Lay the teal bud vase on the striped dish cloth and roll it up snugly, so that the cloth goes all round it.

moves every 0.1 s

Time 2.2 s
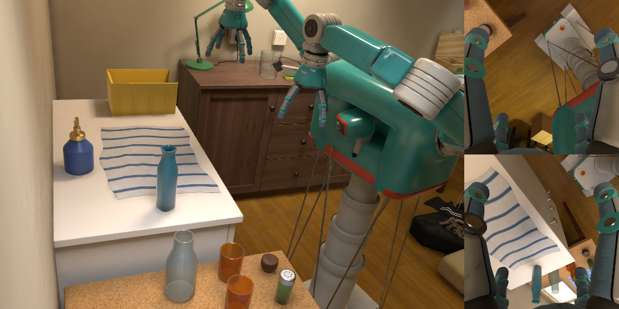C529 R508583559500600501550501413126t500427623i572500623m500572623r428500623e537543625 L559597497500600500450499587126t500573623i573500623m500427623r427500623e602556439

R501499500 L501499500
B502500496
B509500484
B517499467
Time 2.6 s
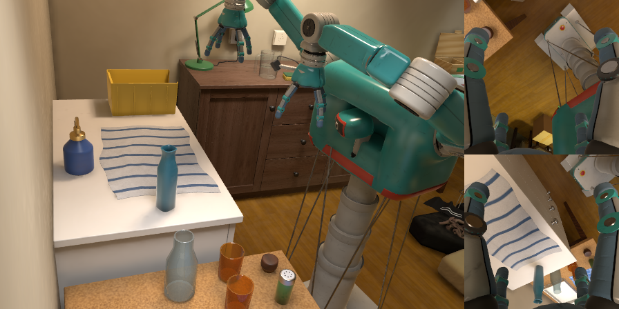C529 R507582561499600501547501412126t500427623i572500623m500572623r428500623e537543625 L557597497499600500452499588126t500573623i573500623m500427623r427500623e600556439

R498499501 L498499501 B524498451
R498500502 B531497441
R500499502 B535496437
B536494439
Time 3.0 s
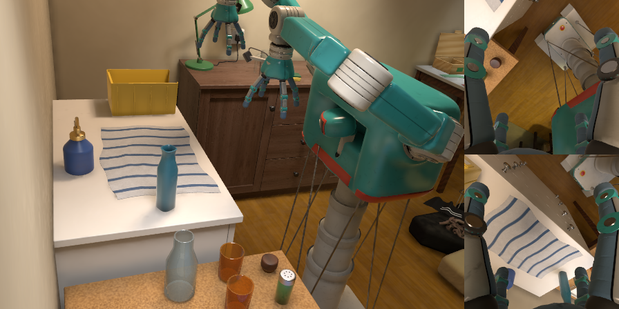C529 R502583580500600501528501404126t500427623i572500623m500572623r428500623e543543635 L536597507500600501471499596126t500573623i573500623m500427623r427500623e570556441

L500499501 B536492445
B534490458
B529489468
R500499499 L501499499 B522488481
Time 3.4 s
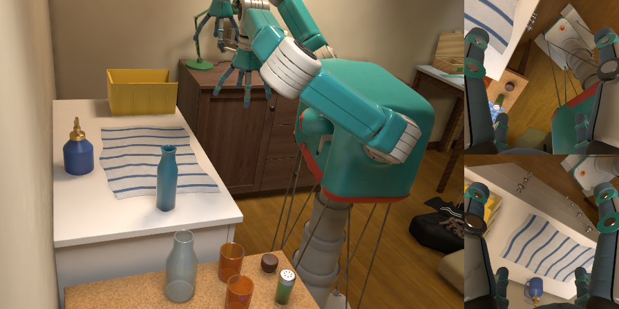C529 R498583597500600501510501400126t500427623i572500623m500572623r428500623e551543644 L519598519500600501490499599126t500573623i573500623m500427623r427500623e537556448

B513486498
R503498499 L504498499 B506485512
hold
hold
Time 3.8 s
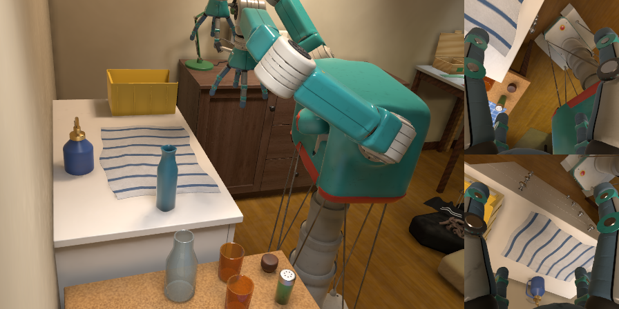C529 R496583595500600501511501401126t500427623i572500623m500572623r428500623e548543644 L518597517500600501488499599126t500573623i573500623m500427623r427500623e534556447

hold
hold
hold
L495509487492501508500t500495500i495500500m500505500r505500500 B500500500
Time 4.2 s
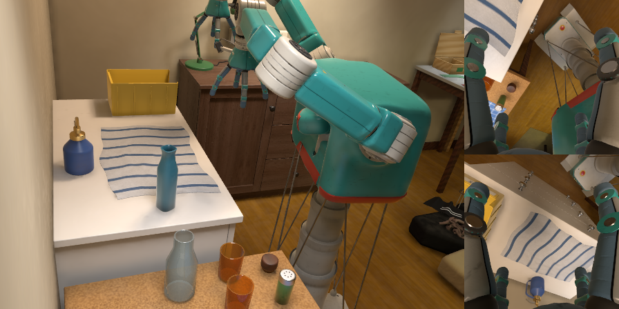C529 R496583595500600501511501401126t500427623i572500623m500572623r428500623e548543643 L518598517499600499488500599126t500573623i573500623m500427623r427500623e535556447

L491520475484503515500
L491523470481503518500t500495500i495500500m500505500r505500500
L488524469481503518500t500498501i496500501m500504501r504500501
L486526469481503518500t500489502i483500503m500517503r517500503
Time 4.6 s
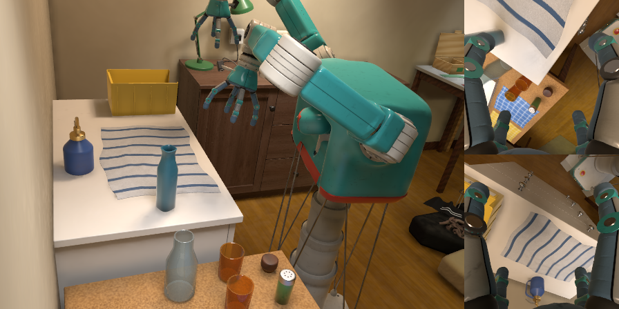C529 R496583595500600501511501401126t500427623i572500623m500572623r428500623e549543643 L512609503472592472490526596120t500567624i566500624m500434624r434500624e536554446

L488525470481503518500t500498501i495500501m500505501r505500501
L490524470480503519500t500491502i484500502m500516502r516500502e503491510
L490524470481503518500t500505498i508500498m500492498r492500498e503491515
L489524470481502518500e499497517
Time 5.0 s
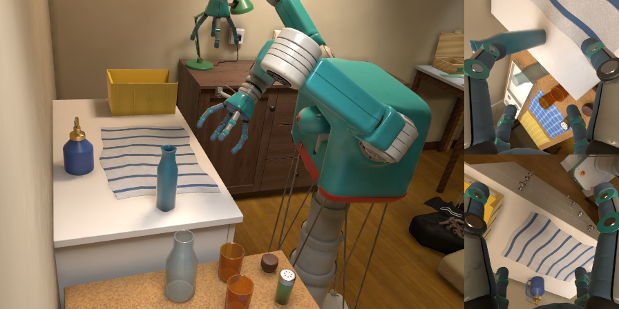C529 R496583595500600501511501401126t500427623i572500623m500572623r428500623e548543643 L506620489448569450483549586106t500562625i558500625m500442625r442500625e536552449

L488526470481503518500e498499525
L488525470481503518500e498499534
L488525469481503518500e493510536
L488525468481503518500e487525531
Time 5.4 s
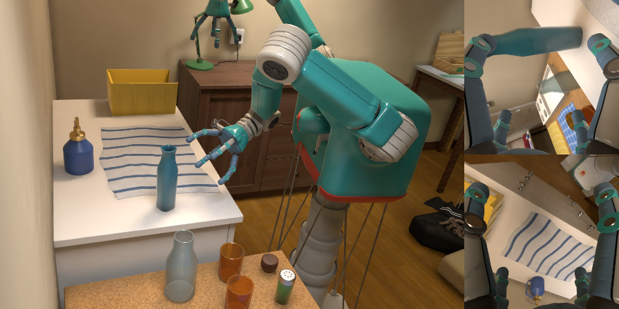C529 R496583595500600501511501401126t500427623i572500623m500572623r428500623e548543643 L499631475430535437470565570118t500566623i566500624m500434624r434500624e535553462

L489524470482502516500
L493514482489502510500
L498503495496501504500
hold
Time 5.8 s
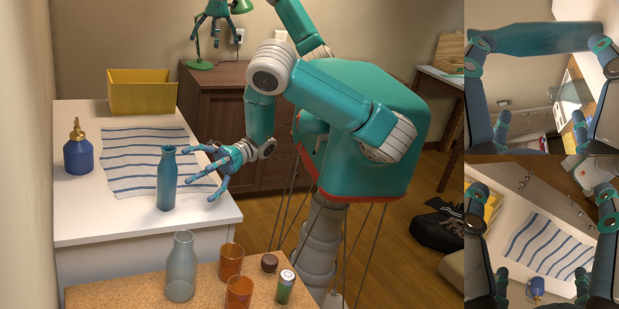C529 R496583595500600501511501401126t500427623i572500623m500572623r428500623e548543643 L496636469426517435463570561119t500566623i566500624m500434624r434500624e531563469

L502499500
L499500498t500494501i497500500m500503500r503500500
L491503491i496500500m500504500r504500500
L482505484501500500500t500494500
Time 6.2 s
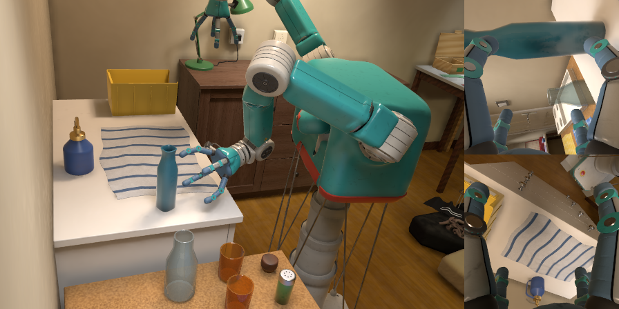C529 R496583595500600501511501401126t500427623i572500623m500572623r428500623e548543643 L494637466426517435463570561111t500562624i563500624m500437624r437500624e530563468

L479506480i496500500m500504500r504500500
L479505481i496500500m500504500r504500500
L482504484t500499500
L485503486t500498500i496500500m500504500r504500500
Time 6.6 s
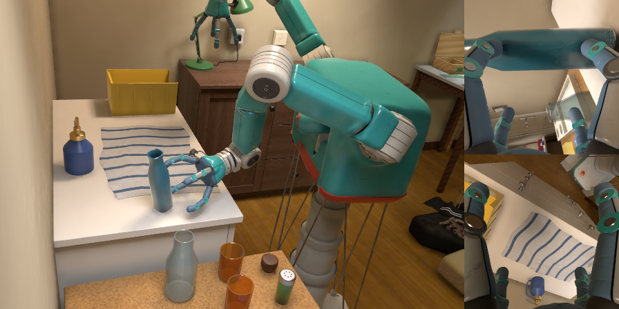C529 R496583595500600501511501401126t500427623i572500623m500572623r428500623e548543643 L485640459426518435463569562105t500559623i559500624m500441624r441500624e529565462

L488502488t500497500i496500500m500504500r504500500
L490501490t500497500i496500500
L495500494t500497500i496500500m500504500r504500500
L500501498500500499500t500499500i496500500m500504500r504500500
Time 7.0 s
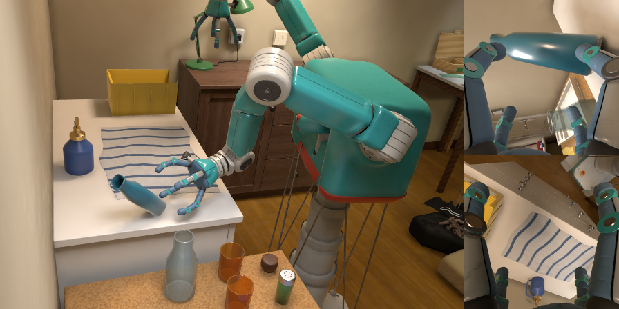C529 R496583595500600501511501401126t500427623i572500623m500572623r428500623e548543643 L481640455426518436463569562094t500553623i554500623m500445624r445500624e529565459

L501501499t500499500i496500500m500504500r504500500
Lt500499500i496500500m500504500r504500500
Lt500499500i496500500m500504500r504500500
Lt500499500i496500500m500504500r504500500
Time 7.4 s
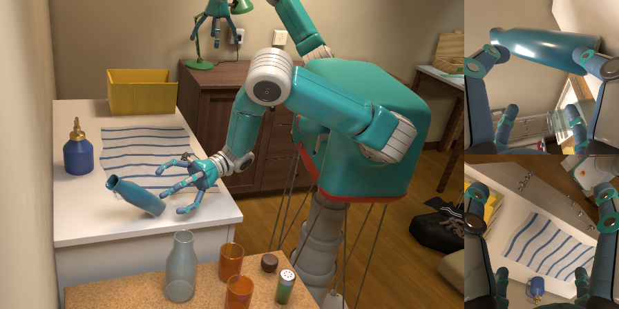C529 R496583595500600501511501401126t500427623i572500623m500572623r428500623e548543643 L481640455426518436463569562086t500549623i550500623m500450623r450500623e529565459

Lt500499500i496500500m500504500r504500500
Lt500499500i496500500m500504500r504500500
Lt500499500i496500500m500504500r504500500
Lt500498500i495500500m500505500r505500500
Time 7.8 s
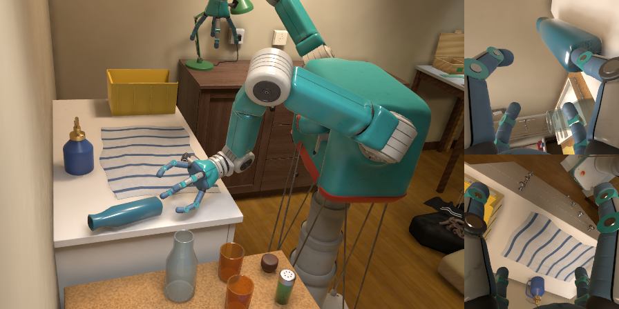C529 R496583595500600501511501401126t500427623i572500623m500572623r428500623e548543643 L481641455426518435463569562080t500548623i546500623m500454623r454500623e529565459

Lt500496500i495500500m500505500r505500500
Lt500495500i495500500m500505500r505500500
Lt500495500i495500500m500505500r505500500
Lt500495500i495500500m500505500r505500500
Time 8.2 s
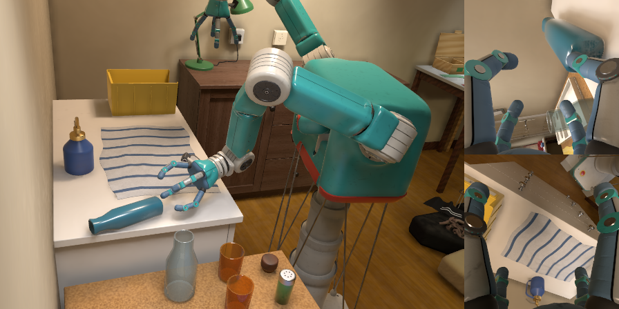C529 R496583595500600501511501401126t500427623i572500623m500572623r428500623e548543643 L481641455426518435463569562069t500542623i540500623m500460623r460500623e529565459

Lt500495500i495500500m500505500r505500500
Lt500495500i495500500m500505500r505500500
L501498500t500495500i494500500m500506500r506500500
L502497500t500495500i494500500m500506500r506500500
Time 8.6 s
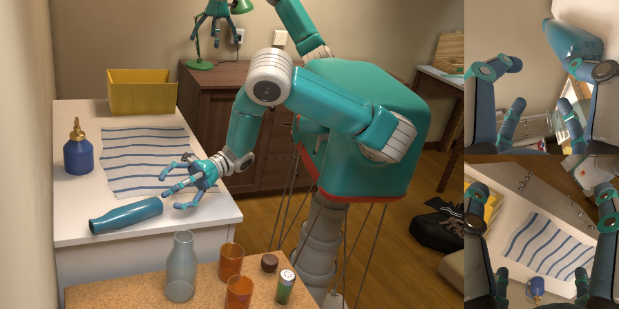C529 R496583595500600501511501401126t500427623i572500623m500572623r428500623e548543643 L481640455426518435463569562058t500537623i535500624m500465624r465500624e529565459

Lt500495500i494500500m500506500r506500500
Lt500495500i494500500m500506500r506500500
Lt500495500i494500500m500506500r506500500
Lt500495500i494500500m500506500r506500500
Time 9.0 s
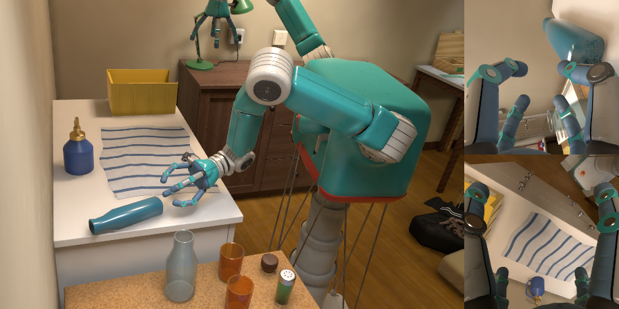C529 R496583595500600501511501401126t500427623i572500623m500572623r428500623e548543643 L481640455426518435463569562045t500531623i528500624m500472624r472500624e529565459

Lt500495500i494500500m500506500r506500500
Lt500495500i494500500m500506500r506500500
Lt500495500i494500500m500506500r506500500
Lt500495500i494500500m500506500r506500500
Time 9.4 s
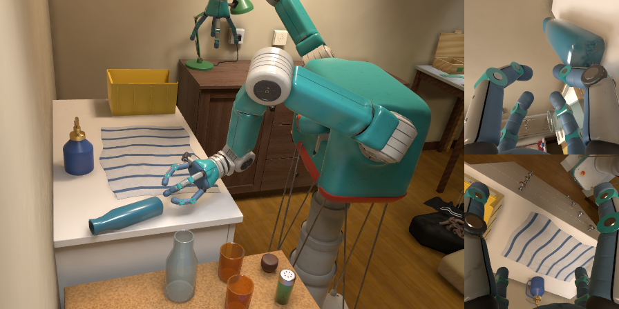C529 R496583595500600501511501401126t500427623i572500623m500572623r428500623e548543643 L481640455426518435463569562032t500524623i521500624m500479624r479500624e529565459

Lt500495500i494500500m500506500r506500500
Lt500495500i494500500m500506500r506500500
Lt500495500i494500500m500506500r506500500
Lt500495500i494500499m500507499r506500499
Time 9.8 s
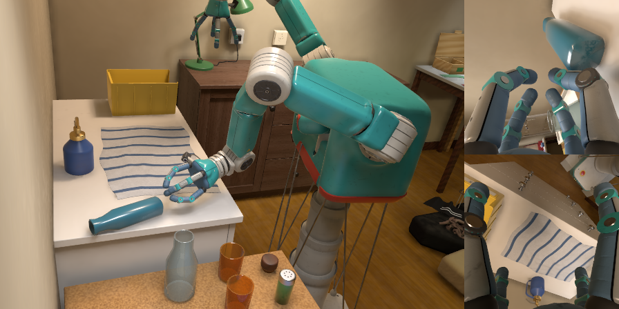C529 R496583595500600501511501401126t500427623i572500623m500572623r428500623e548543643 L481640455426518435463569562020t500518623i515500624m500485624r485500624e529565459

Lt500495500i493500499m500507499r507500499
Lt500495500i494500500m500506500r506500500
Lt500495500i495500500m500505500r505500500
Lt500495500i495500500m500505500r505500500
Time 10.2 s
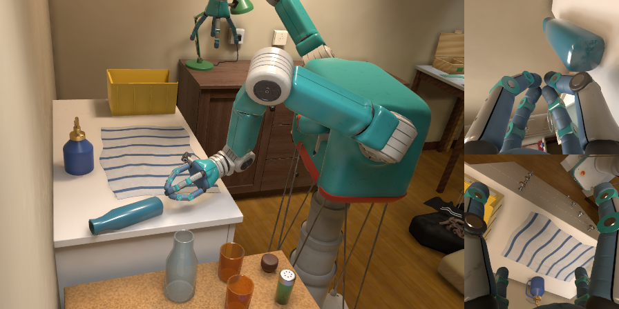C529 R496583595500600501511501401126t500427623i572500623m500572623r428500623e548543643 L481640455426518435463569562008t500513623i509500624m500491624r491500624e529565459

Lt500495500i494500500m500506500r506500500
Lt500498500i498500500m500502500r502500500
L501489502503497500500t500509500i512500499m500489499r488500499
L503475503508494501500t500518500i521500499m500479499r479500499
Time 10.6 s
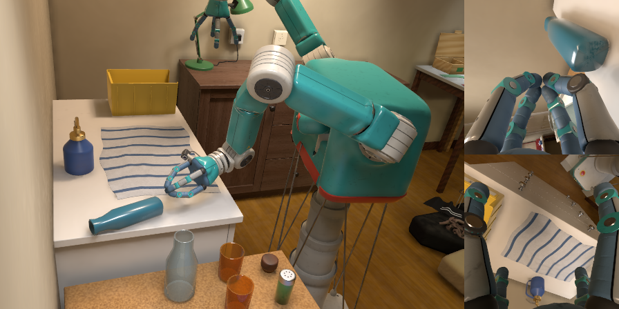C529 R496583595500600501511501401126t500427623i572500623m500572623r428500623e548543643 L481637456428520434461567563012t500514624i511500624m500489624r489500624e530564459

L501472502515490502500t500521500i527500499m500477499r473500499
L496479500520486502500t500527500i530500500m500470500r470500500
L491486497522484502500t500528499i530500499m500470499r470500499
L489493496522484502500t500525499i525500499m500473499r475500499
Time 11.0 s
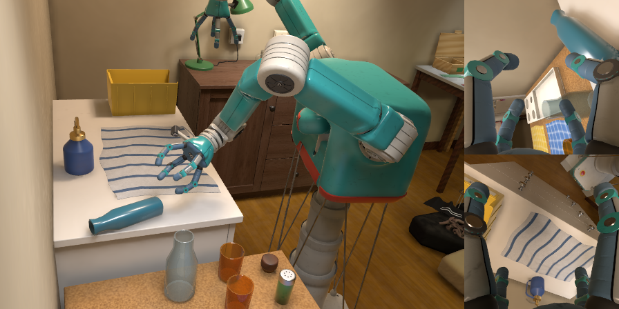C529 R496583595500600501511501401126t500427623i572500623m500572623r428500623e548543643 L479630455441539429445546570076t500546624i544500624m500456624r456500624e534556450

L489497495523484502500i517500499r483500499
L488499495523484502500
L488500495522484502500
L487501494522484502500
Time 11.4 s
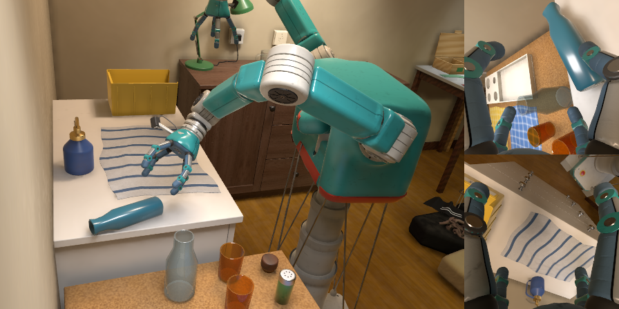C529 R496583595500600501511501401126t500427623i572500623m500572623r428500623e548543643 L474631453457562434427520566100t500557623i556500623m500444623r443500623e535558441

L487501494523484502500
L488501493523484502500
L488501494522484502500e502507486
L487502494522484503500
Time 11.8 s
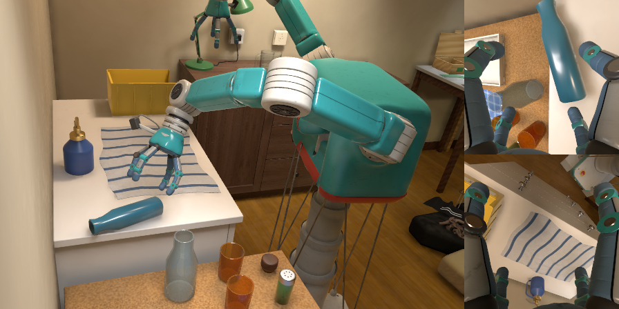C529 R496583595500600501511501401126t500427623i572500623m500572623r428500623e548543643 L468632450470581450413498549100t500557623i557500623m500444623r443500623e536562434

L487502494523483503500
L488502493523484502500
L488502492522484502500
L488502493522484502500
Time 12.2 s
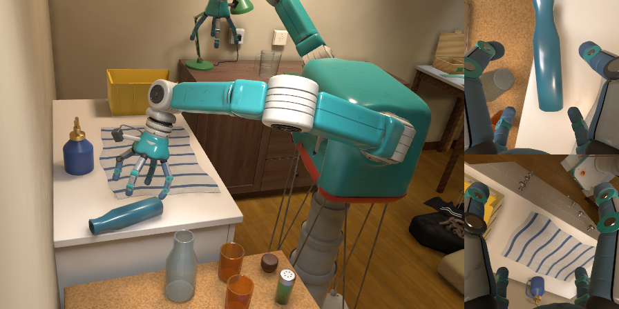C529 R496583595500600501511501401126t500427623i572500623m500572623r428500623e548543643 L463634448477594474404482522100t500557623i557500623m500444623r443500623e536567427

L492501496516489502500
hold
hold
hold
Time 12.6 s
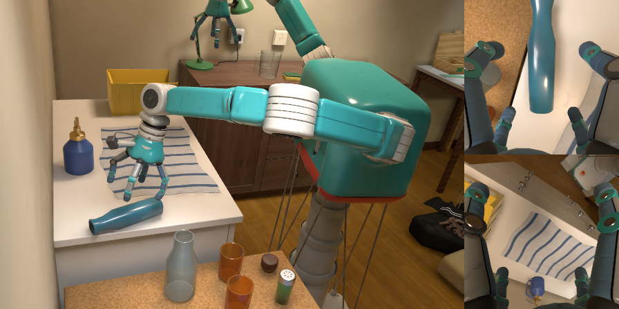C529 R496583595500600501511501401126t500427623i572500623m500572623r428500623e548543643 L461635447477596482403479513100t500557623i557500623m500444623r443500623e537570424

L499512500
L498525499
L499530499
L500527499
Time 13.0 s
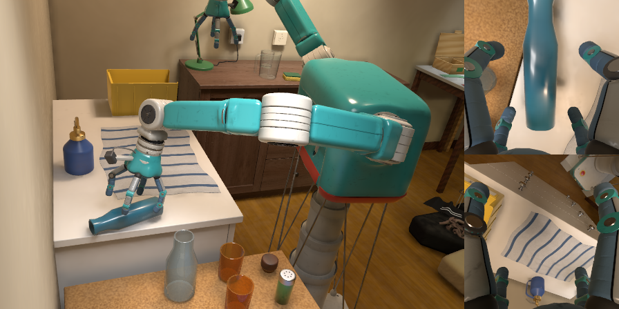C529 R496583595500600501511501401126t500427623i572500623m500572623r428500623e548543643 L460645447477596482403480513100t500557623i557500623m500444623r443500623e535574425

L501522500
L501516500
L501508500
L501502500
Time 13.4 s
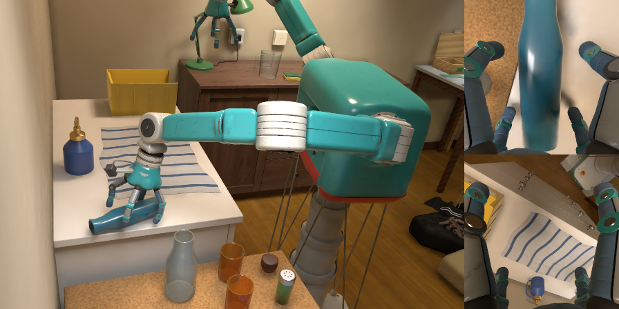C529 R496583595500600501511501401126t500427623i572500623m500572623r428500623e548543643 L460652447477596481403479513100t500557623i557500623m500444623r443500623e534578425

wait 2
Lt500493500i495500500m500504500r505500500
Lt500492500i494500500m500505500
Lm500505500r506500500
Lt500498500i494500500m500505500r506500500
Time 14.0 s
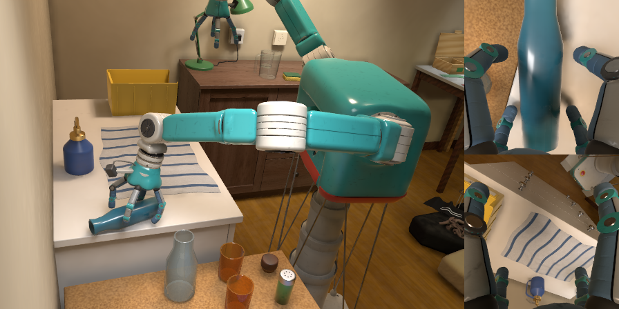C529 R496583595500600501511501401126t500427623i572500623m500572623r428500623e548543643 L460652447477596482403479513089t500550623i552500623m500447623r448500623e534578425

Li494500500m500505500r506500500
Lm500505500r505500500
Lt500498500i495500500m500505500r505500500
Lt500497500i495500500m500505500r505500500
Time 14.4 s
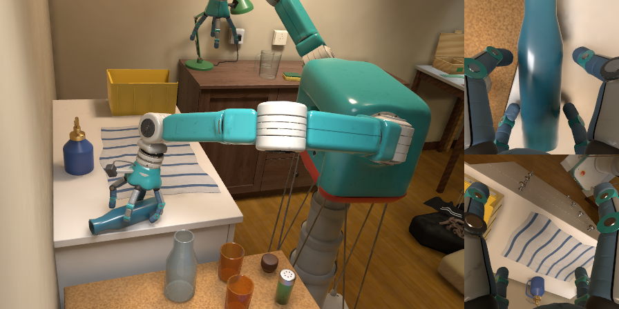C529 R496583595500600501511501401126t500427623i572500623m500572623r428500623e548543643 L460652447477596482403479513083t500550623i546500623m500453623r453500623e534578425

Lt500497500i495500500m500505500r505500500
Lt500496500i495500500m500505500r505500500
Lt500495500i495500500m500505500r505500500
Lt500495500i495500500m500505500r505500500
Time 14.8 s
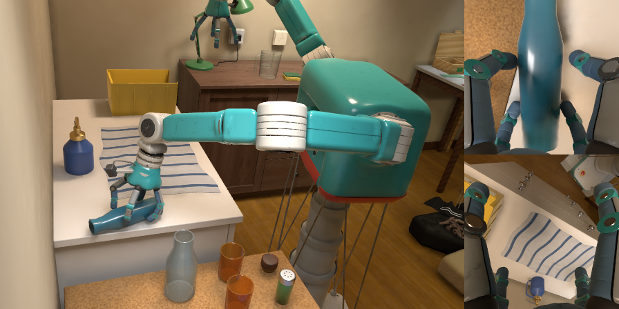C529 R496583595500600501511501401126t500427623i572500623m500572623r428500623e548543643 L460652447477596482403479513073t500545623i541500623m500458623r459500623e534578425

Lt500495500i495500500m500505500r505500500
Lt500495500i495500500m500505500r505500500
Lt500495500i495500500m500501500r500500501
Lt500495500i501500500m500499500r499500500
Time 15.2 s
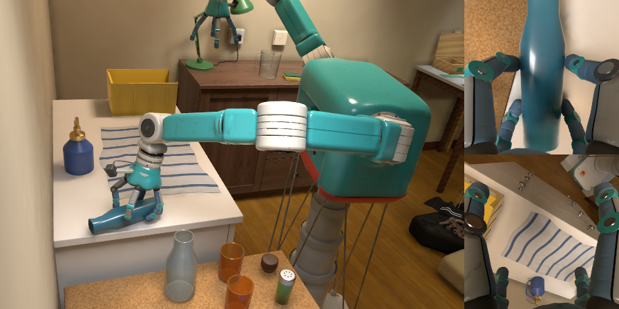C529 R496583595500600501511501401126t500427623i572500623m500572623r428500623e548543643 L460652447477596482403479513065t500539623i537500623m500461623r461500624e534578425

Lt500497499i496500499m500505499r505500499
Lt500491498i485500496m500516496r517500496
Lt500485496i475500492m500526492r525500493
Lt500483495i474500491m500527491r526500491
hold
Lm500525492
Lr524500492
hold
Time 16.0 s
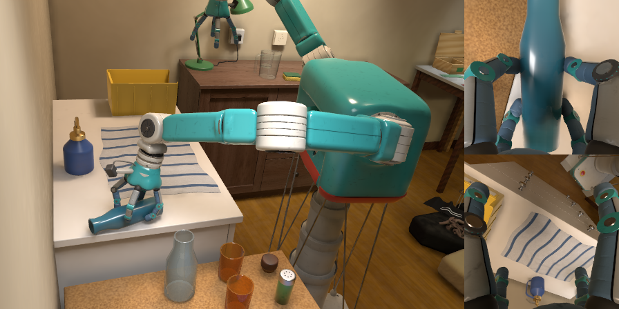C529 R496583595500600501511501401126t500427623i572500623m500572623r428500623e548543643 L460652447477596482403479513059t500537622i535500622m500464622r464500623e534578425

hold
R499505496500495500500t500508500i492500500m500492500r508500500 L501483501
R497512492500490500500t500512500i488500500m500488500r512500500 L501470503500502500500
R496515491500488500500t500511500i489500500m500489500r511500500 L500468513501510500500
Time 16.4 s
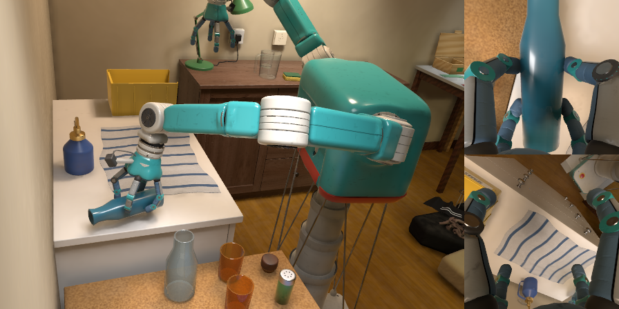C529 R495587593500600501521501402113t500437624i563500624m500563624r437500624e547544643 L460644448477596483404479516059t500537622i535500622m500464622r464500623e535575424

R496515491500488500500t500509499i490500499m500490499r510500499 L500475524501519500500
R495515491500488500500t500506500i490500500m500490500r510500500 L500484530500524500500
R495514491499488501500t500505500i489500500m500489500r511500500 L499493533500527500500
R496514491499488501500t500505500i488500500m500488500r512500500 L499498534500527500500e495502509
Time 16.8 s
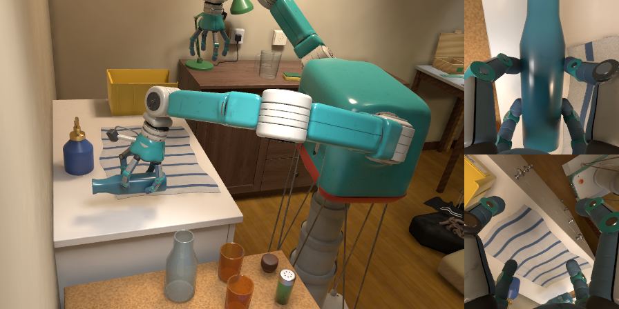C529 R492594589500600500538500408094t500444623i552500623m500552623r448500623e543546641 L459639462472596493416479551059t500537622i535500622m500464622r464500623e534573426

R496515491500488500500t500506500i489500500m500489500r511500500 L499499534500527500500e495502510
R496515491500488500500t500508500i489500500m500489500r511500500 L499498534500527501500e494503511
R496514491500488500500t500508500i488500500m500488500r512500500 L499498533501527500500
R496514491500489500500t500509500i488500500m500488500r512500500 L499498534501527500500
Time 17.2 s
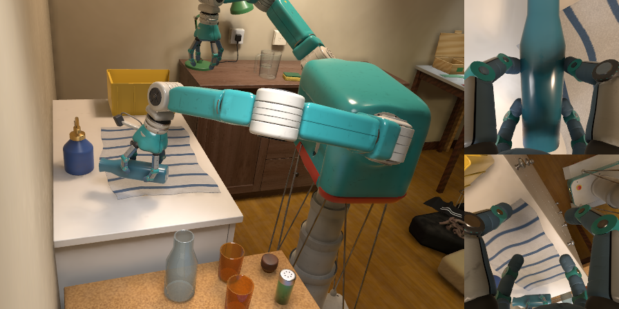C529 R490601585500600501555500416072t500453623i539500624m500539624r461500624e539548639 L458639477471596505444479580059t500537622i535500622m500464622r464500623e532575431

R495515491500489500500t500508500i488500500m500488500r512500500 L498498533500527501500
R495515491500488500500t500511500i494500500m500494500r506500500 L498498534500527500500
R496514491499488501500t500512500i495500500m500495500r505500500 L499498534500527500500
R496514491499488501500i498500500m500498500r502500500 L499499534500527500500
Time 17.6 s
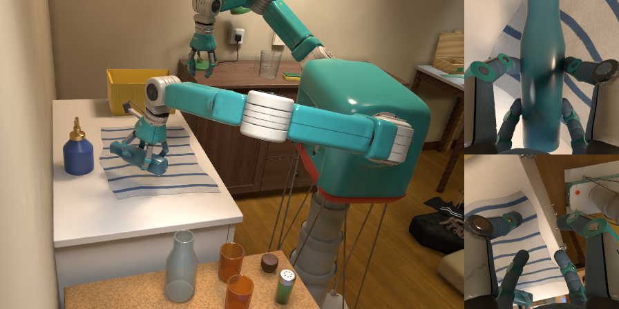C529 R487608581500600500569500427051t500466623i530500624m500530624r470500624e535550637 L458639492475596516480479596059t500537622i535500622m500464622r464500623e528579438

R496515491500488500500t500506499i488500497m500488497r512500497 L498498534500527501500
R495515491500488500500t500503500i499500500m500499500r501500500 L498498534500527501500
R495514491500488500500t500507498i491500497m500491497r509500497e492503492 L498499534500527500500
R496514491500488500500t500502500i504500501m500504501r496500501 L498500534500528500500i476499492m501525492r524499492
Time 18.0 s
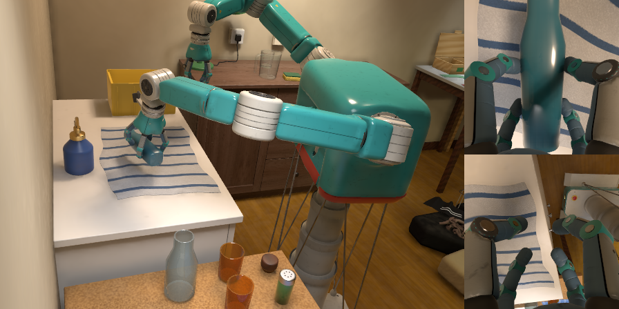C529 R485615576500600500581500442038t500473622i523500622m500523622r477500622e531553633 L456640507484596524520479596059t500537622i535500622m500464622r464500623e525584450

R496514491500488501500 L498503533500527501500
R496515491500488501500 L499513525500520501500i476499492m501525492r524499492
R496514491499489500500 L500521516500512500500i476499492m501525492r524499492
R498507494 L501516506500506500500i476499492m501525492r524499492
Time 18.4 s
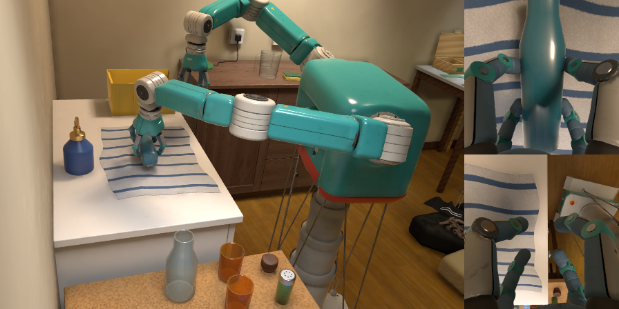C529 R483622573500600500590500456043t500472623i528500623m500528623r472500623e527556630 L456647517491596528544479587059t500537622i535500622m500464622r464500623e524591465

R500501498500498500500 L501504502i476499492m501525492r524499492
Li476499492m501525492r524499492
Li476499492m501525492r524499492
Li476498492m501525492r524499492
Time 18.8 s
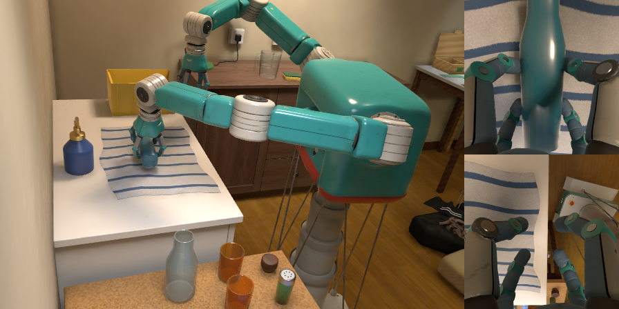C529 R483622572500600500590500457043t500472623i528500623m500528623r472500623e526556630 L456647517490596528545479587059t500537622i535500622m500464622r464500623e524592465

Li476498492m501525492r524499492
R502497501 Li476498492m501525492r524499492
Li476498492m501525492r524499492
Li476498492m502525492r524498492
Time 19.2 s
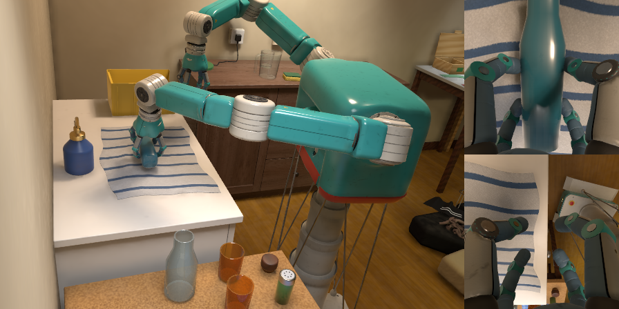C529 R483621573500600500590500457043t500472623i528500623m500528623r472500623e526556630 L456647517490596528545479587059t500537622i535500622m500464622r464500623e524592465

Li476498492m502525492r524498492
Li476498492m502525492r524498492
Li476498492m502525492r524498492
L501499500i476498492m502525492r524498492
L501502500i476498492m502525492r524498492
L501504500i476498492m502525492r524498492
L501504499i476498492m502525492r524498492
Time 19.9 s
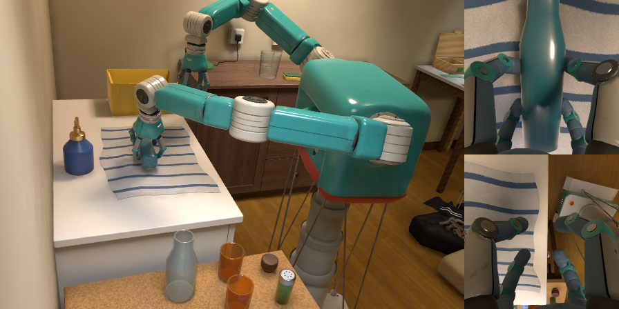C529 R483621573500600500590500456043t500472623i528500623m500528623r472500623e526556630 L456649517490596528545479587059t500537622i535500622m500464622r464500623e524593465

L501503499i476498492m502525492r524498492
L501503500i476498492m502525492r524498492
L501503500i476498492m502525492r524498492
L500504500499500500500i476498492m502525492r524498492
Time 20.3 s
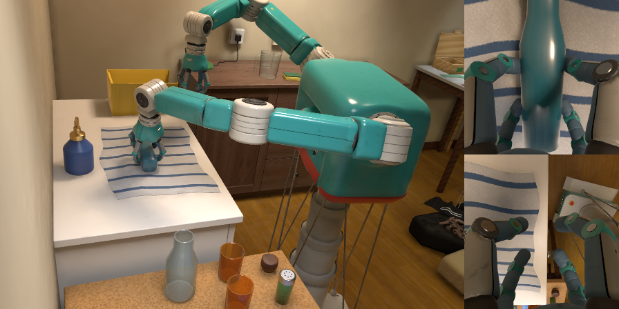C529 R483621573500600500590500456043t500472623i528500623m500528623r472500623e526556630 L456651517490596528545479587059t500537622i535500622m500464622r464500623e524594465

L500504500i476498492m502525492r524498492
L501504501i476498492m502525492r524498492
L501498500i476498492m502525492r524498492
Li476498492m502525492r524498492
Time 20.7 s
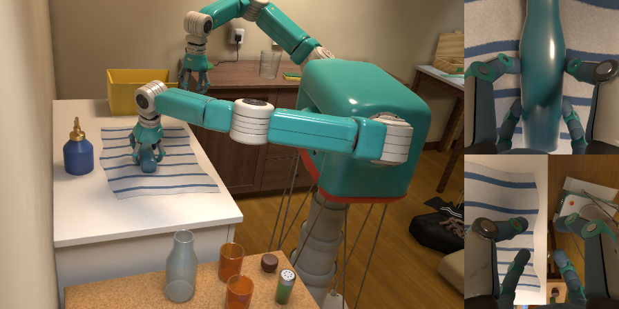C529 R483621573500600500590500457043t500472623i528500623m500528623r472500623e526556630 L456652517490596527545480587059t500537622i535500622m500464622r464500623e524595466

Li476498492m502525492r524498492
Li476498492m502525492r524498492
Li476498492m502525492r524498492
Li476498492m502525492r524498492
R500502500 Lt500491498i486499497m501514497r514499497
R499508498 Lt500499500i499500500m500501500r501500500
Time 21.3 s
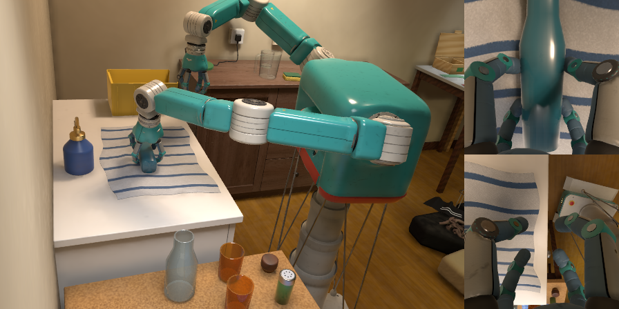C529 R483622573500600500590500457043t500472623i528500623m500528623r472500623e526556630 L456652517490596527545480587060t500537622i535500622m500464623r464500623e524595466

R498514497 L501498500t500501500i501500500m500499500r499500500
R497515498 Lt500502500i502500500m500498500r498500500
R497515498 L501491500t500503500i503500500m500497500r497500500
R497515497 L501476500t500507500i508500500m500493500r493500500
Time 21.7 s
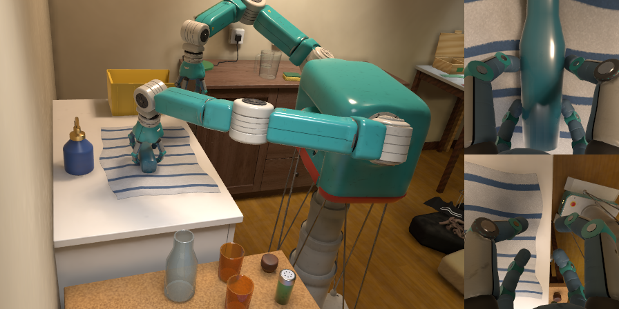C529 R481629571500600500590500457043t500472623i528500623m500528623r472500623e524559628 L456651517490596527545480587066t500539623i538500623m500461623r461500623e524594466

R497515497 L505464499t500508500i509500500m500492500r491500500
R497515497 L514461497498500499500t500505500m500494500r493500500
R498515497 L524469492495500498500m500497500r497500500
R498513498 L537486488493500497500
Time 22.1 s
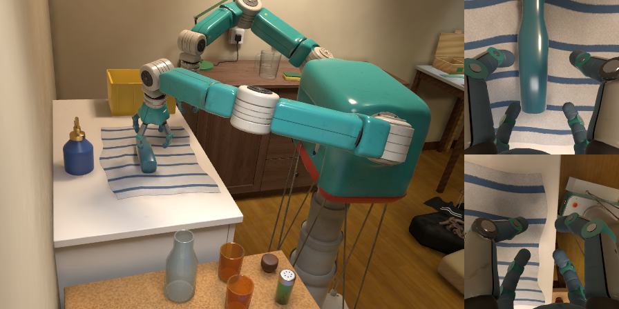C529 R480636570500600500590500457043t500472623i528500623m500528623r472500623e521563627 L461636515491597524545482588079t500546623i546500623m500454623r454500623e524584459

R498512498 L547500486491500496500
R498513497 L555505484490500496500
R497514497 L559507483489500496500
R497515498 L555511483490500496500
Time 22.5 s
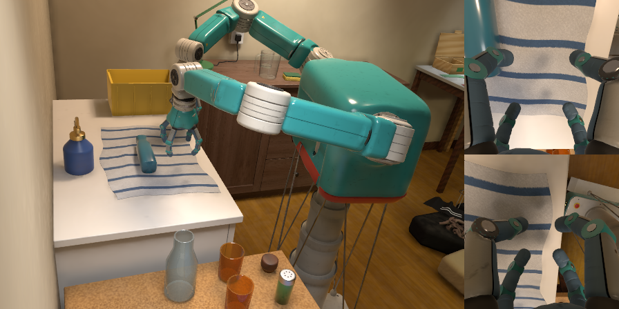C529 R478643569500600500590500457043t500472623i528500623m500528623r472500623e519566625 L483638508496599509544493590079t500546623i546500623m500454623r454500623e527577444

R497515498 L547516486491500496500
R497515497 L530523492494501497500
R497514497 L513528497
R498509498 L504519500e498508501
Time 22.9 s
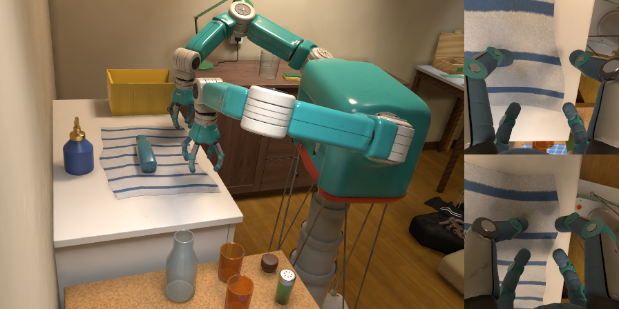C529 R477650568500600500590500457043t500472623i528500623m500528623r472500623e516570623 L497648503500600500544500590079t500546623i546500623m500454623r454500623e528578440

L502506500500500499500e499502502
Le500499501
hold
Lt500496500i496500500m500503500r503500500
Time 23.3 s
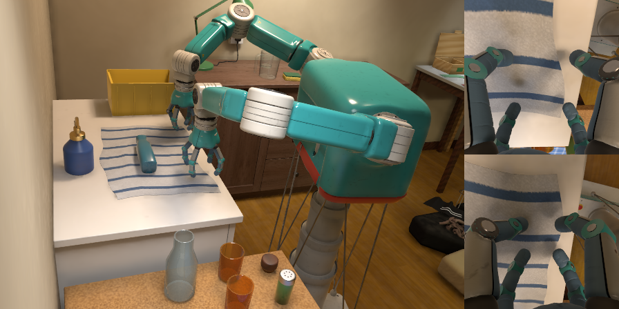C529 R476651568500600500590500457043t500472623i528500623m500528623r472500623e516570623 L497650503501600500544499590079t500546623i546500623m500454623r454500623e528578440

R501499500500501500500 L500500500t500488500i488500500m500512500r512500500
R501501501 L501501500t500488500i488500500
R501502501 L501501500t500488500i488500500m500512500r512500500
R501502500 L500501500t500498500i497500500m500503500r503500500
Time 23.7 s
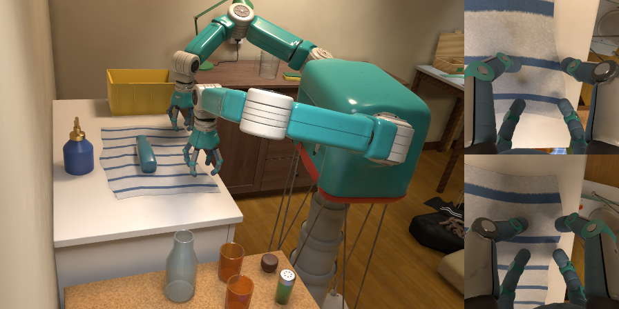C529 R476652568500600500590500456043t500472623i528500623m500528623r472500623e516571623 L497651503501600500544499590056t500534623i535500623m500464623r464500623e528579440

R501502500 L500502500t500491498i486500497m500514497r514500497
R501502500 L501502500t500496500i495500500m500505500r505500500
R501502500 L501501500500500501500m500504500r504500500
R501502501 L501501499t500493498i490500497m500511497r511500497
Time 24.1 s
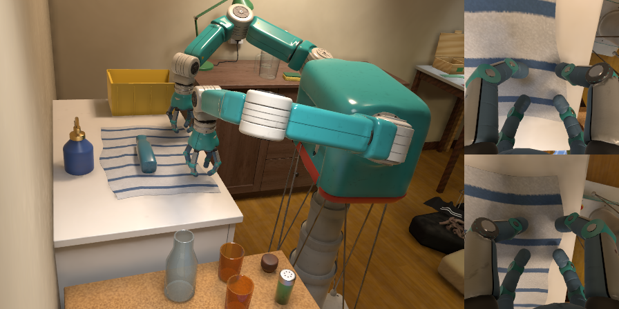C529 R476653568500600500590500456043t500472623i528500623m500528623r472500623e516571622 L497652503500600500544500590043t500528622i528500622m500472623r472500623e528579440

R501502501 L500502499t500500501i501500501m500500501r500500501
R501502500 L500504500
R501502500 L501503500i505500502r495500502
R501502500 L501502500
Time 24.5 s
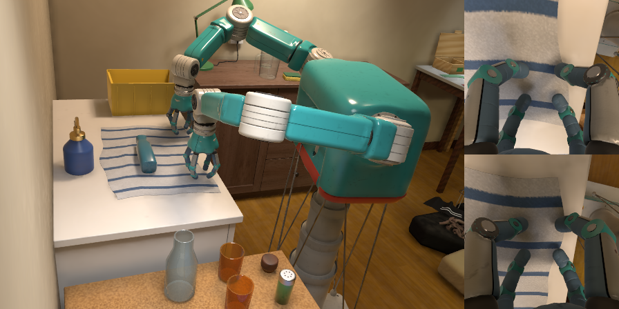C529 R476655568500600500590500456043t500472623i528500623m500528623r472500623e515572622 L497654503500600500544500590041t500528623i528500623m500473623r473500623e527580440

R501502500 L501502500
R501502500 L501502500m500499500
R501502500 L501502500
R501502500 L501502500
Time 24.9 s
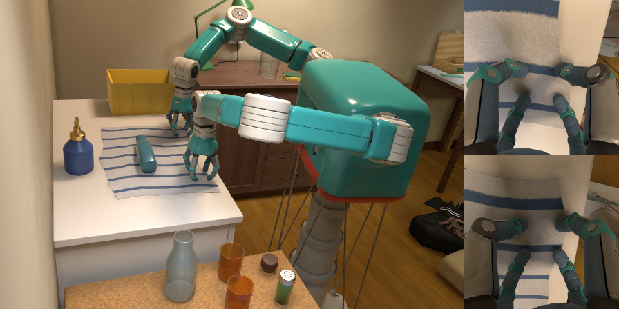C529 R476656568500600500590500456043t500472623i528500623m500528623r472500623e515573622 L497655503500600500544500590043t500528623i528500623m500472623r472500623e527581440

R501502500 L501502500
R501502500 L501502500
R501502500 Lr499500500
R501502500i501500500 Lt500501500
R501503500m500501500
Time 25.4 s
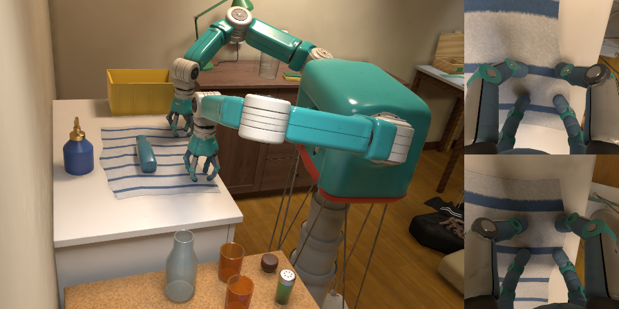C529 R476657568500600500590500456043t500472623i528500623m500528623r472500623e515574622 L497656503499600500544500590043t500528623i528500623m500472623r472500623e527581440

Rr499500500 Lr499500500
Li501500500
Ri501500501
Rt500503501i498500501m500498501r503500501 Lt500497500i497500500m500503500r502500500
Rt500504500i496500500m500496500r504500500 Lt500495500i496500500m500505500r504500500
Rt500505500r505500500 Li495500500
Rt500505500i496500500m500495500r506500500 Lt500495500i495500500m500505500r504500500
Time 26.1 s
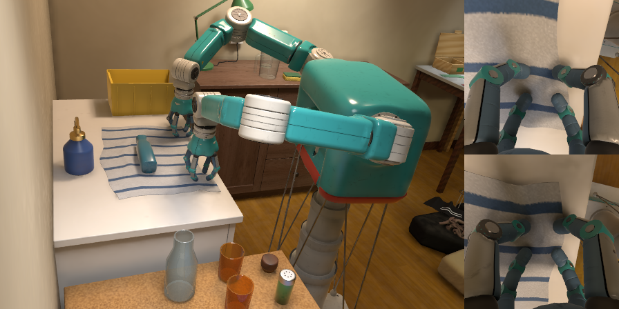C529 R476657568500600500590500456036t500476623i525500623m500525623r475500623e515574622 L497656503499600501544500590035t500524623i525500623m500476623r475500623e527581440

Rt500505500i496500500m500496500 Lt500495500i495500500m500505500r504500500
Rt500505500m500496500r505500500 Li495500500m500505500r504500500
Rt500505500i496500501m500496500r506500500 Lt500495500i495500500m500505500r504500500
Rt500505500m500496500 Lt500495500i494500500m500505500r504500500
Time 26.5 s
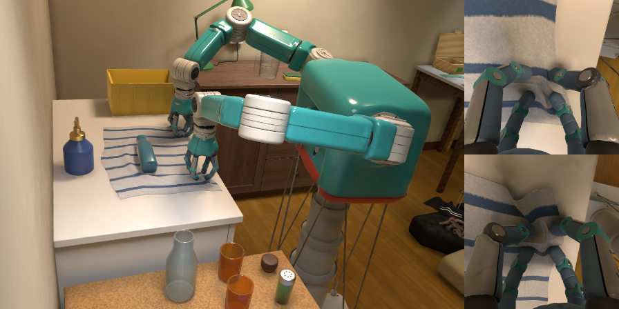C529 R476657567499600499590500456026t500482623i521500623m500521623r478500624e515574622 L497656503499600501544500590025t500519623i523500624m500481623r479500623e527581440

Rt500505500i496500500m500496500r501500499 Lt500495500m500505500r504500500
Rt500505500i495500500m500495500r500500499 Lt500495500i499500499m500505500r504500500
Rt500505500i495500500m500495500 Lt500495500m500505500r504500500
Rt500505500m500495500 Lt500494500m500505500r505500500
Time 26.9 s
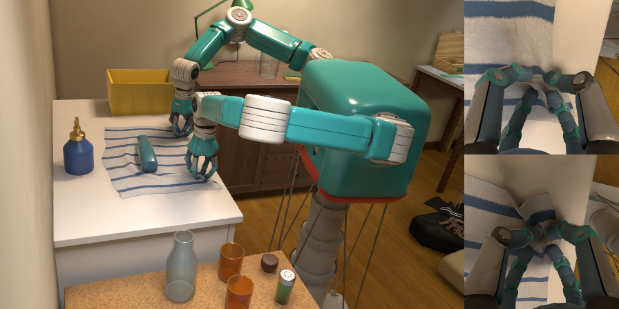C529 R477657568500600500590500456015t500488623i515500623m500517623r478500623e515574622 L497656503499600501544500590014t500514623i521500623m500486623r483500623e527581440

Rt500504500i496500500m500495500 Lt500495500m500505500r505500500
Rt500505500i496500500m500495500 Lm500505500r505500500
Rt500505500i496500500m500501500 Lt500500499m500506499r505500500
Rt500505500i496500500m500501500 Li501500500m500506499r505500500
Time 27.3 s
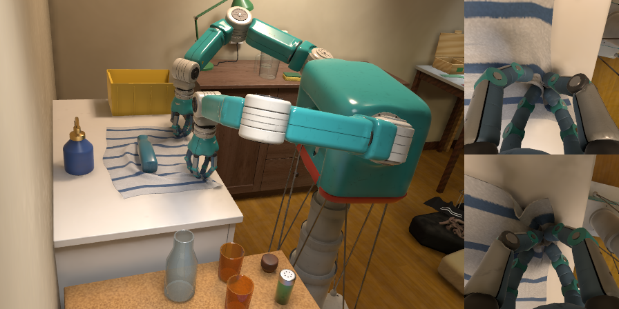C529 R477657568500600500590500456009t500493623i512500623m500515623r478500623e515574622 L497656503499600501544499590008t500512624i521500623m500491623r488500623e527581440

Rt500505500i495500500 Lm500506500r505500500
R500503502t500500499i495500500 Lm500506500r505500500
Rt500504498i494500498m500495498r505500499 Lm500505500r502500499
Rt500514491i481500488m500481490r518500492 Lt500491496i488500495m500514491r514500492
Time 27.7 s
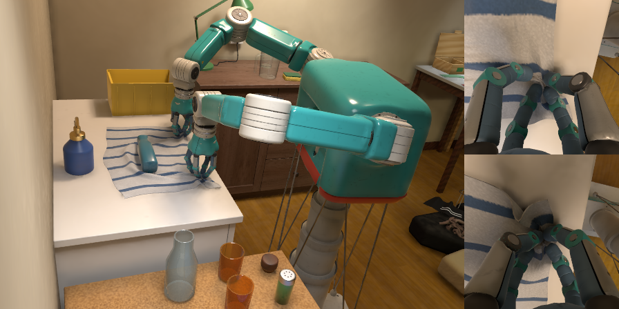C529 R477657568500600500590500456007t500494624i511500624m500514623r480500622e515574622 L497655503499600501544500590006t500512623i522500623m500493625r489500624e527581440

Rt500522485i471500478m500471480r529500483 Lt500482490i475500487m500526480r526500481
Rt500525481i467500473m500471478r529500480 Lt500477484i468500479m500534469r534500471
Rr520500486 Li474500482m500533470
Rm500474480 Li481500487r533500473
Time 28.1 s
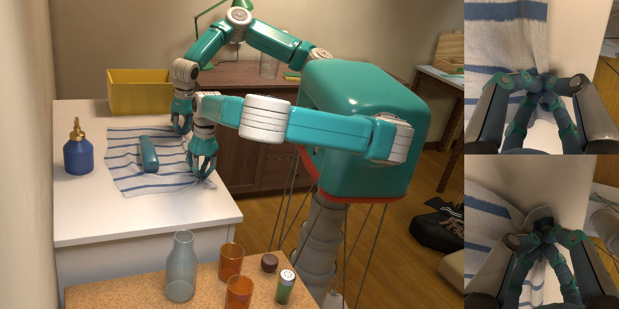C529 R476657568500600500590500456000t500495623i510500623m500509620r492500618e515574622 L497656503499600501544500590001t500508621i508500617m500494623r491500623e527581440

Rt500524482i469500474 Lm500533471
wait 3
R505496502 L505496500
R509491504 L509491502
R514490506 L515490504
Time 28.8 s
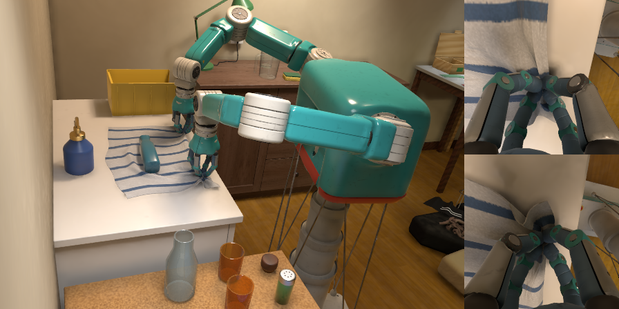C529 R478656568500600500590500456000t500495623i510500623m500509620r492500618e516572623 L498654504500600500544500590001t500508621i508500617m500494623r491500623e527580440

R520492507 L520492506i482500487
R522495508 L521494506
R520495507 L520495506
R512490503 L513491506
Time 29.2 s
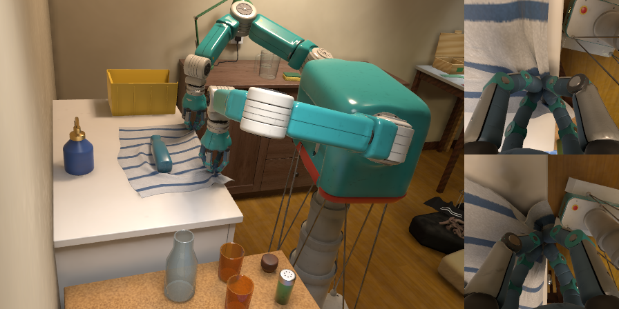C529 R486654571500600500590500456000t500495623i509500623m500509620r492500618e519569629 L506652506500600500544500590001t500508621i508500617m500494623r491500623e528578440

R503484498 L503485504
R491478493 L491478501
R480473489 L480472497
R473470488 L472470492
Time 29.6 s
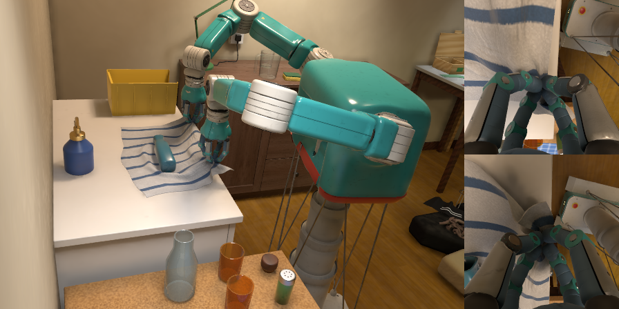C529 R483645569500600500590500456000t500495623i509500623m500509620r492500618e519566626 L503643507500600500544500590001t500508621i508500617m500494623r491500623e529574441

R470469488 L468470490
R466473487 L465474488
R462479486 L462480487
R460488486 L461489486
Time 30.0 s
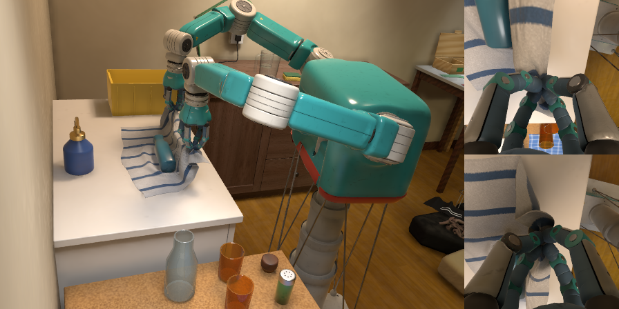C529 R468634563500600500590500456000t500495623i509500623m500509620r492500618e515567616 L488632502500600501544499590001t500508621i508500617m500494623r491500623e529572442

R459496486 L460498486
R462507487 L464509487
R467517489 L469518489499500501500
R476524492 L478524492
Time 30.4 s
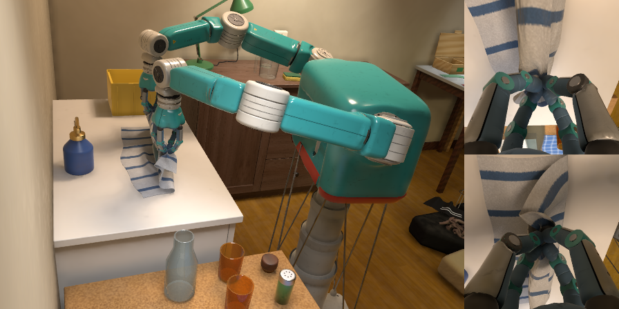C529 R451637557501600500590499456000t500495623i509500623m500509620r492500618e510576599 L471636496500600500544500590001t500508621i508500617m500494623r491500623e526579448

R485528495 L487527495
R494527498 L495527498
R500525501 L501525500
R505522502 L506522502
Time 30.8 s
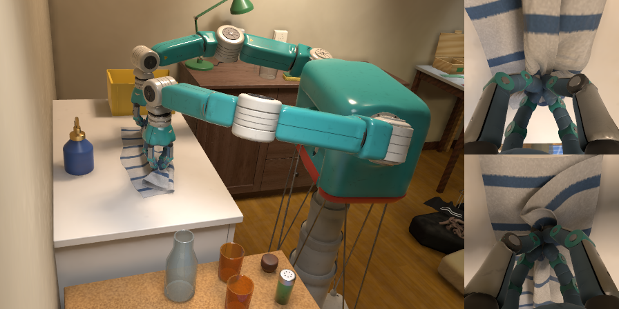C529 R447650556501600500590500456000t500495623i509500623m500509620r492500618e508585594 L468648495500600500544500590001t500508621i508500617m500494623r491500623e525586450

R507518502 L507518503e501505497
R505510502 L505510501
hold
hold
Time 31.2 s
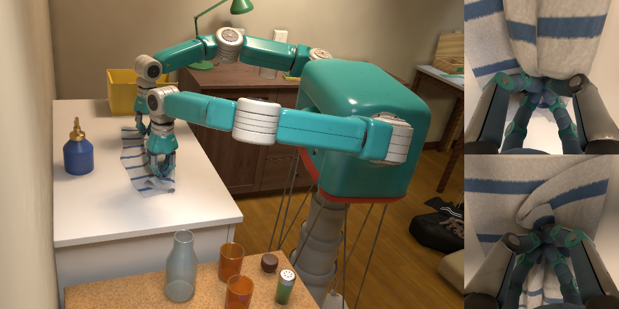C529 R449655557500600500590500456000t500495623i509500623m500509620r492500618e508587596 L469653495499600500544500590001t500508621i508500617m500494623r491500623e525587449

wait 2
L501498500500500500500
hold
L501499500
hold
L501498500
hold
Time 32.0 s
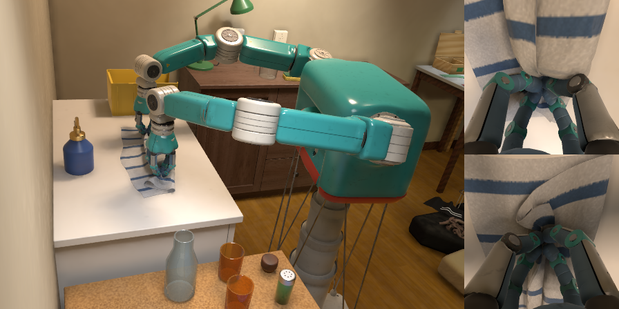C529 R449655557500600500590500456000t500495623i509500623m500509620r492500618e508586596 L469653495499600500544500590001t500508621i508500617m500494623r491500623e525587449

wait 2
Rt500523483i470500475m500475481r517500487 Lt500480486i483500488m500532472r532500474
Rt500512490i480500485m500485489r509500494 L501501500t500490492i491500494m500520483r521500484
Rt500491499i501500496m500504499r493500502 Lt500506499i507500503m500497496r499500496
Rt500478502i516500501m500516503r482500506 Lt500517502i517500506m500481500r484500500
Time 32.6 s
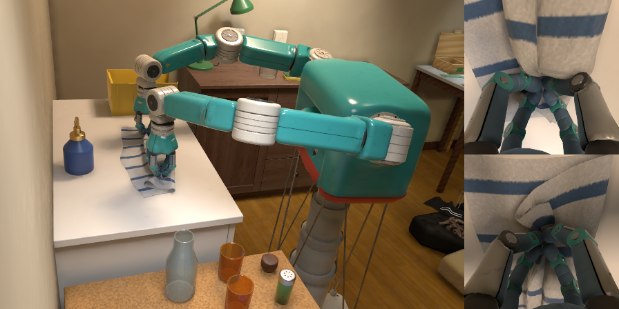C529 R449655557500600500590500456005t500492622i511500621m500510619r490500618e508586596 L469653495499600500544500590005t500511620i510500618m500492621r489500621e525587449

Rt500479501i517500501m500519503r480500506 L501500500t500519503i520500507m500478501r482500501
Rt500484501i517500503 Lt500518503i517500505m500479502r482500502
Rt500495499i508500500m500508501r493500501 Lt500512501i507500502m500491501r492500501
Rt500499500i502500500m500502501r498500500 Li502500500
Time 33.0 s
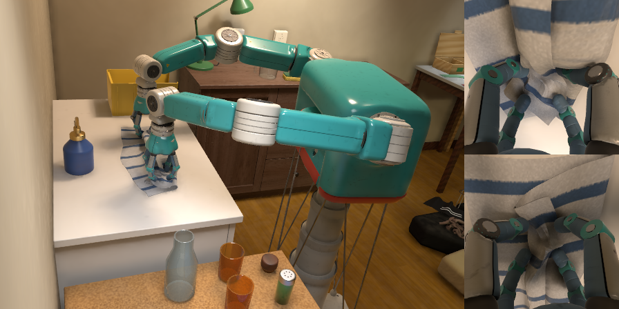C529 R449655557500600500590500456041t500473623i527500623m500527623r473500623e508587596 L469654495500600500544500590045t500531624i527500624m500472623r473500623e525587449

R501498500 Lm500501500
Lt500494498i492500497m500506498r506500498
R501497500 L501498500t500485496i482500493m500516494r516500494
R501496500 L501496500t500478492i473500487m500525488r525500488
R501491500 L501492500t500480491i476500486m500524487r524500487
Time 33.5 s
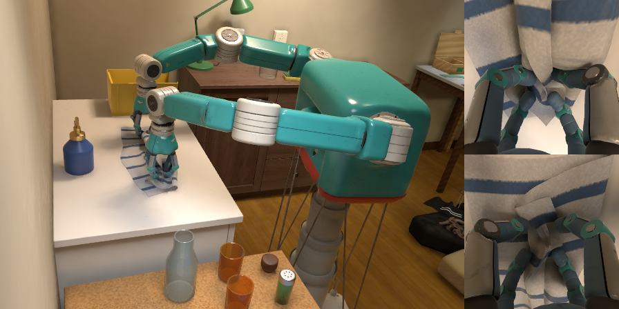C529 R449654557500600500590500456040t500473623i527500623m500527623r473500623e508586596 L469653495499600500544500590020t500519620i512500618m500486618r486500618e525587449

R501478500 L501479500t500490496i489500495m500511495r511500495
R502466499500499501500 L502466500t500500502i501500503m500501502r501500502
R505461495501495504500 L506459499t500503503i505500505m500497503r498500503
R509465491504490507500 L514458499t500503503i506500505m500496503r496500503
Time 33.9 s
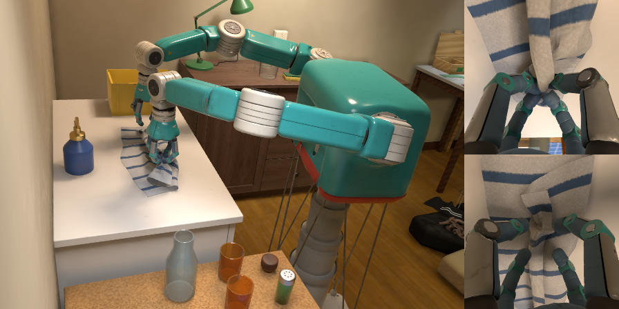C529 R449642556498600501591503459040t500473623i527500623m500527623r473500623e509579597 L470641495499600500544500590011t500514619i507500617m500490618r490500618e526581448

R512476486506484512500 L530462497t500503502m500496503r496500503
R514487483507480515500 L546467494t500503502i505500503m500495503r495500503
R515494482508478515500 L555470493500499499500
R515497482508478515500 L556471494i503500502m500497502r497500502
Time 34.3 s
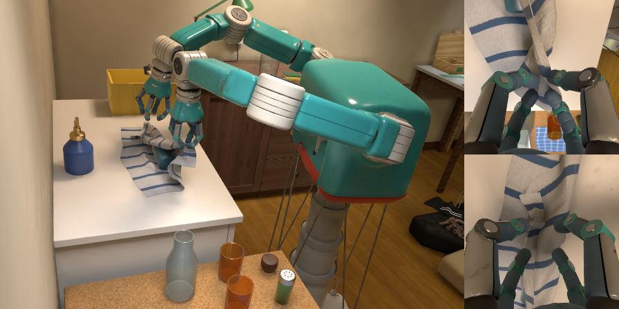C529 R454636549477597508596524487040t500473623i527500623m500527623r473500623e512569600 L488626493499600500544500590019t500518622i513500621m500485621r485500621e532569435

R514498482507479516500 L556473494t500501501i503500502r497500502e522475473
R514498483507479516500 L556473494t500509501i513500502m500489502r489500502
R515498482508478515500 L557473493
R515498482508478515500 L551476494
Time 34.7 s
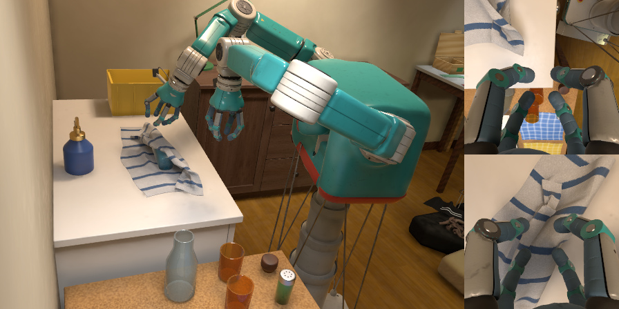C529 R459635541452588506586546522040t500473623i527500623m500527623r473500623e515562599 L512615490499600500544500590033t500524623i522500623m500478623r478500623e542559424

R515498483507478515500 L530485497
R514498484507478516500
R513499484507479516500 L501499500
R513499482507479515500e503493490
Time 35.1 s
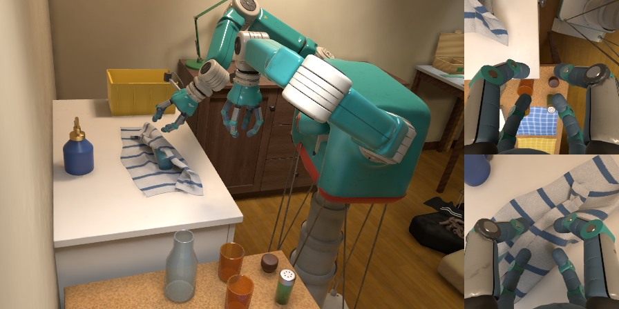C529 R465634533432573496561559553040t500473623i527500623m500527623r473500623e516558596 L519611489500600500543500590040t500527623i526500623m500474623r474500623e545556421

R514498482508478515500
R514497483508478516500
R513498484507479516500
R511498484507480514500
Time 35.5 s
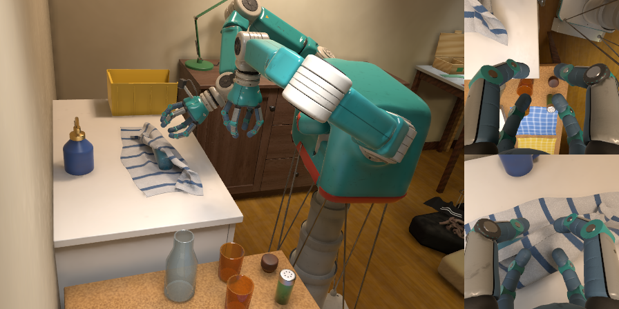C529 R470634525421557479525562575040t500473623i527500623m500527623r473500623e517557593 L520611489500600500544500590040t500527623i526500623m500474623r474500623e545556421

R507498490504488508500
R503498497501496503500
hold
hold
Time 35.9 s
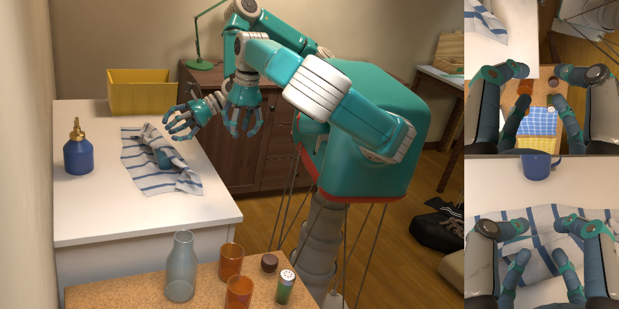C529 R472633522420552472512560579040t500473623i527500623m500527623r473500623e517558592 L519611489500600500544500590040t500527623i526500623m500474623r474500623e545556421

Rt500501500
Rt500506501i498500502m500498502r502500502
Rt500524500i495500505m500495504r505500505
Rt500540493i494500506m500493506r506500506
R501499500t500541487i493500505m500493505r507500506
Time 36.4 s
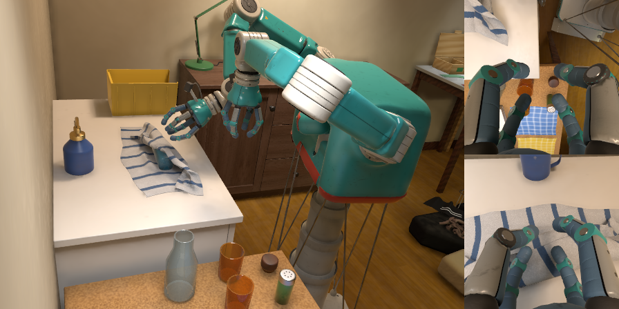C529 R472633522420553472512560579017t500494624i525500628m500524628r475500628e517558592 L519611489500600500544500590040t500527623i526500623m500474623r474500623e545556421

Rt500529487i493500503m500494503r507500503
Ri495500501
Rm500497500
Rt500504497m500498500
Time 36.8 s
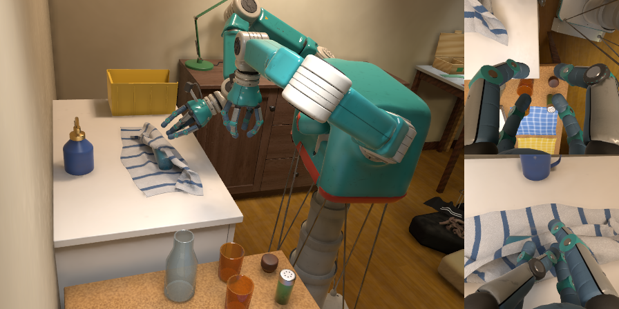C529 R472634522420553472512560579000t500518615i519500631m500524632r481500631e517558592 L519611489500600500544500590040t500527623i526500623m500474623r474500623e545556421

R501498502t500504497m500497500 L496501502500498500500t500504500i505500500m500495500r495500500
R499497509e502496506 L480512506500490500500
R497497517t500504496e502495513 L465522510500482500500m500496500
R496497520 L458526512500479500500
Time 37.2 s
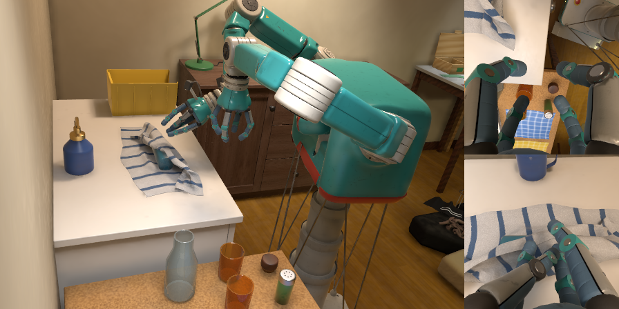C529 R471633526420553472512560579000t500518615i518500631m500526632r482500631e517557595 L511617492500600500530500595047t500530623i530500623m500469623r470500623e541559426

R496496520t500503497m500495499 L457527512499478501500
R497496519t500507494 L459527512499479501500
R497496519 L462526511500480501500
R497497519t500506495m500496499e504497516 L467526509500484501500
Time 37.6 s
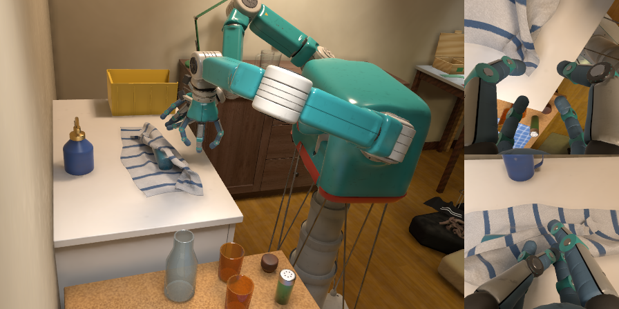C529 R469632534420553472512560579000t500519614i518500631m500525632r482500631e518556604 L493629497501600499499501600048t500531623i531500623m500469623r469500623e532567437

R497497519t500506495m500496499 L475525507500489501500e489516519
R497495519t500505495m500497499 L484524504500495501500e492514513
R498495517m500498499 L491522503e494512508
R499497510t500504496 L497512501
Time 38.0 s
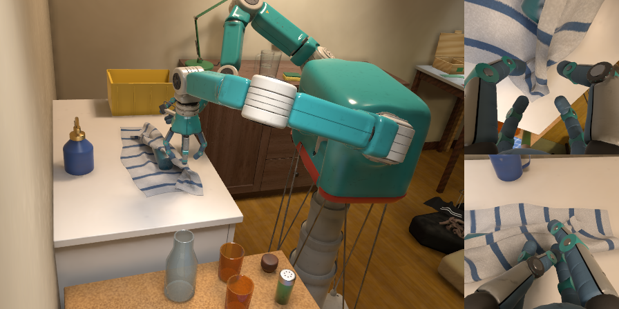C529 R468631542420553472512560579000t500520613i518500631m500525631r482500631e520555611 L484640499500600499488501599048t500531623i531500623m500469623r469500623e528573443

Rt500504496m500496499
Rt500505495m500496499 L501499500
L501499500500499500500
hold
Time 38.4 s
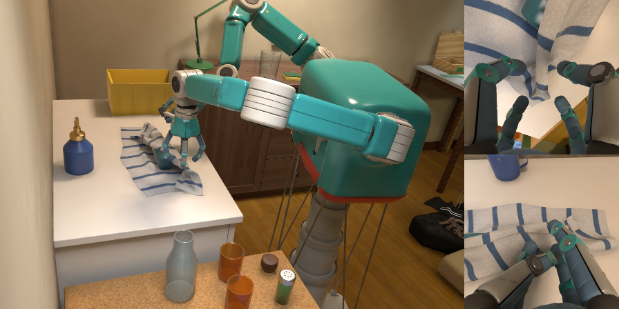C529 R467631543420553472512560579000t500521612i518500631m500525631r482500631e520555612 L484641499500600500488500599048t500531623i531500623m500469623r469500623e528574443

Rt500503497
Rt500505495 L501500500
Rt500502498 L501509500
L501518500
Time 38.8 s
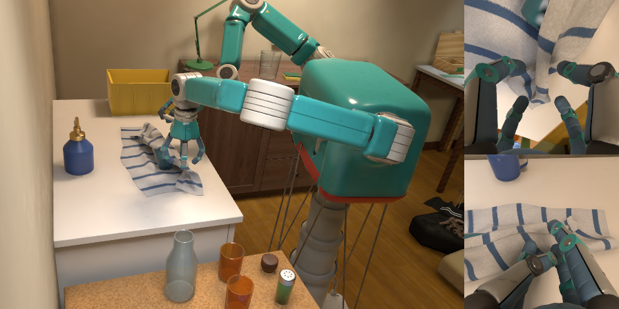C529 R467631543420553472512560579000t500521612i518500631m500525631r482500631e520555612 L484645499500600499488501599048t500531623i531500623m500469623r469500623e528575443

L502522500
L502519500
L501511500
hold
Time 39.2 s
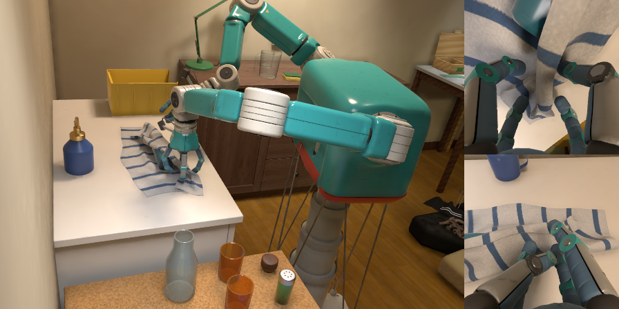C529 R467631543420553472512560579000t500521612i518500631m500525631r482500631e520555612 L484652499500600500488500599048t500531623i531500623m500469623r469500623e527579443

hold
Li499500500m500501500r501500500
Lt500496501i495500500m500506500r505500500
hold
Lt500496500i495500500m500506500r505500500
Lt500494500i495500500m500506500r505500500
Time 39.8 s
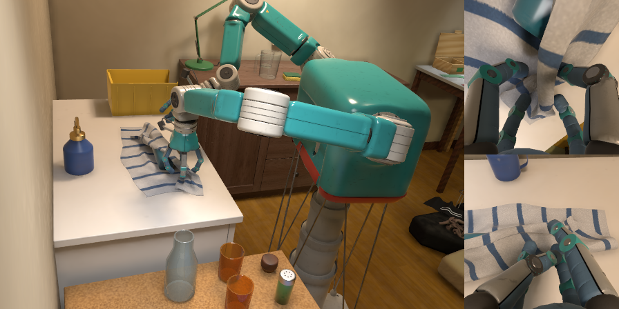C529 R467631543420553472512560579000t500521612i518500631m500525631r482500631e520555612 L484652499500600500488500599040t500527624i527500623m500474623r473500623e527579443

Lt500494500i495500500m500506500r505500500
Lt500495500i495500500m500506500r505500500
Lt500494500i495500500m500506500r505500500
Lt500494500i495500500m500506500r505500500
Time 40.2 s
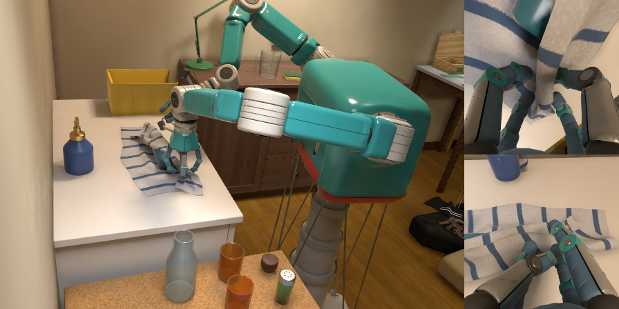C529 R467631543420553472512560579000t500521612i518500631m500525631r482500631e520555612 L484652499500600500488500599027t500521623i522500623m500480624r478500623e527579443

Lt500494500i495500500m500506500r505500500
Lt500494500i494500500m500506500r505500500
Lt500494500i494500500m500506500r506500500
Lt500494500i494500500m500506500r506500500
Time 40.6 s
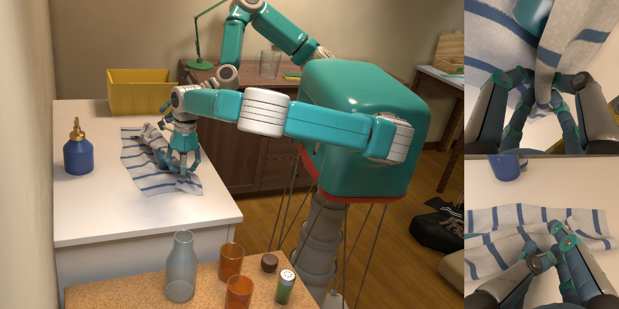C529 R467631543420553472512560579000t500521612i518500631m500525631r482500631e520555612 L484652499500600500488500599013t500513624i516500624m500487624r484500623e527579443

Lt500494500i494500500m500507500r506500500
Lt500494499i494500499m500507499r506500499
Lt500494499i494500499m500507499r506500499
Lt500494499i494500499m500508501r506500499
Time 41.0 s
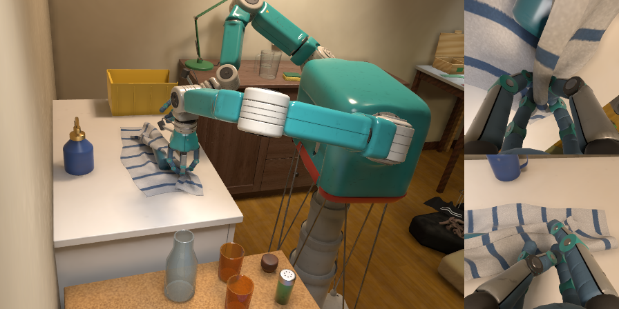C529 R467631543420553472512560579000t500521612i518500631m500525631r482500631e520555612 L484652499500600500488500599002t500508624i510500624m500492625r489500624e527579443

Lt500494499m500509500r506500499
Lt500498499i493500499m500510499r508500499
Li491500500m500508497r509500499
Li491500501m500506497r511500500
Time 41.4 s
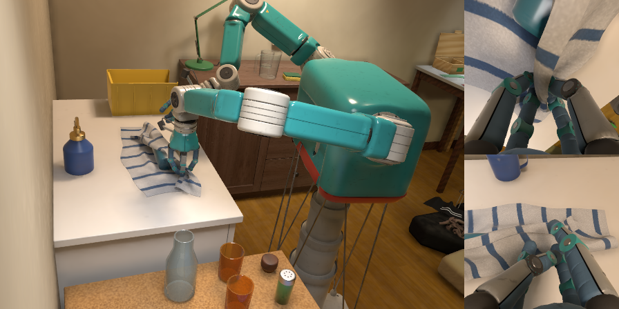C529 R467631543420553472512560579000t500521612i518500631m500525631r482500631e520555612 L484652499500600500488500599001t500508625i509500626m500493628r489500626e527579443

Lt500490495i487500492m500517492r515500492
Lt500481489i474500479m500531481r528500479
Lt500473481i464500465m500543467r537500464
Lt500473480i464500465m500544464r538500464
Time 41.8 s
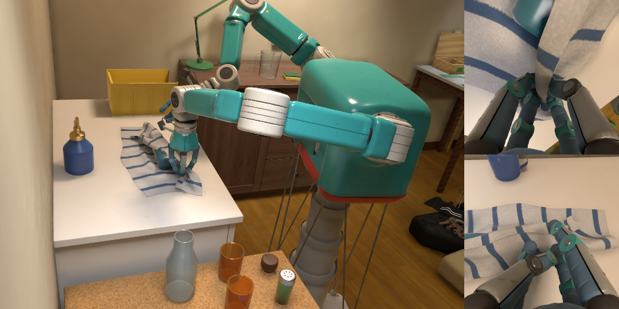C529 R467631543420553472512560579000t500521612i518500631m500525631r482500631e520555612 L484652499500600500488500599000t500506624i508500626m500494628r491500626e527579443

hold
Li464500467r537500466
Lr537500467
hold
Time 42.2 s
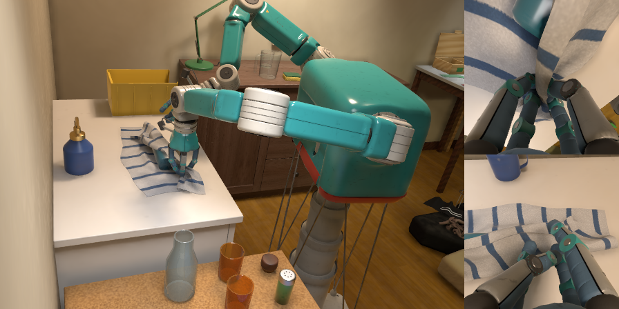C529 R467631543420553472512560579000t500521612i518500631m500525631r482500631e520555612 L484652499500600500488500599000t500505624i508500625m500494628r492500625e527579443

Li465500468
hold
Lr536500468
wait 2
L497491498501504500500
L493484496501509500500
L489483495501513500500
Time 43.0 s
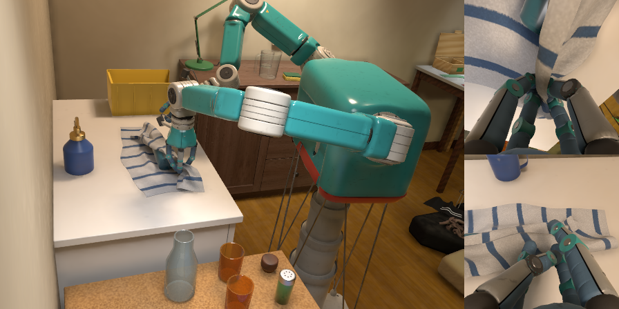C529 R467631543420553472512560579000t500521612i518500631m500525631r482500631e520555612 L482648498500600501497499600000t500505624i508500625m500494628r492500625e527579443

L486486495500515500500
L484490494500516500500
L483494494500517501500
L483500494500517501500
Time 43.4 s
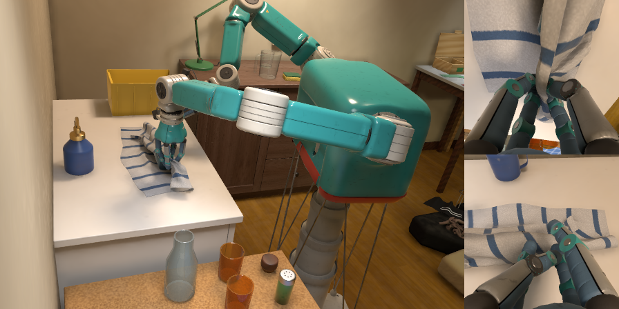C529 R467631543420553472512560579000t500521612i518500631m500525631r482500631e520555612 L474645495500600501521499598000t500505624i507500625m500494628r492500625e527580445

L483504494500516500500
L484508494500514500500
L486512496500513501500
L490514497500509501500
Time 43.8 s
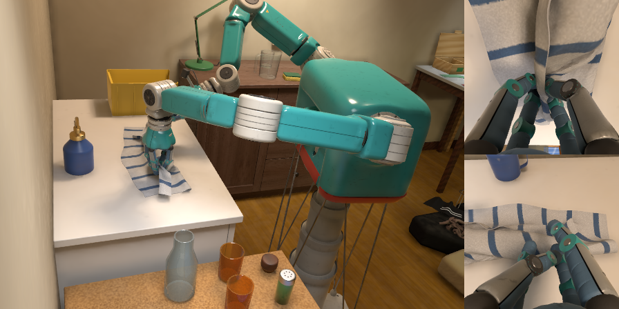C529 R467631543420553472512560579000t500521612i518500631m500525631r482500631e520555612 L467649493500600501541499591000t500505623i507500625m500493628r493500625e525585448

L495514499500506500500
L499508499500503500500
L500502500
hold
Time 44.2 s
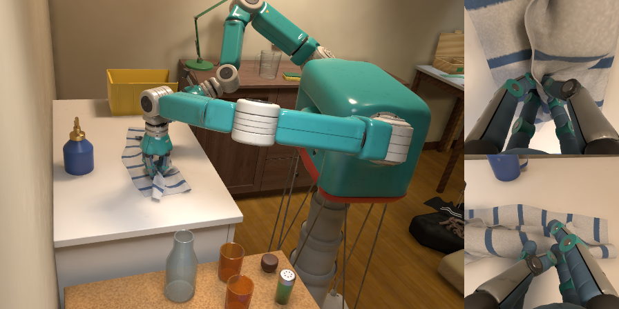C529 R467631543420553472512560579000t500521612i518500631m500525631r482500631e520555612 L466653492500600501544499590000t500505623i507500625m500493628r493500625e524588450

hold
L501498500
hold
Lt500475481i466500469m500544464r535500468
Lt500487490i477500481m500531479r523500481
Lt500510498i504500495m500507492r496500495
Lt500528501i522500499m500480496r476500498
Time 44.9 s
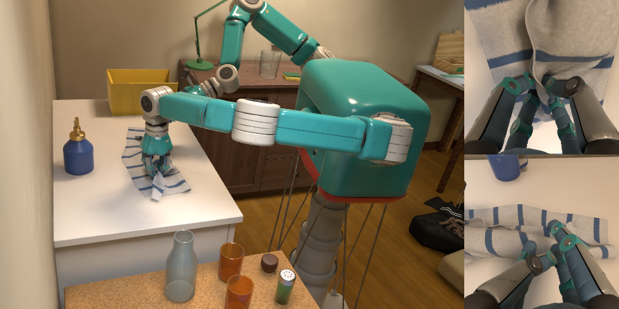C529 R467631543420553472512560579000t500521612i518500631m500525631r482500631e520555612 L466653492500600501544499590001t500508621i509500622m500494626r491500622e524588450

Lt500532501i529500499m500470495r474500499
Li527500501m500466495r471500500
Lt500509499i514500500m500480498r486500500
Lt500501500m500493500r495500501
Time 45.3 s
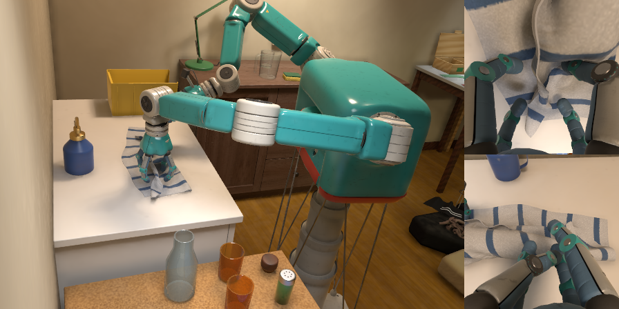C529 R467631543420553472512560579000t500521612i518500631m500525631r482500631e520555612 L466653492500600501544499590058t500536623i535500623m500464622r464500622e524588450

Lt500498500i500500501r501500501
L501498500
hold
Li499500500
L501498500
hold
L501498500
hold
L501498500
hold
L501497500
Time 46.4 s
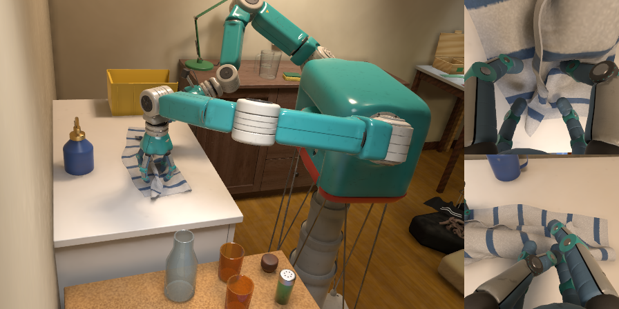C529 R467631543420553472512560579000t500521612i518500631m500525631r482500631e520555612 L466652492500600501544499590056t500535623i534500623m500465623r466500623e525588450

L501494499
L501490498
L500484496
L500480495
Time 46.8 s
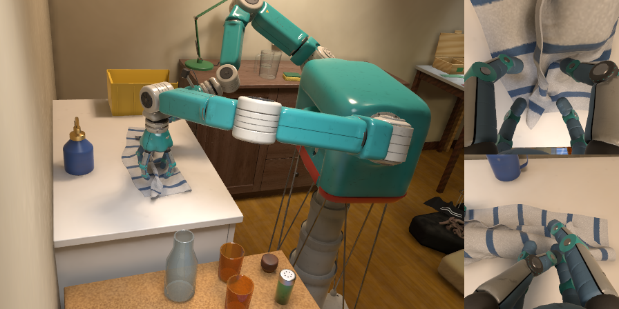C529 R467631543420553472512560579000t500521612i518500631m500525631r482500631e520555612 L466649491500600501544499590056t500535623i534500623m500465623r466500623e525586449

L500474495
L501470497
L501466498
L501467498
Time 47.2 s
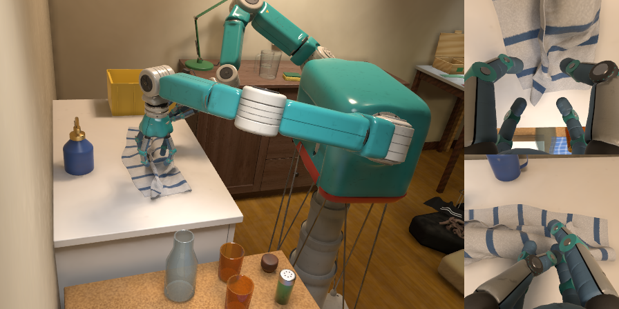C529 R467631543420553472512560579000t500521612i518500631m500525631r482500631e520555612 L466636490500600501544499590056t500535623i534500623m500465623r466500623e526580448

L501479498
hold
hold
hold
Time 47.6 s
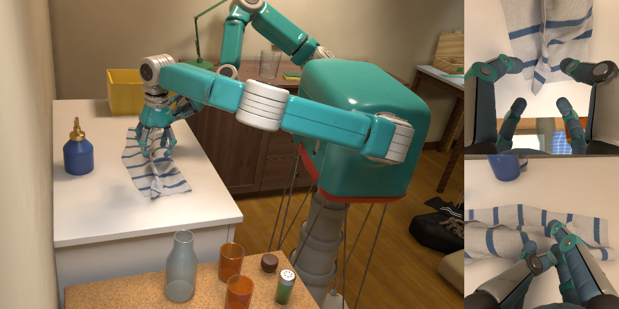C529 R467631543420553472512560579000t500521612i518500631m500525631r482500631e520555612 L466632489500600501544499590056t500535623i534500623m500465623r466500623e526577448

R503500490 L522483496
R504501479 L544468493
R506501474 L556465492e523466459
R506501475 L559471496
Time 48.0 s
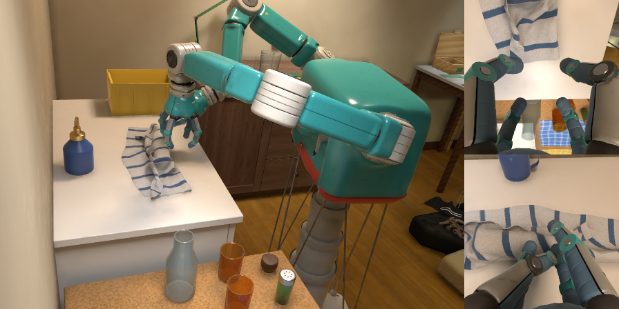C529 R469632534420553472512560579000t500521612i518500631m500525631r482500631e518556605 L484620487499600501544500590056t500535623i534500623m500465623r466500623e533567435

R504501477e497502475 L560477501
R504501476e498502474 L562481503
R505501475e498503475 L564484503
R505501477 L559485504
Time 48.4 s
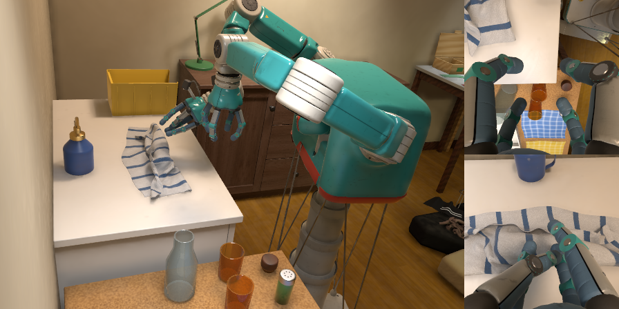C529 R470633524420553472512560579000t500521612i518500631m500525631r482500631e517557594 L511613488499600501544500590056t500535623i534500623m500465623r466500623e543558424

R504500486 L537490503
L513497501
R500499500
hold
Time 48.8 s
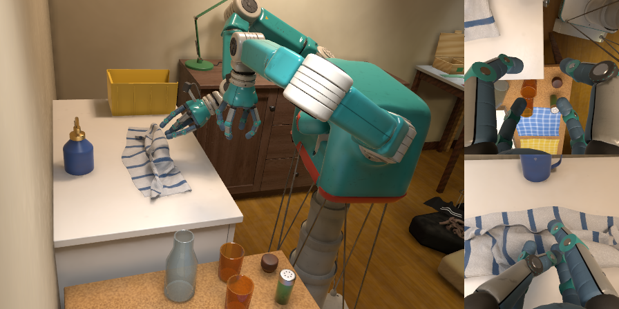C529 R471633521420553472512560579000t500521612i518500631m500525631r482500631e517558591 L517612488499600501544500590056t500535623i534500623m500465623r466500623e546556421

R500500500 L501498500
R496506499
R492513498
R490516498
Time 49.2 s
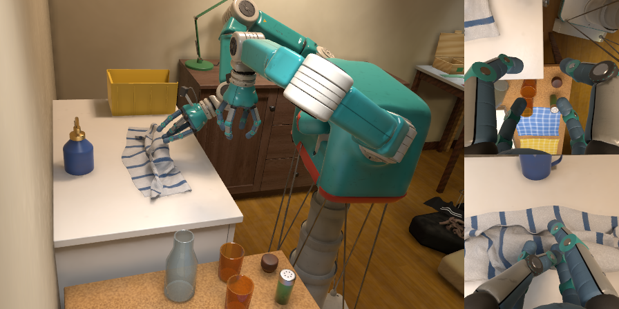C529 R468638521420553472512560579000t500521612i518500631m500525631r482500631e515561590 L517611488500600501544500590056t500535623i534500623m500465623r466500623e546556421

R490516498
R491515497e495515493
R491515497e496513492
R488512496500500500500t500504497m500497500
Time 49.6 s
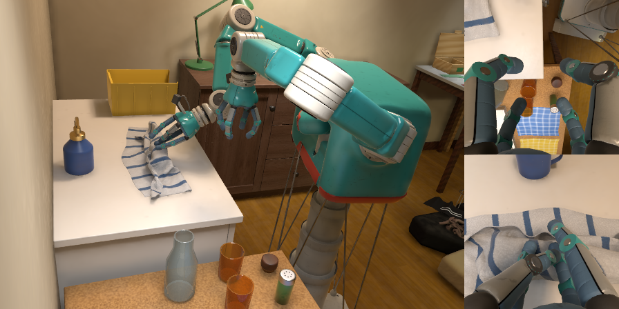C529 R463643519419551472511560579000t500519613i518500631m500521630r482500631e513566588 L517611488499600501544500590056t500535623i534500623m500465623r466500623e546556421

R486511494500500500500t500507494m500497500
R483511494t500505496m500497500
R482512494499500500500
R482512494
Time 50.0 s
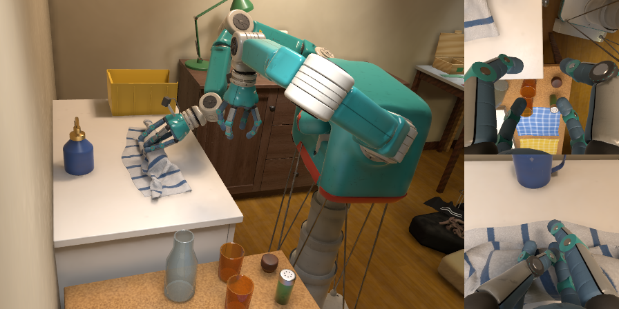C529 R456644517418550473510560579000t500519614i518500631m500521631r482500631e512570586 L517611488499600501544500590056t500535623i534500623m500465623r466500623e546556421

R482513494498500500500t500506495m500495500e497515493
R482511493
R483510493498499501500
R483510493m500488498
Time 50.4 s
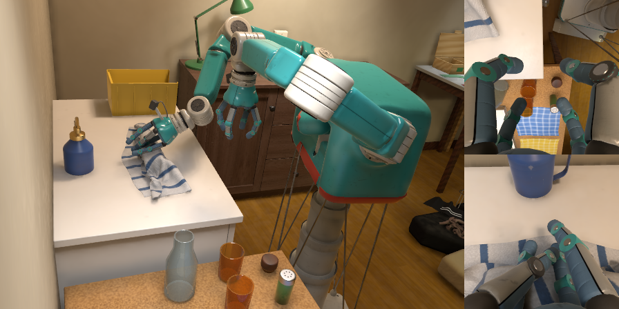C529 R447646514417549472510561579000t500518615i518500631m500524632r483500630e512574583 L517611488500600501544500590056t500535623i534500623m500465623r466500623e546556421

R483509493498500501500
R483510494498500502500m500487497r499500500
R483510494t500507495
R483506494499500503500m500487497
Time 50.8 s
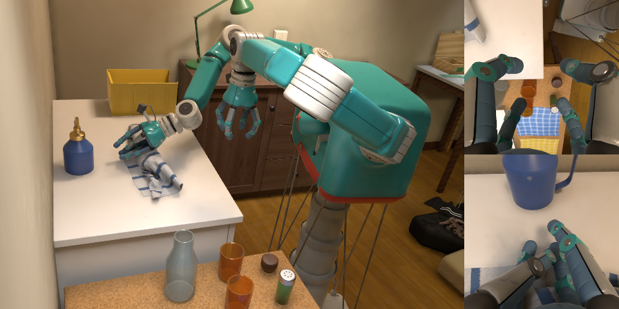C529 R439649511417548472509562578000t500518615i518500631m500523632r483500630e511580579 L517611488500600501544500590056t500535623i534500623m500465623r466500623e546556421

R484507494m500487497e500516489
R483507494498500502500t500507494e500517489
R482509494498500503500m500490498e500520489
R488510496m500493498e499519493
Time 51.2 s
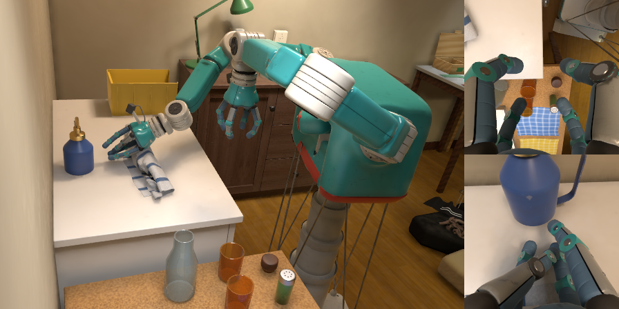C529 R432648508417547471509563577000t500518615i518500631m500524632r482500630e511584575 L517611488499600501544500590056t500535623i534500623m500465623r466500623e546556421

R496509499m500494499e499513498
R499497501t500506495e499501500
R500483501t500505496m500496499e500491505
R505471502500500504500m500493498e501481510
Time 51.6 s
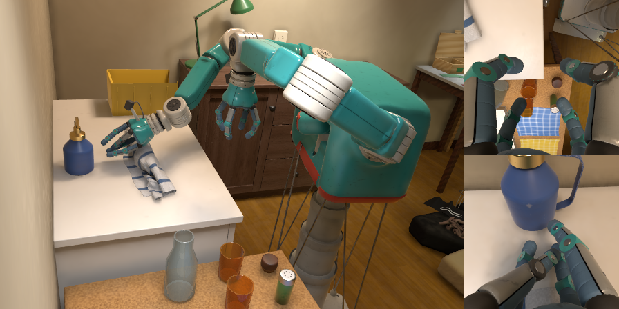C529 R432645509416547471509563577000t500519614i518500631m500526632r482500630e512582575 L517612488500600501544499590056t500535623i534500623m500465623r466500623e546556421

R516467505500500501500t500504496e504469512
R529473510500500499500t500504496m500497499
R538483513501500497500m500498499
R541488514502500496500
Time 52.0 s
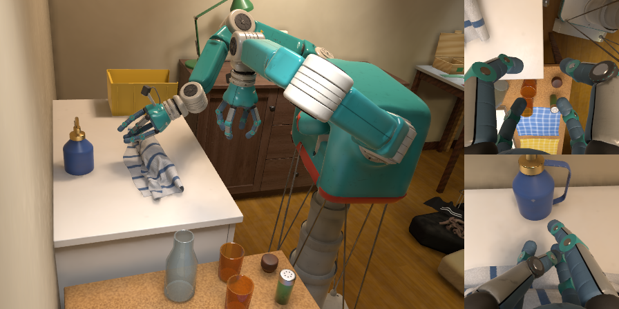C529 R445635513418549472510562578000t500521613i518500631m500526631r482500630e513569582 L517611488500600501544500590056t500535623i534500623m500465623r466500623e546556421

R540490513502500496500m500497499e508473514
R526494508t500503497m500496499
hold
Rt500503496
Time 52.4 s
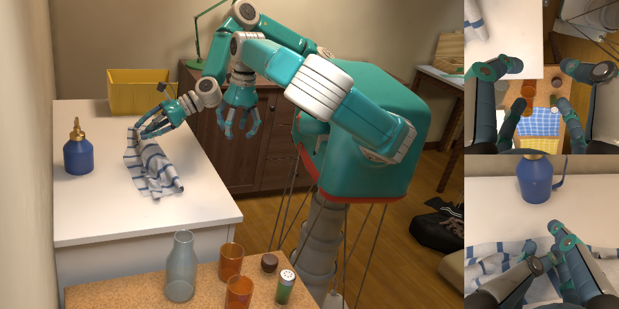C529 R454633516419552472512560579000t500521612i518500631m500525631r482500630e515562586 L517611488500600501544500590056t500535623i534500623m500465623r466500623e546556421

Rt500504496
Rt500503498
hold
Rt500502498
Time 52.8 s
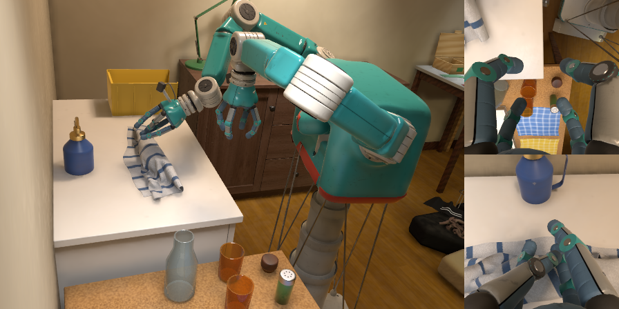C529 R453633516419552472512560579000t500521612i518500631m500525631r482500630e515562586 L517611488500600501544500590056t500535623i534500623m500465623r466500623e546556421

R509501503
R523505508t500500499
R526509510t500503496
R518515507t500505495
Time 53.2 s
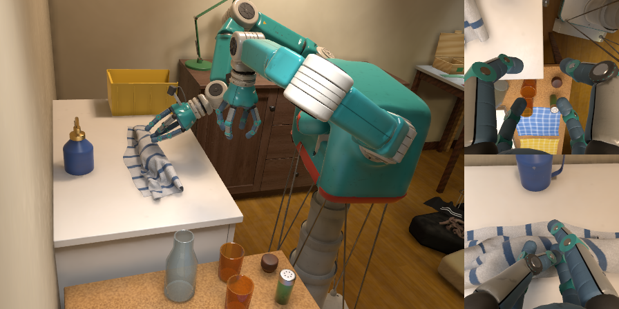C529 R462637519419552472512560579000t500521612i518500631m500525631r482500630e515562588 L517611488500600501544500590056t500535623i534500623m500465623r466500623e546556421

R507517502t500503498e496510496
R500516499t500503498
R495512498t500502498
R489507496t500503496m500497499
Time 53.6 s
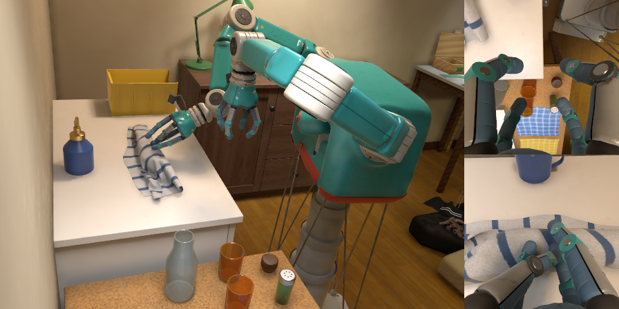C529 R461642518419551472511561579000t500520613i518500631m500522630r482500630e513566587 L517611488499600501544500590056t500535623i534500623m500465623r466500623e546556421

R485507494t500504496m500497500
R483507494500500498500t500506494m500497500
R483508494t500505496m500497501
R481510494500500500500t500505496m500496501e498512491
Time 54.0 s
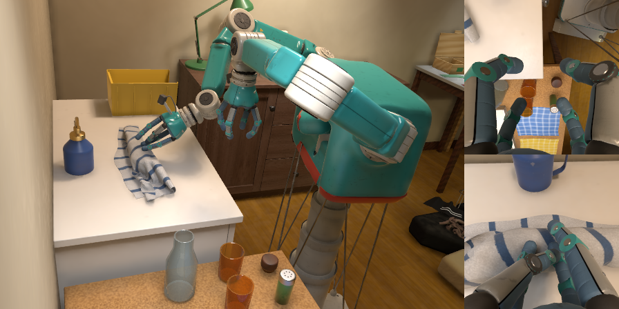C529 R454643516419551473511560579000t500519614i518500631m500520630r482500630e513569585 L517611488499600501544500590056t500535623i534500623m500465623r466500623e546556421

R480512494499500500500t500507494e497515490
R479514493499500499500t500507494m500495500
R479517494499500499500t500508494
R479519494499499499500t500508494
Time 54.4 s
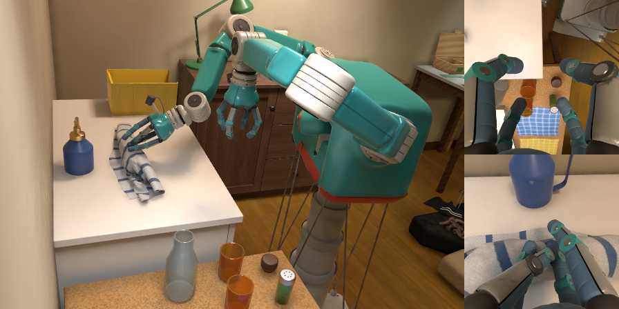C529 R444643513417548472510561578000t500516617i518500631m500518631r483500630e512573581 L517611488499600501544500590056t500535623i534500623m500465623r466500623e546556421

R481520494
R482521494500500498500m500497500
R481523494499500499500m500498500
R480524494t500509493m500497499r497500501e498526487
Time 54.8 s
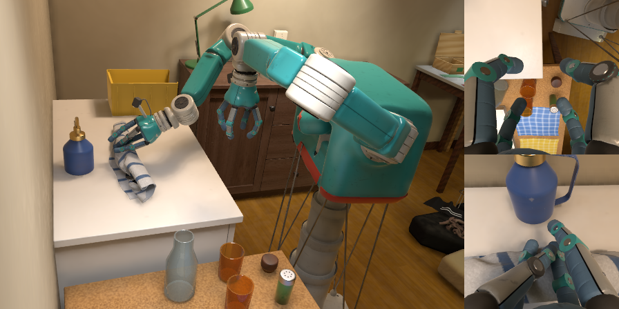C529 R435644509416547472509562578000t500515617i518500631m500520631r485500630e512579577 L517611488499600501544500590056t500535623i534500623m500465623r466500623e546556421

R482525495499499499500m500495499e499526487
R481516494498499501500m500495499r495500501e500525489
R487517496t500506495
R492516498r496500501
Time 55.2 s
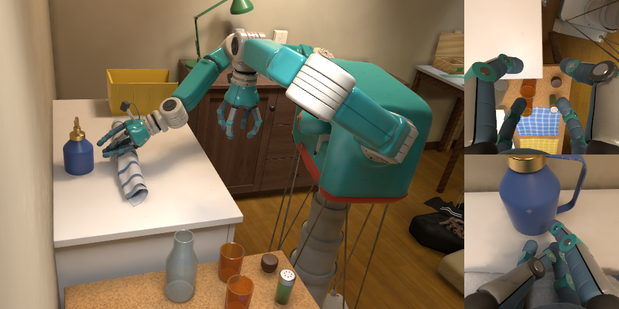C529 R429647507417548472509562578000t500516616i518500630m500522632r484500630e512585572 L517611488499600501544500590056t500535623i534500623m500465623r466500623e546556421

Rt500508494m500494499
Rm500494499r495500501
R500515500t500507495m500493498
Rt500505496r498500500
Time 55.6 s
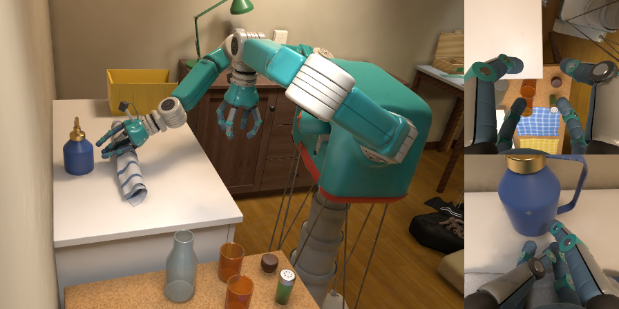C529 R429647507417549472510561578000t500517616i518500630m500522632r482500631e512585571 L517611488499600501544500590056t500535623i534500623m500465623r466500623e546556421

hold
Rm500493498
Rt500505496m500492498
R500512501t500506495
R499505500
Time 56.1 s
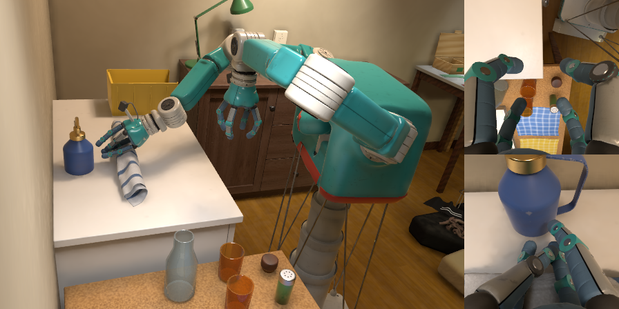C529 R429647507417549472510561578000t500516616i518500630m500520631r482500631e512585571 L517611488499600501544500590056t500535623i534500623m500465623r466500623e546556421

R500495501
R502482503m500491497
R507469506499500503500t500506495r499500500
R515462510m500494499r502500500e503465518
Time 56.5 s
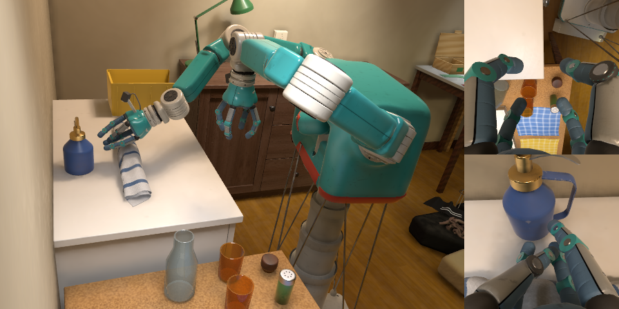C529 R431638509417547472509562578000t500517616i518500630m500521631r480500631e512579575 L517611488500600501544500590056t500535623i534500623m500465623r466500623e546556421

R525463516m500498500e506458524
R534465523m500498500e508456530
R540468526m500495499e511459534
R542468527m500495499e514462534
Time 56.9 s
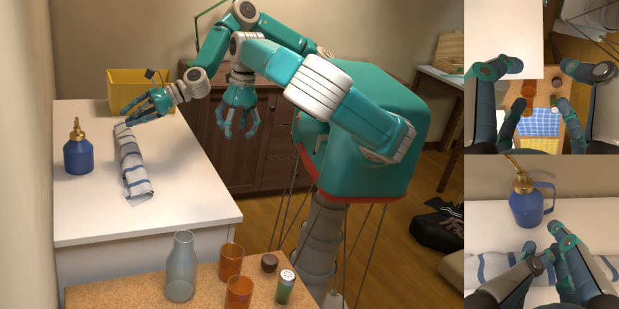C529 R445624519416547471508563578000t500518615i518500630m500524632r481500631e516560587 L517611488500600501544500590056t500535623i534500623m500465623r466500623e546556421

R542469527m500496499e517464532
R543469527e521465532
R533477521
R516489510t500504496m500497500
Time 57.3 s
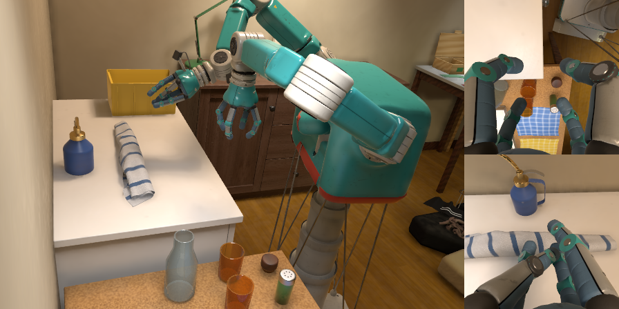C529 R461613529416546471508563577000t500518615i518500630m500524632r482500631e524547600 L517611488500600501544500590056t500535623i534500623m500465623r466500623e546556421

Rm500495499
hold
R500499500m500496499
Rm500497499
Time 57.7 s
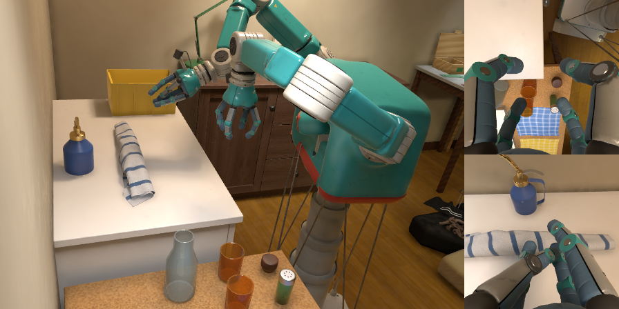C529 R461613529416547471508563578000t500518614i518500630m500524632r482500631e524546601 L517611488500600501544500590056t500535623i534500623m500465623r466500623e546556421

Rm500498499
Rm500499500
Rm500498500
hold
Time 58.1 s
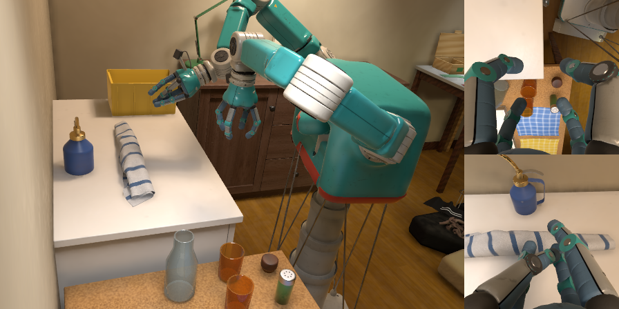C529 R461613529416547471508563578000t500519614i518500630m500525632r482500631e524546601 L517611488500600501544500590056t500535623i534500623m500465623r466500623e546556421

Rm500498499
hold
hold
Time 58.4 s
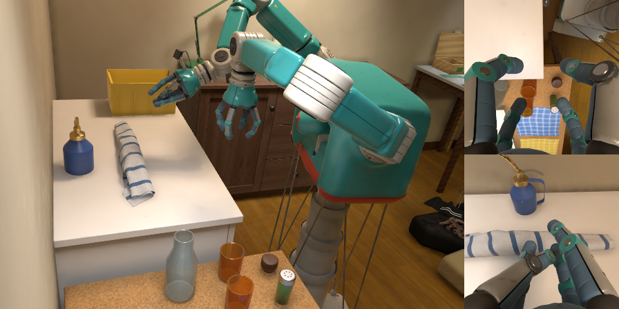C529 R460613529416547471508563578000t500519613i518500630m500525631r482500631e524546601 L517611488500600501544500590056t500535623i534500623m500465623r466500623e546556421

Rm500497500
Rm500496500
hold
Rt500503497m500497500
hold
hold
hold
Rt500504496
Rt500503497
Rt500504497m500497499
Rt500503497
Rt500503498m500497499
Rt500502498
Rt500502498m500496499
done
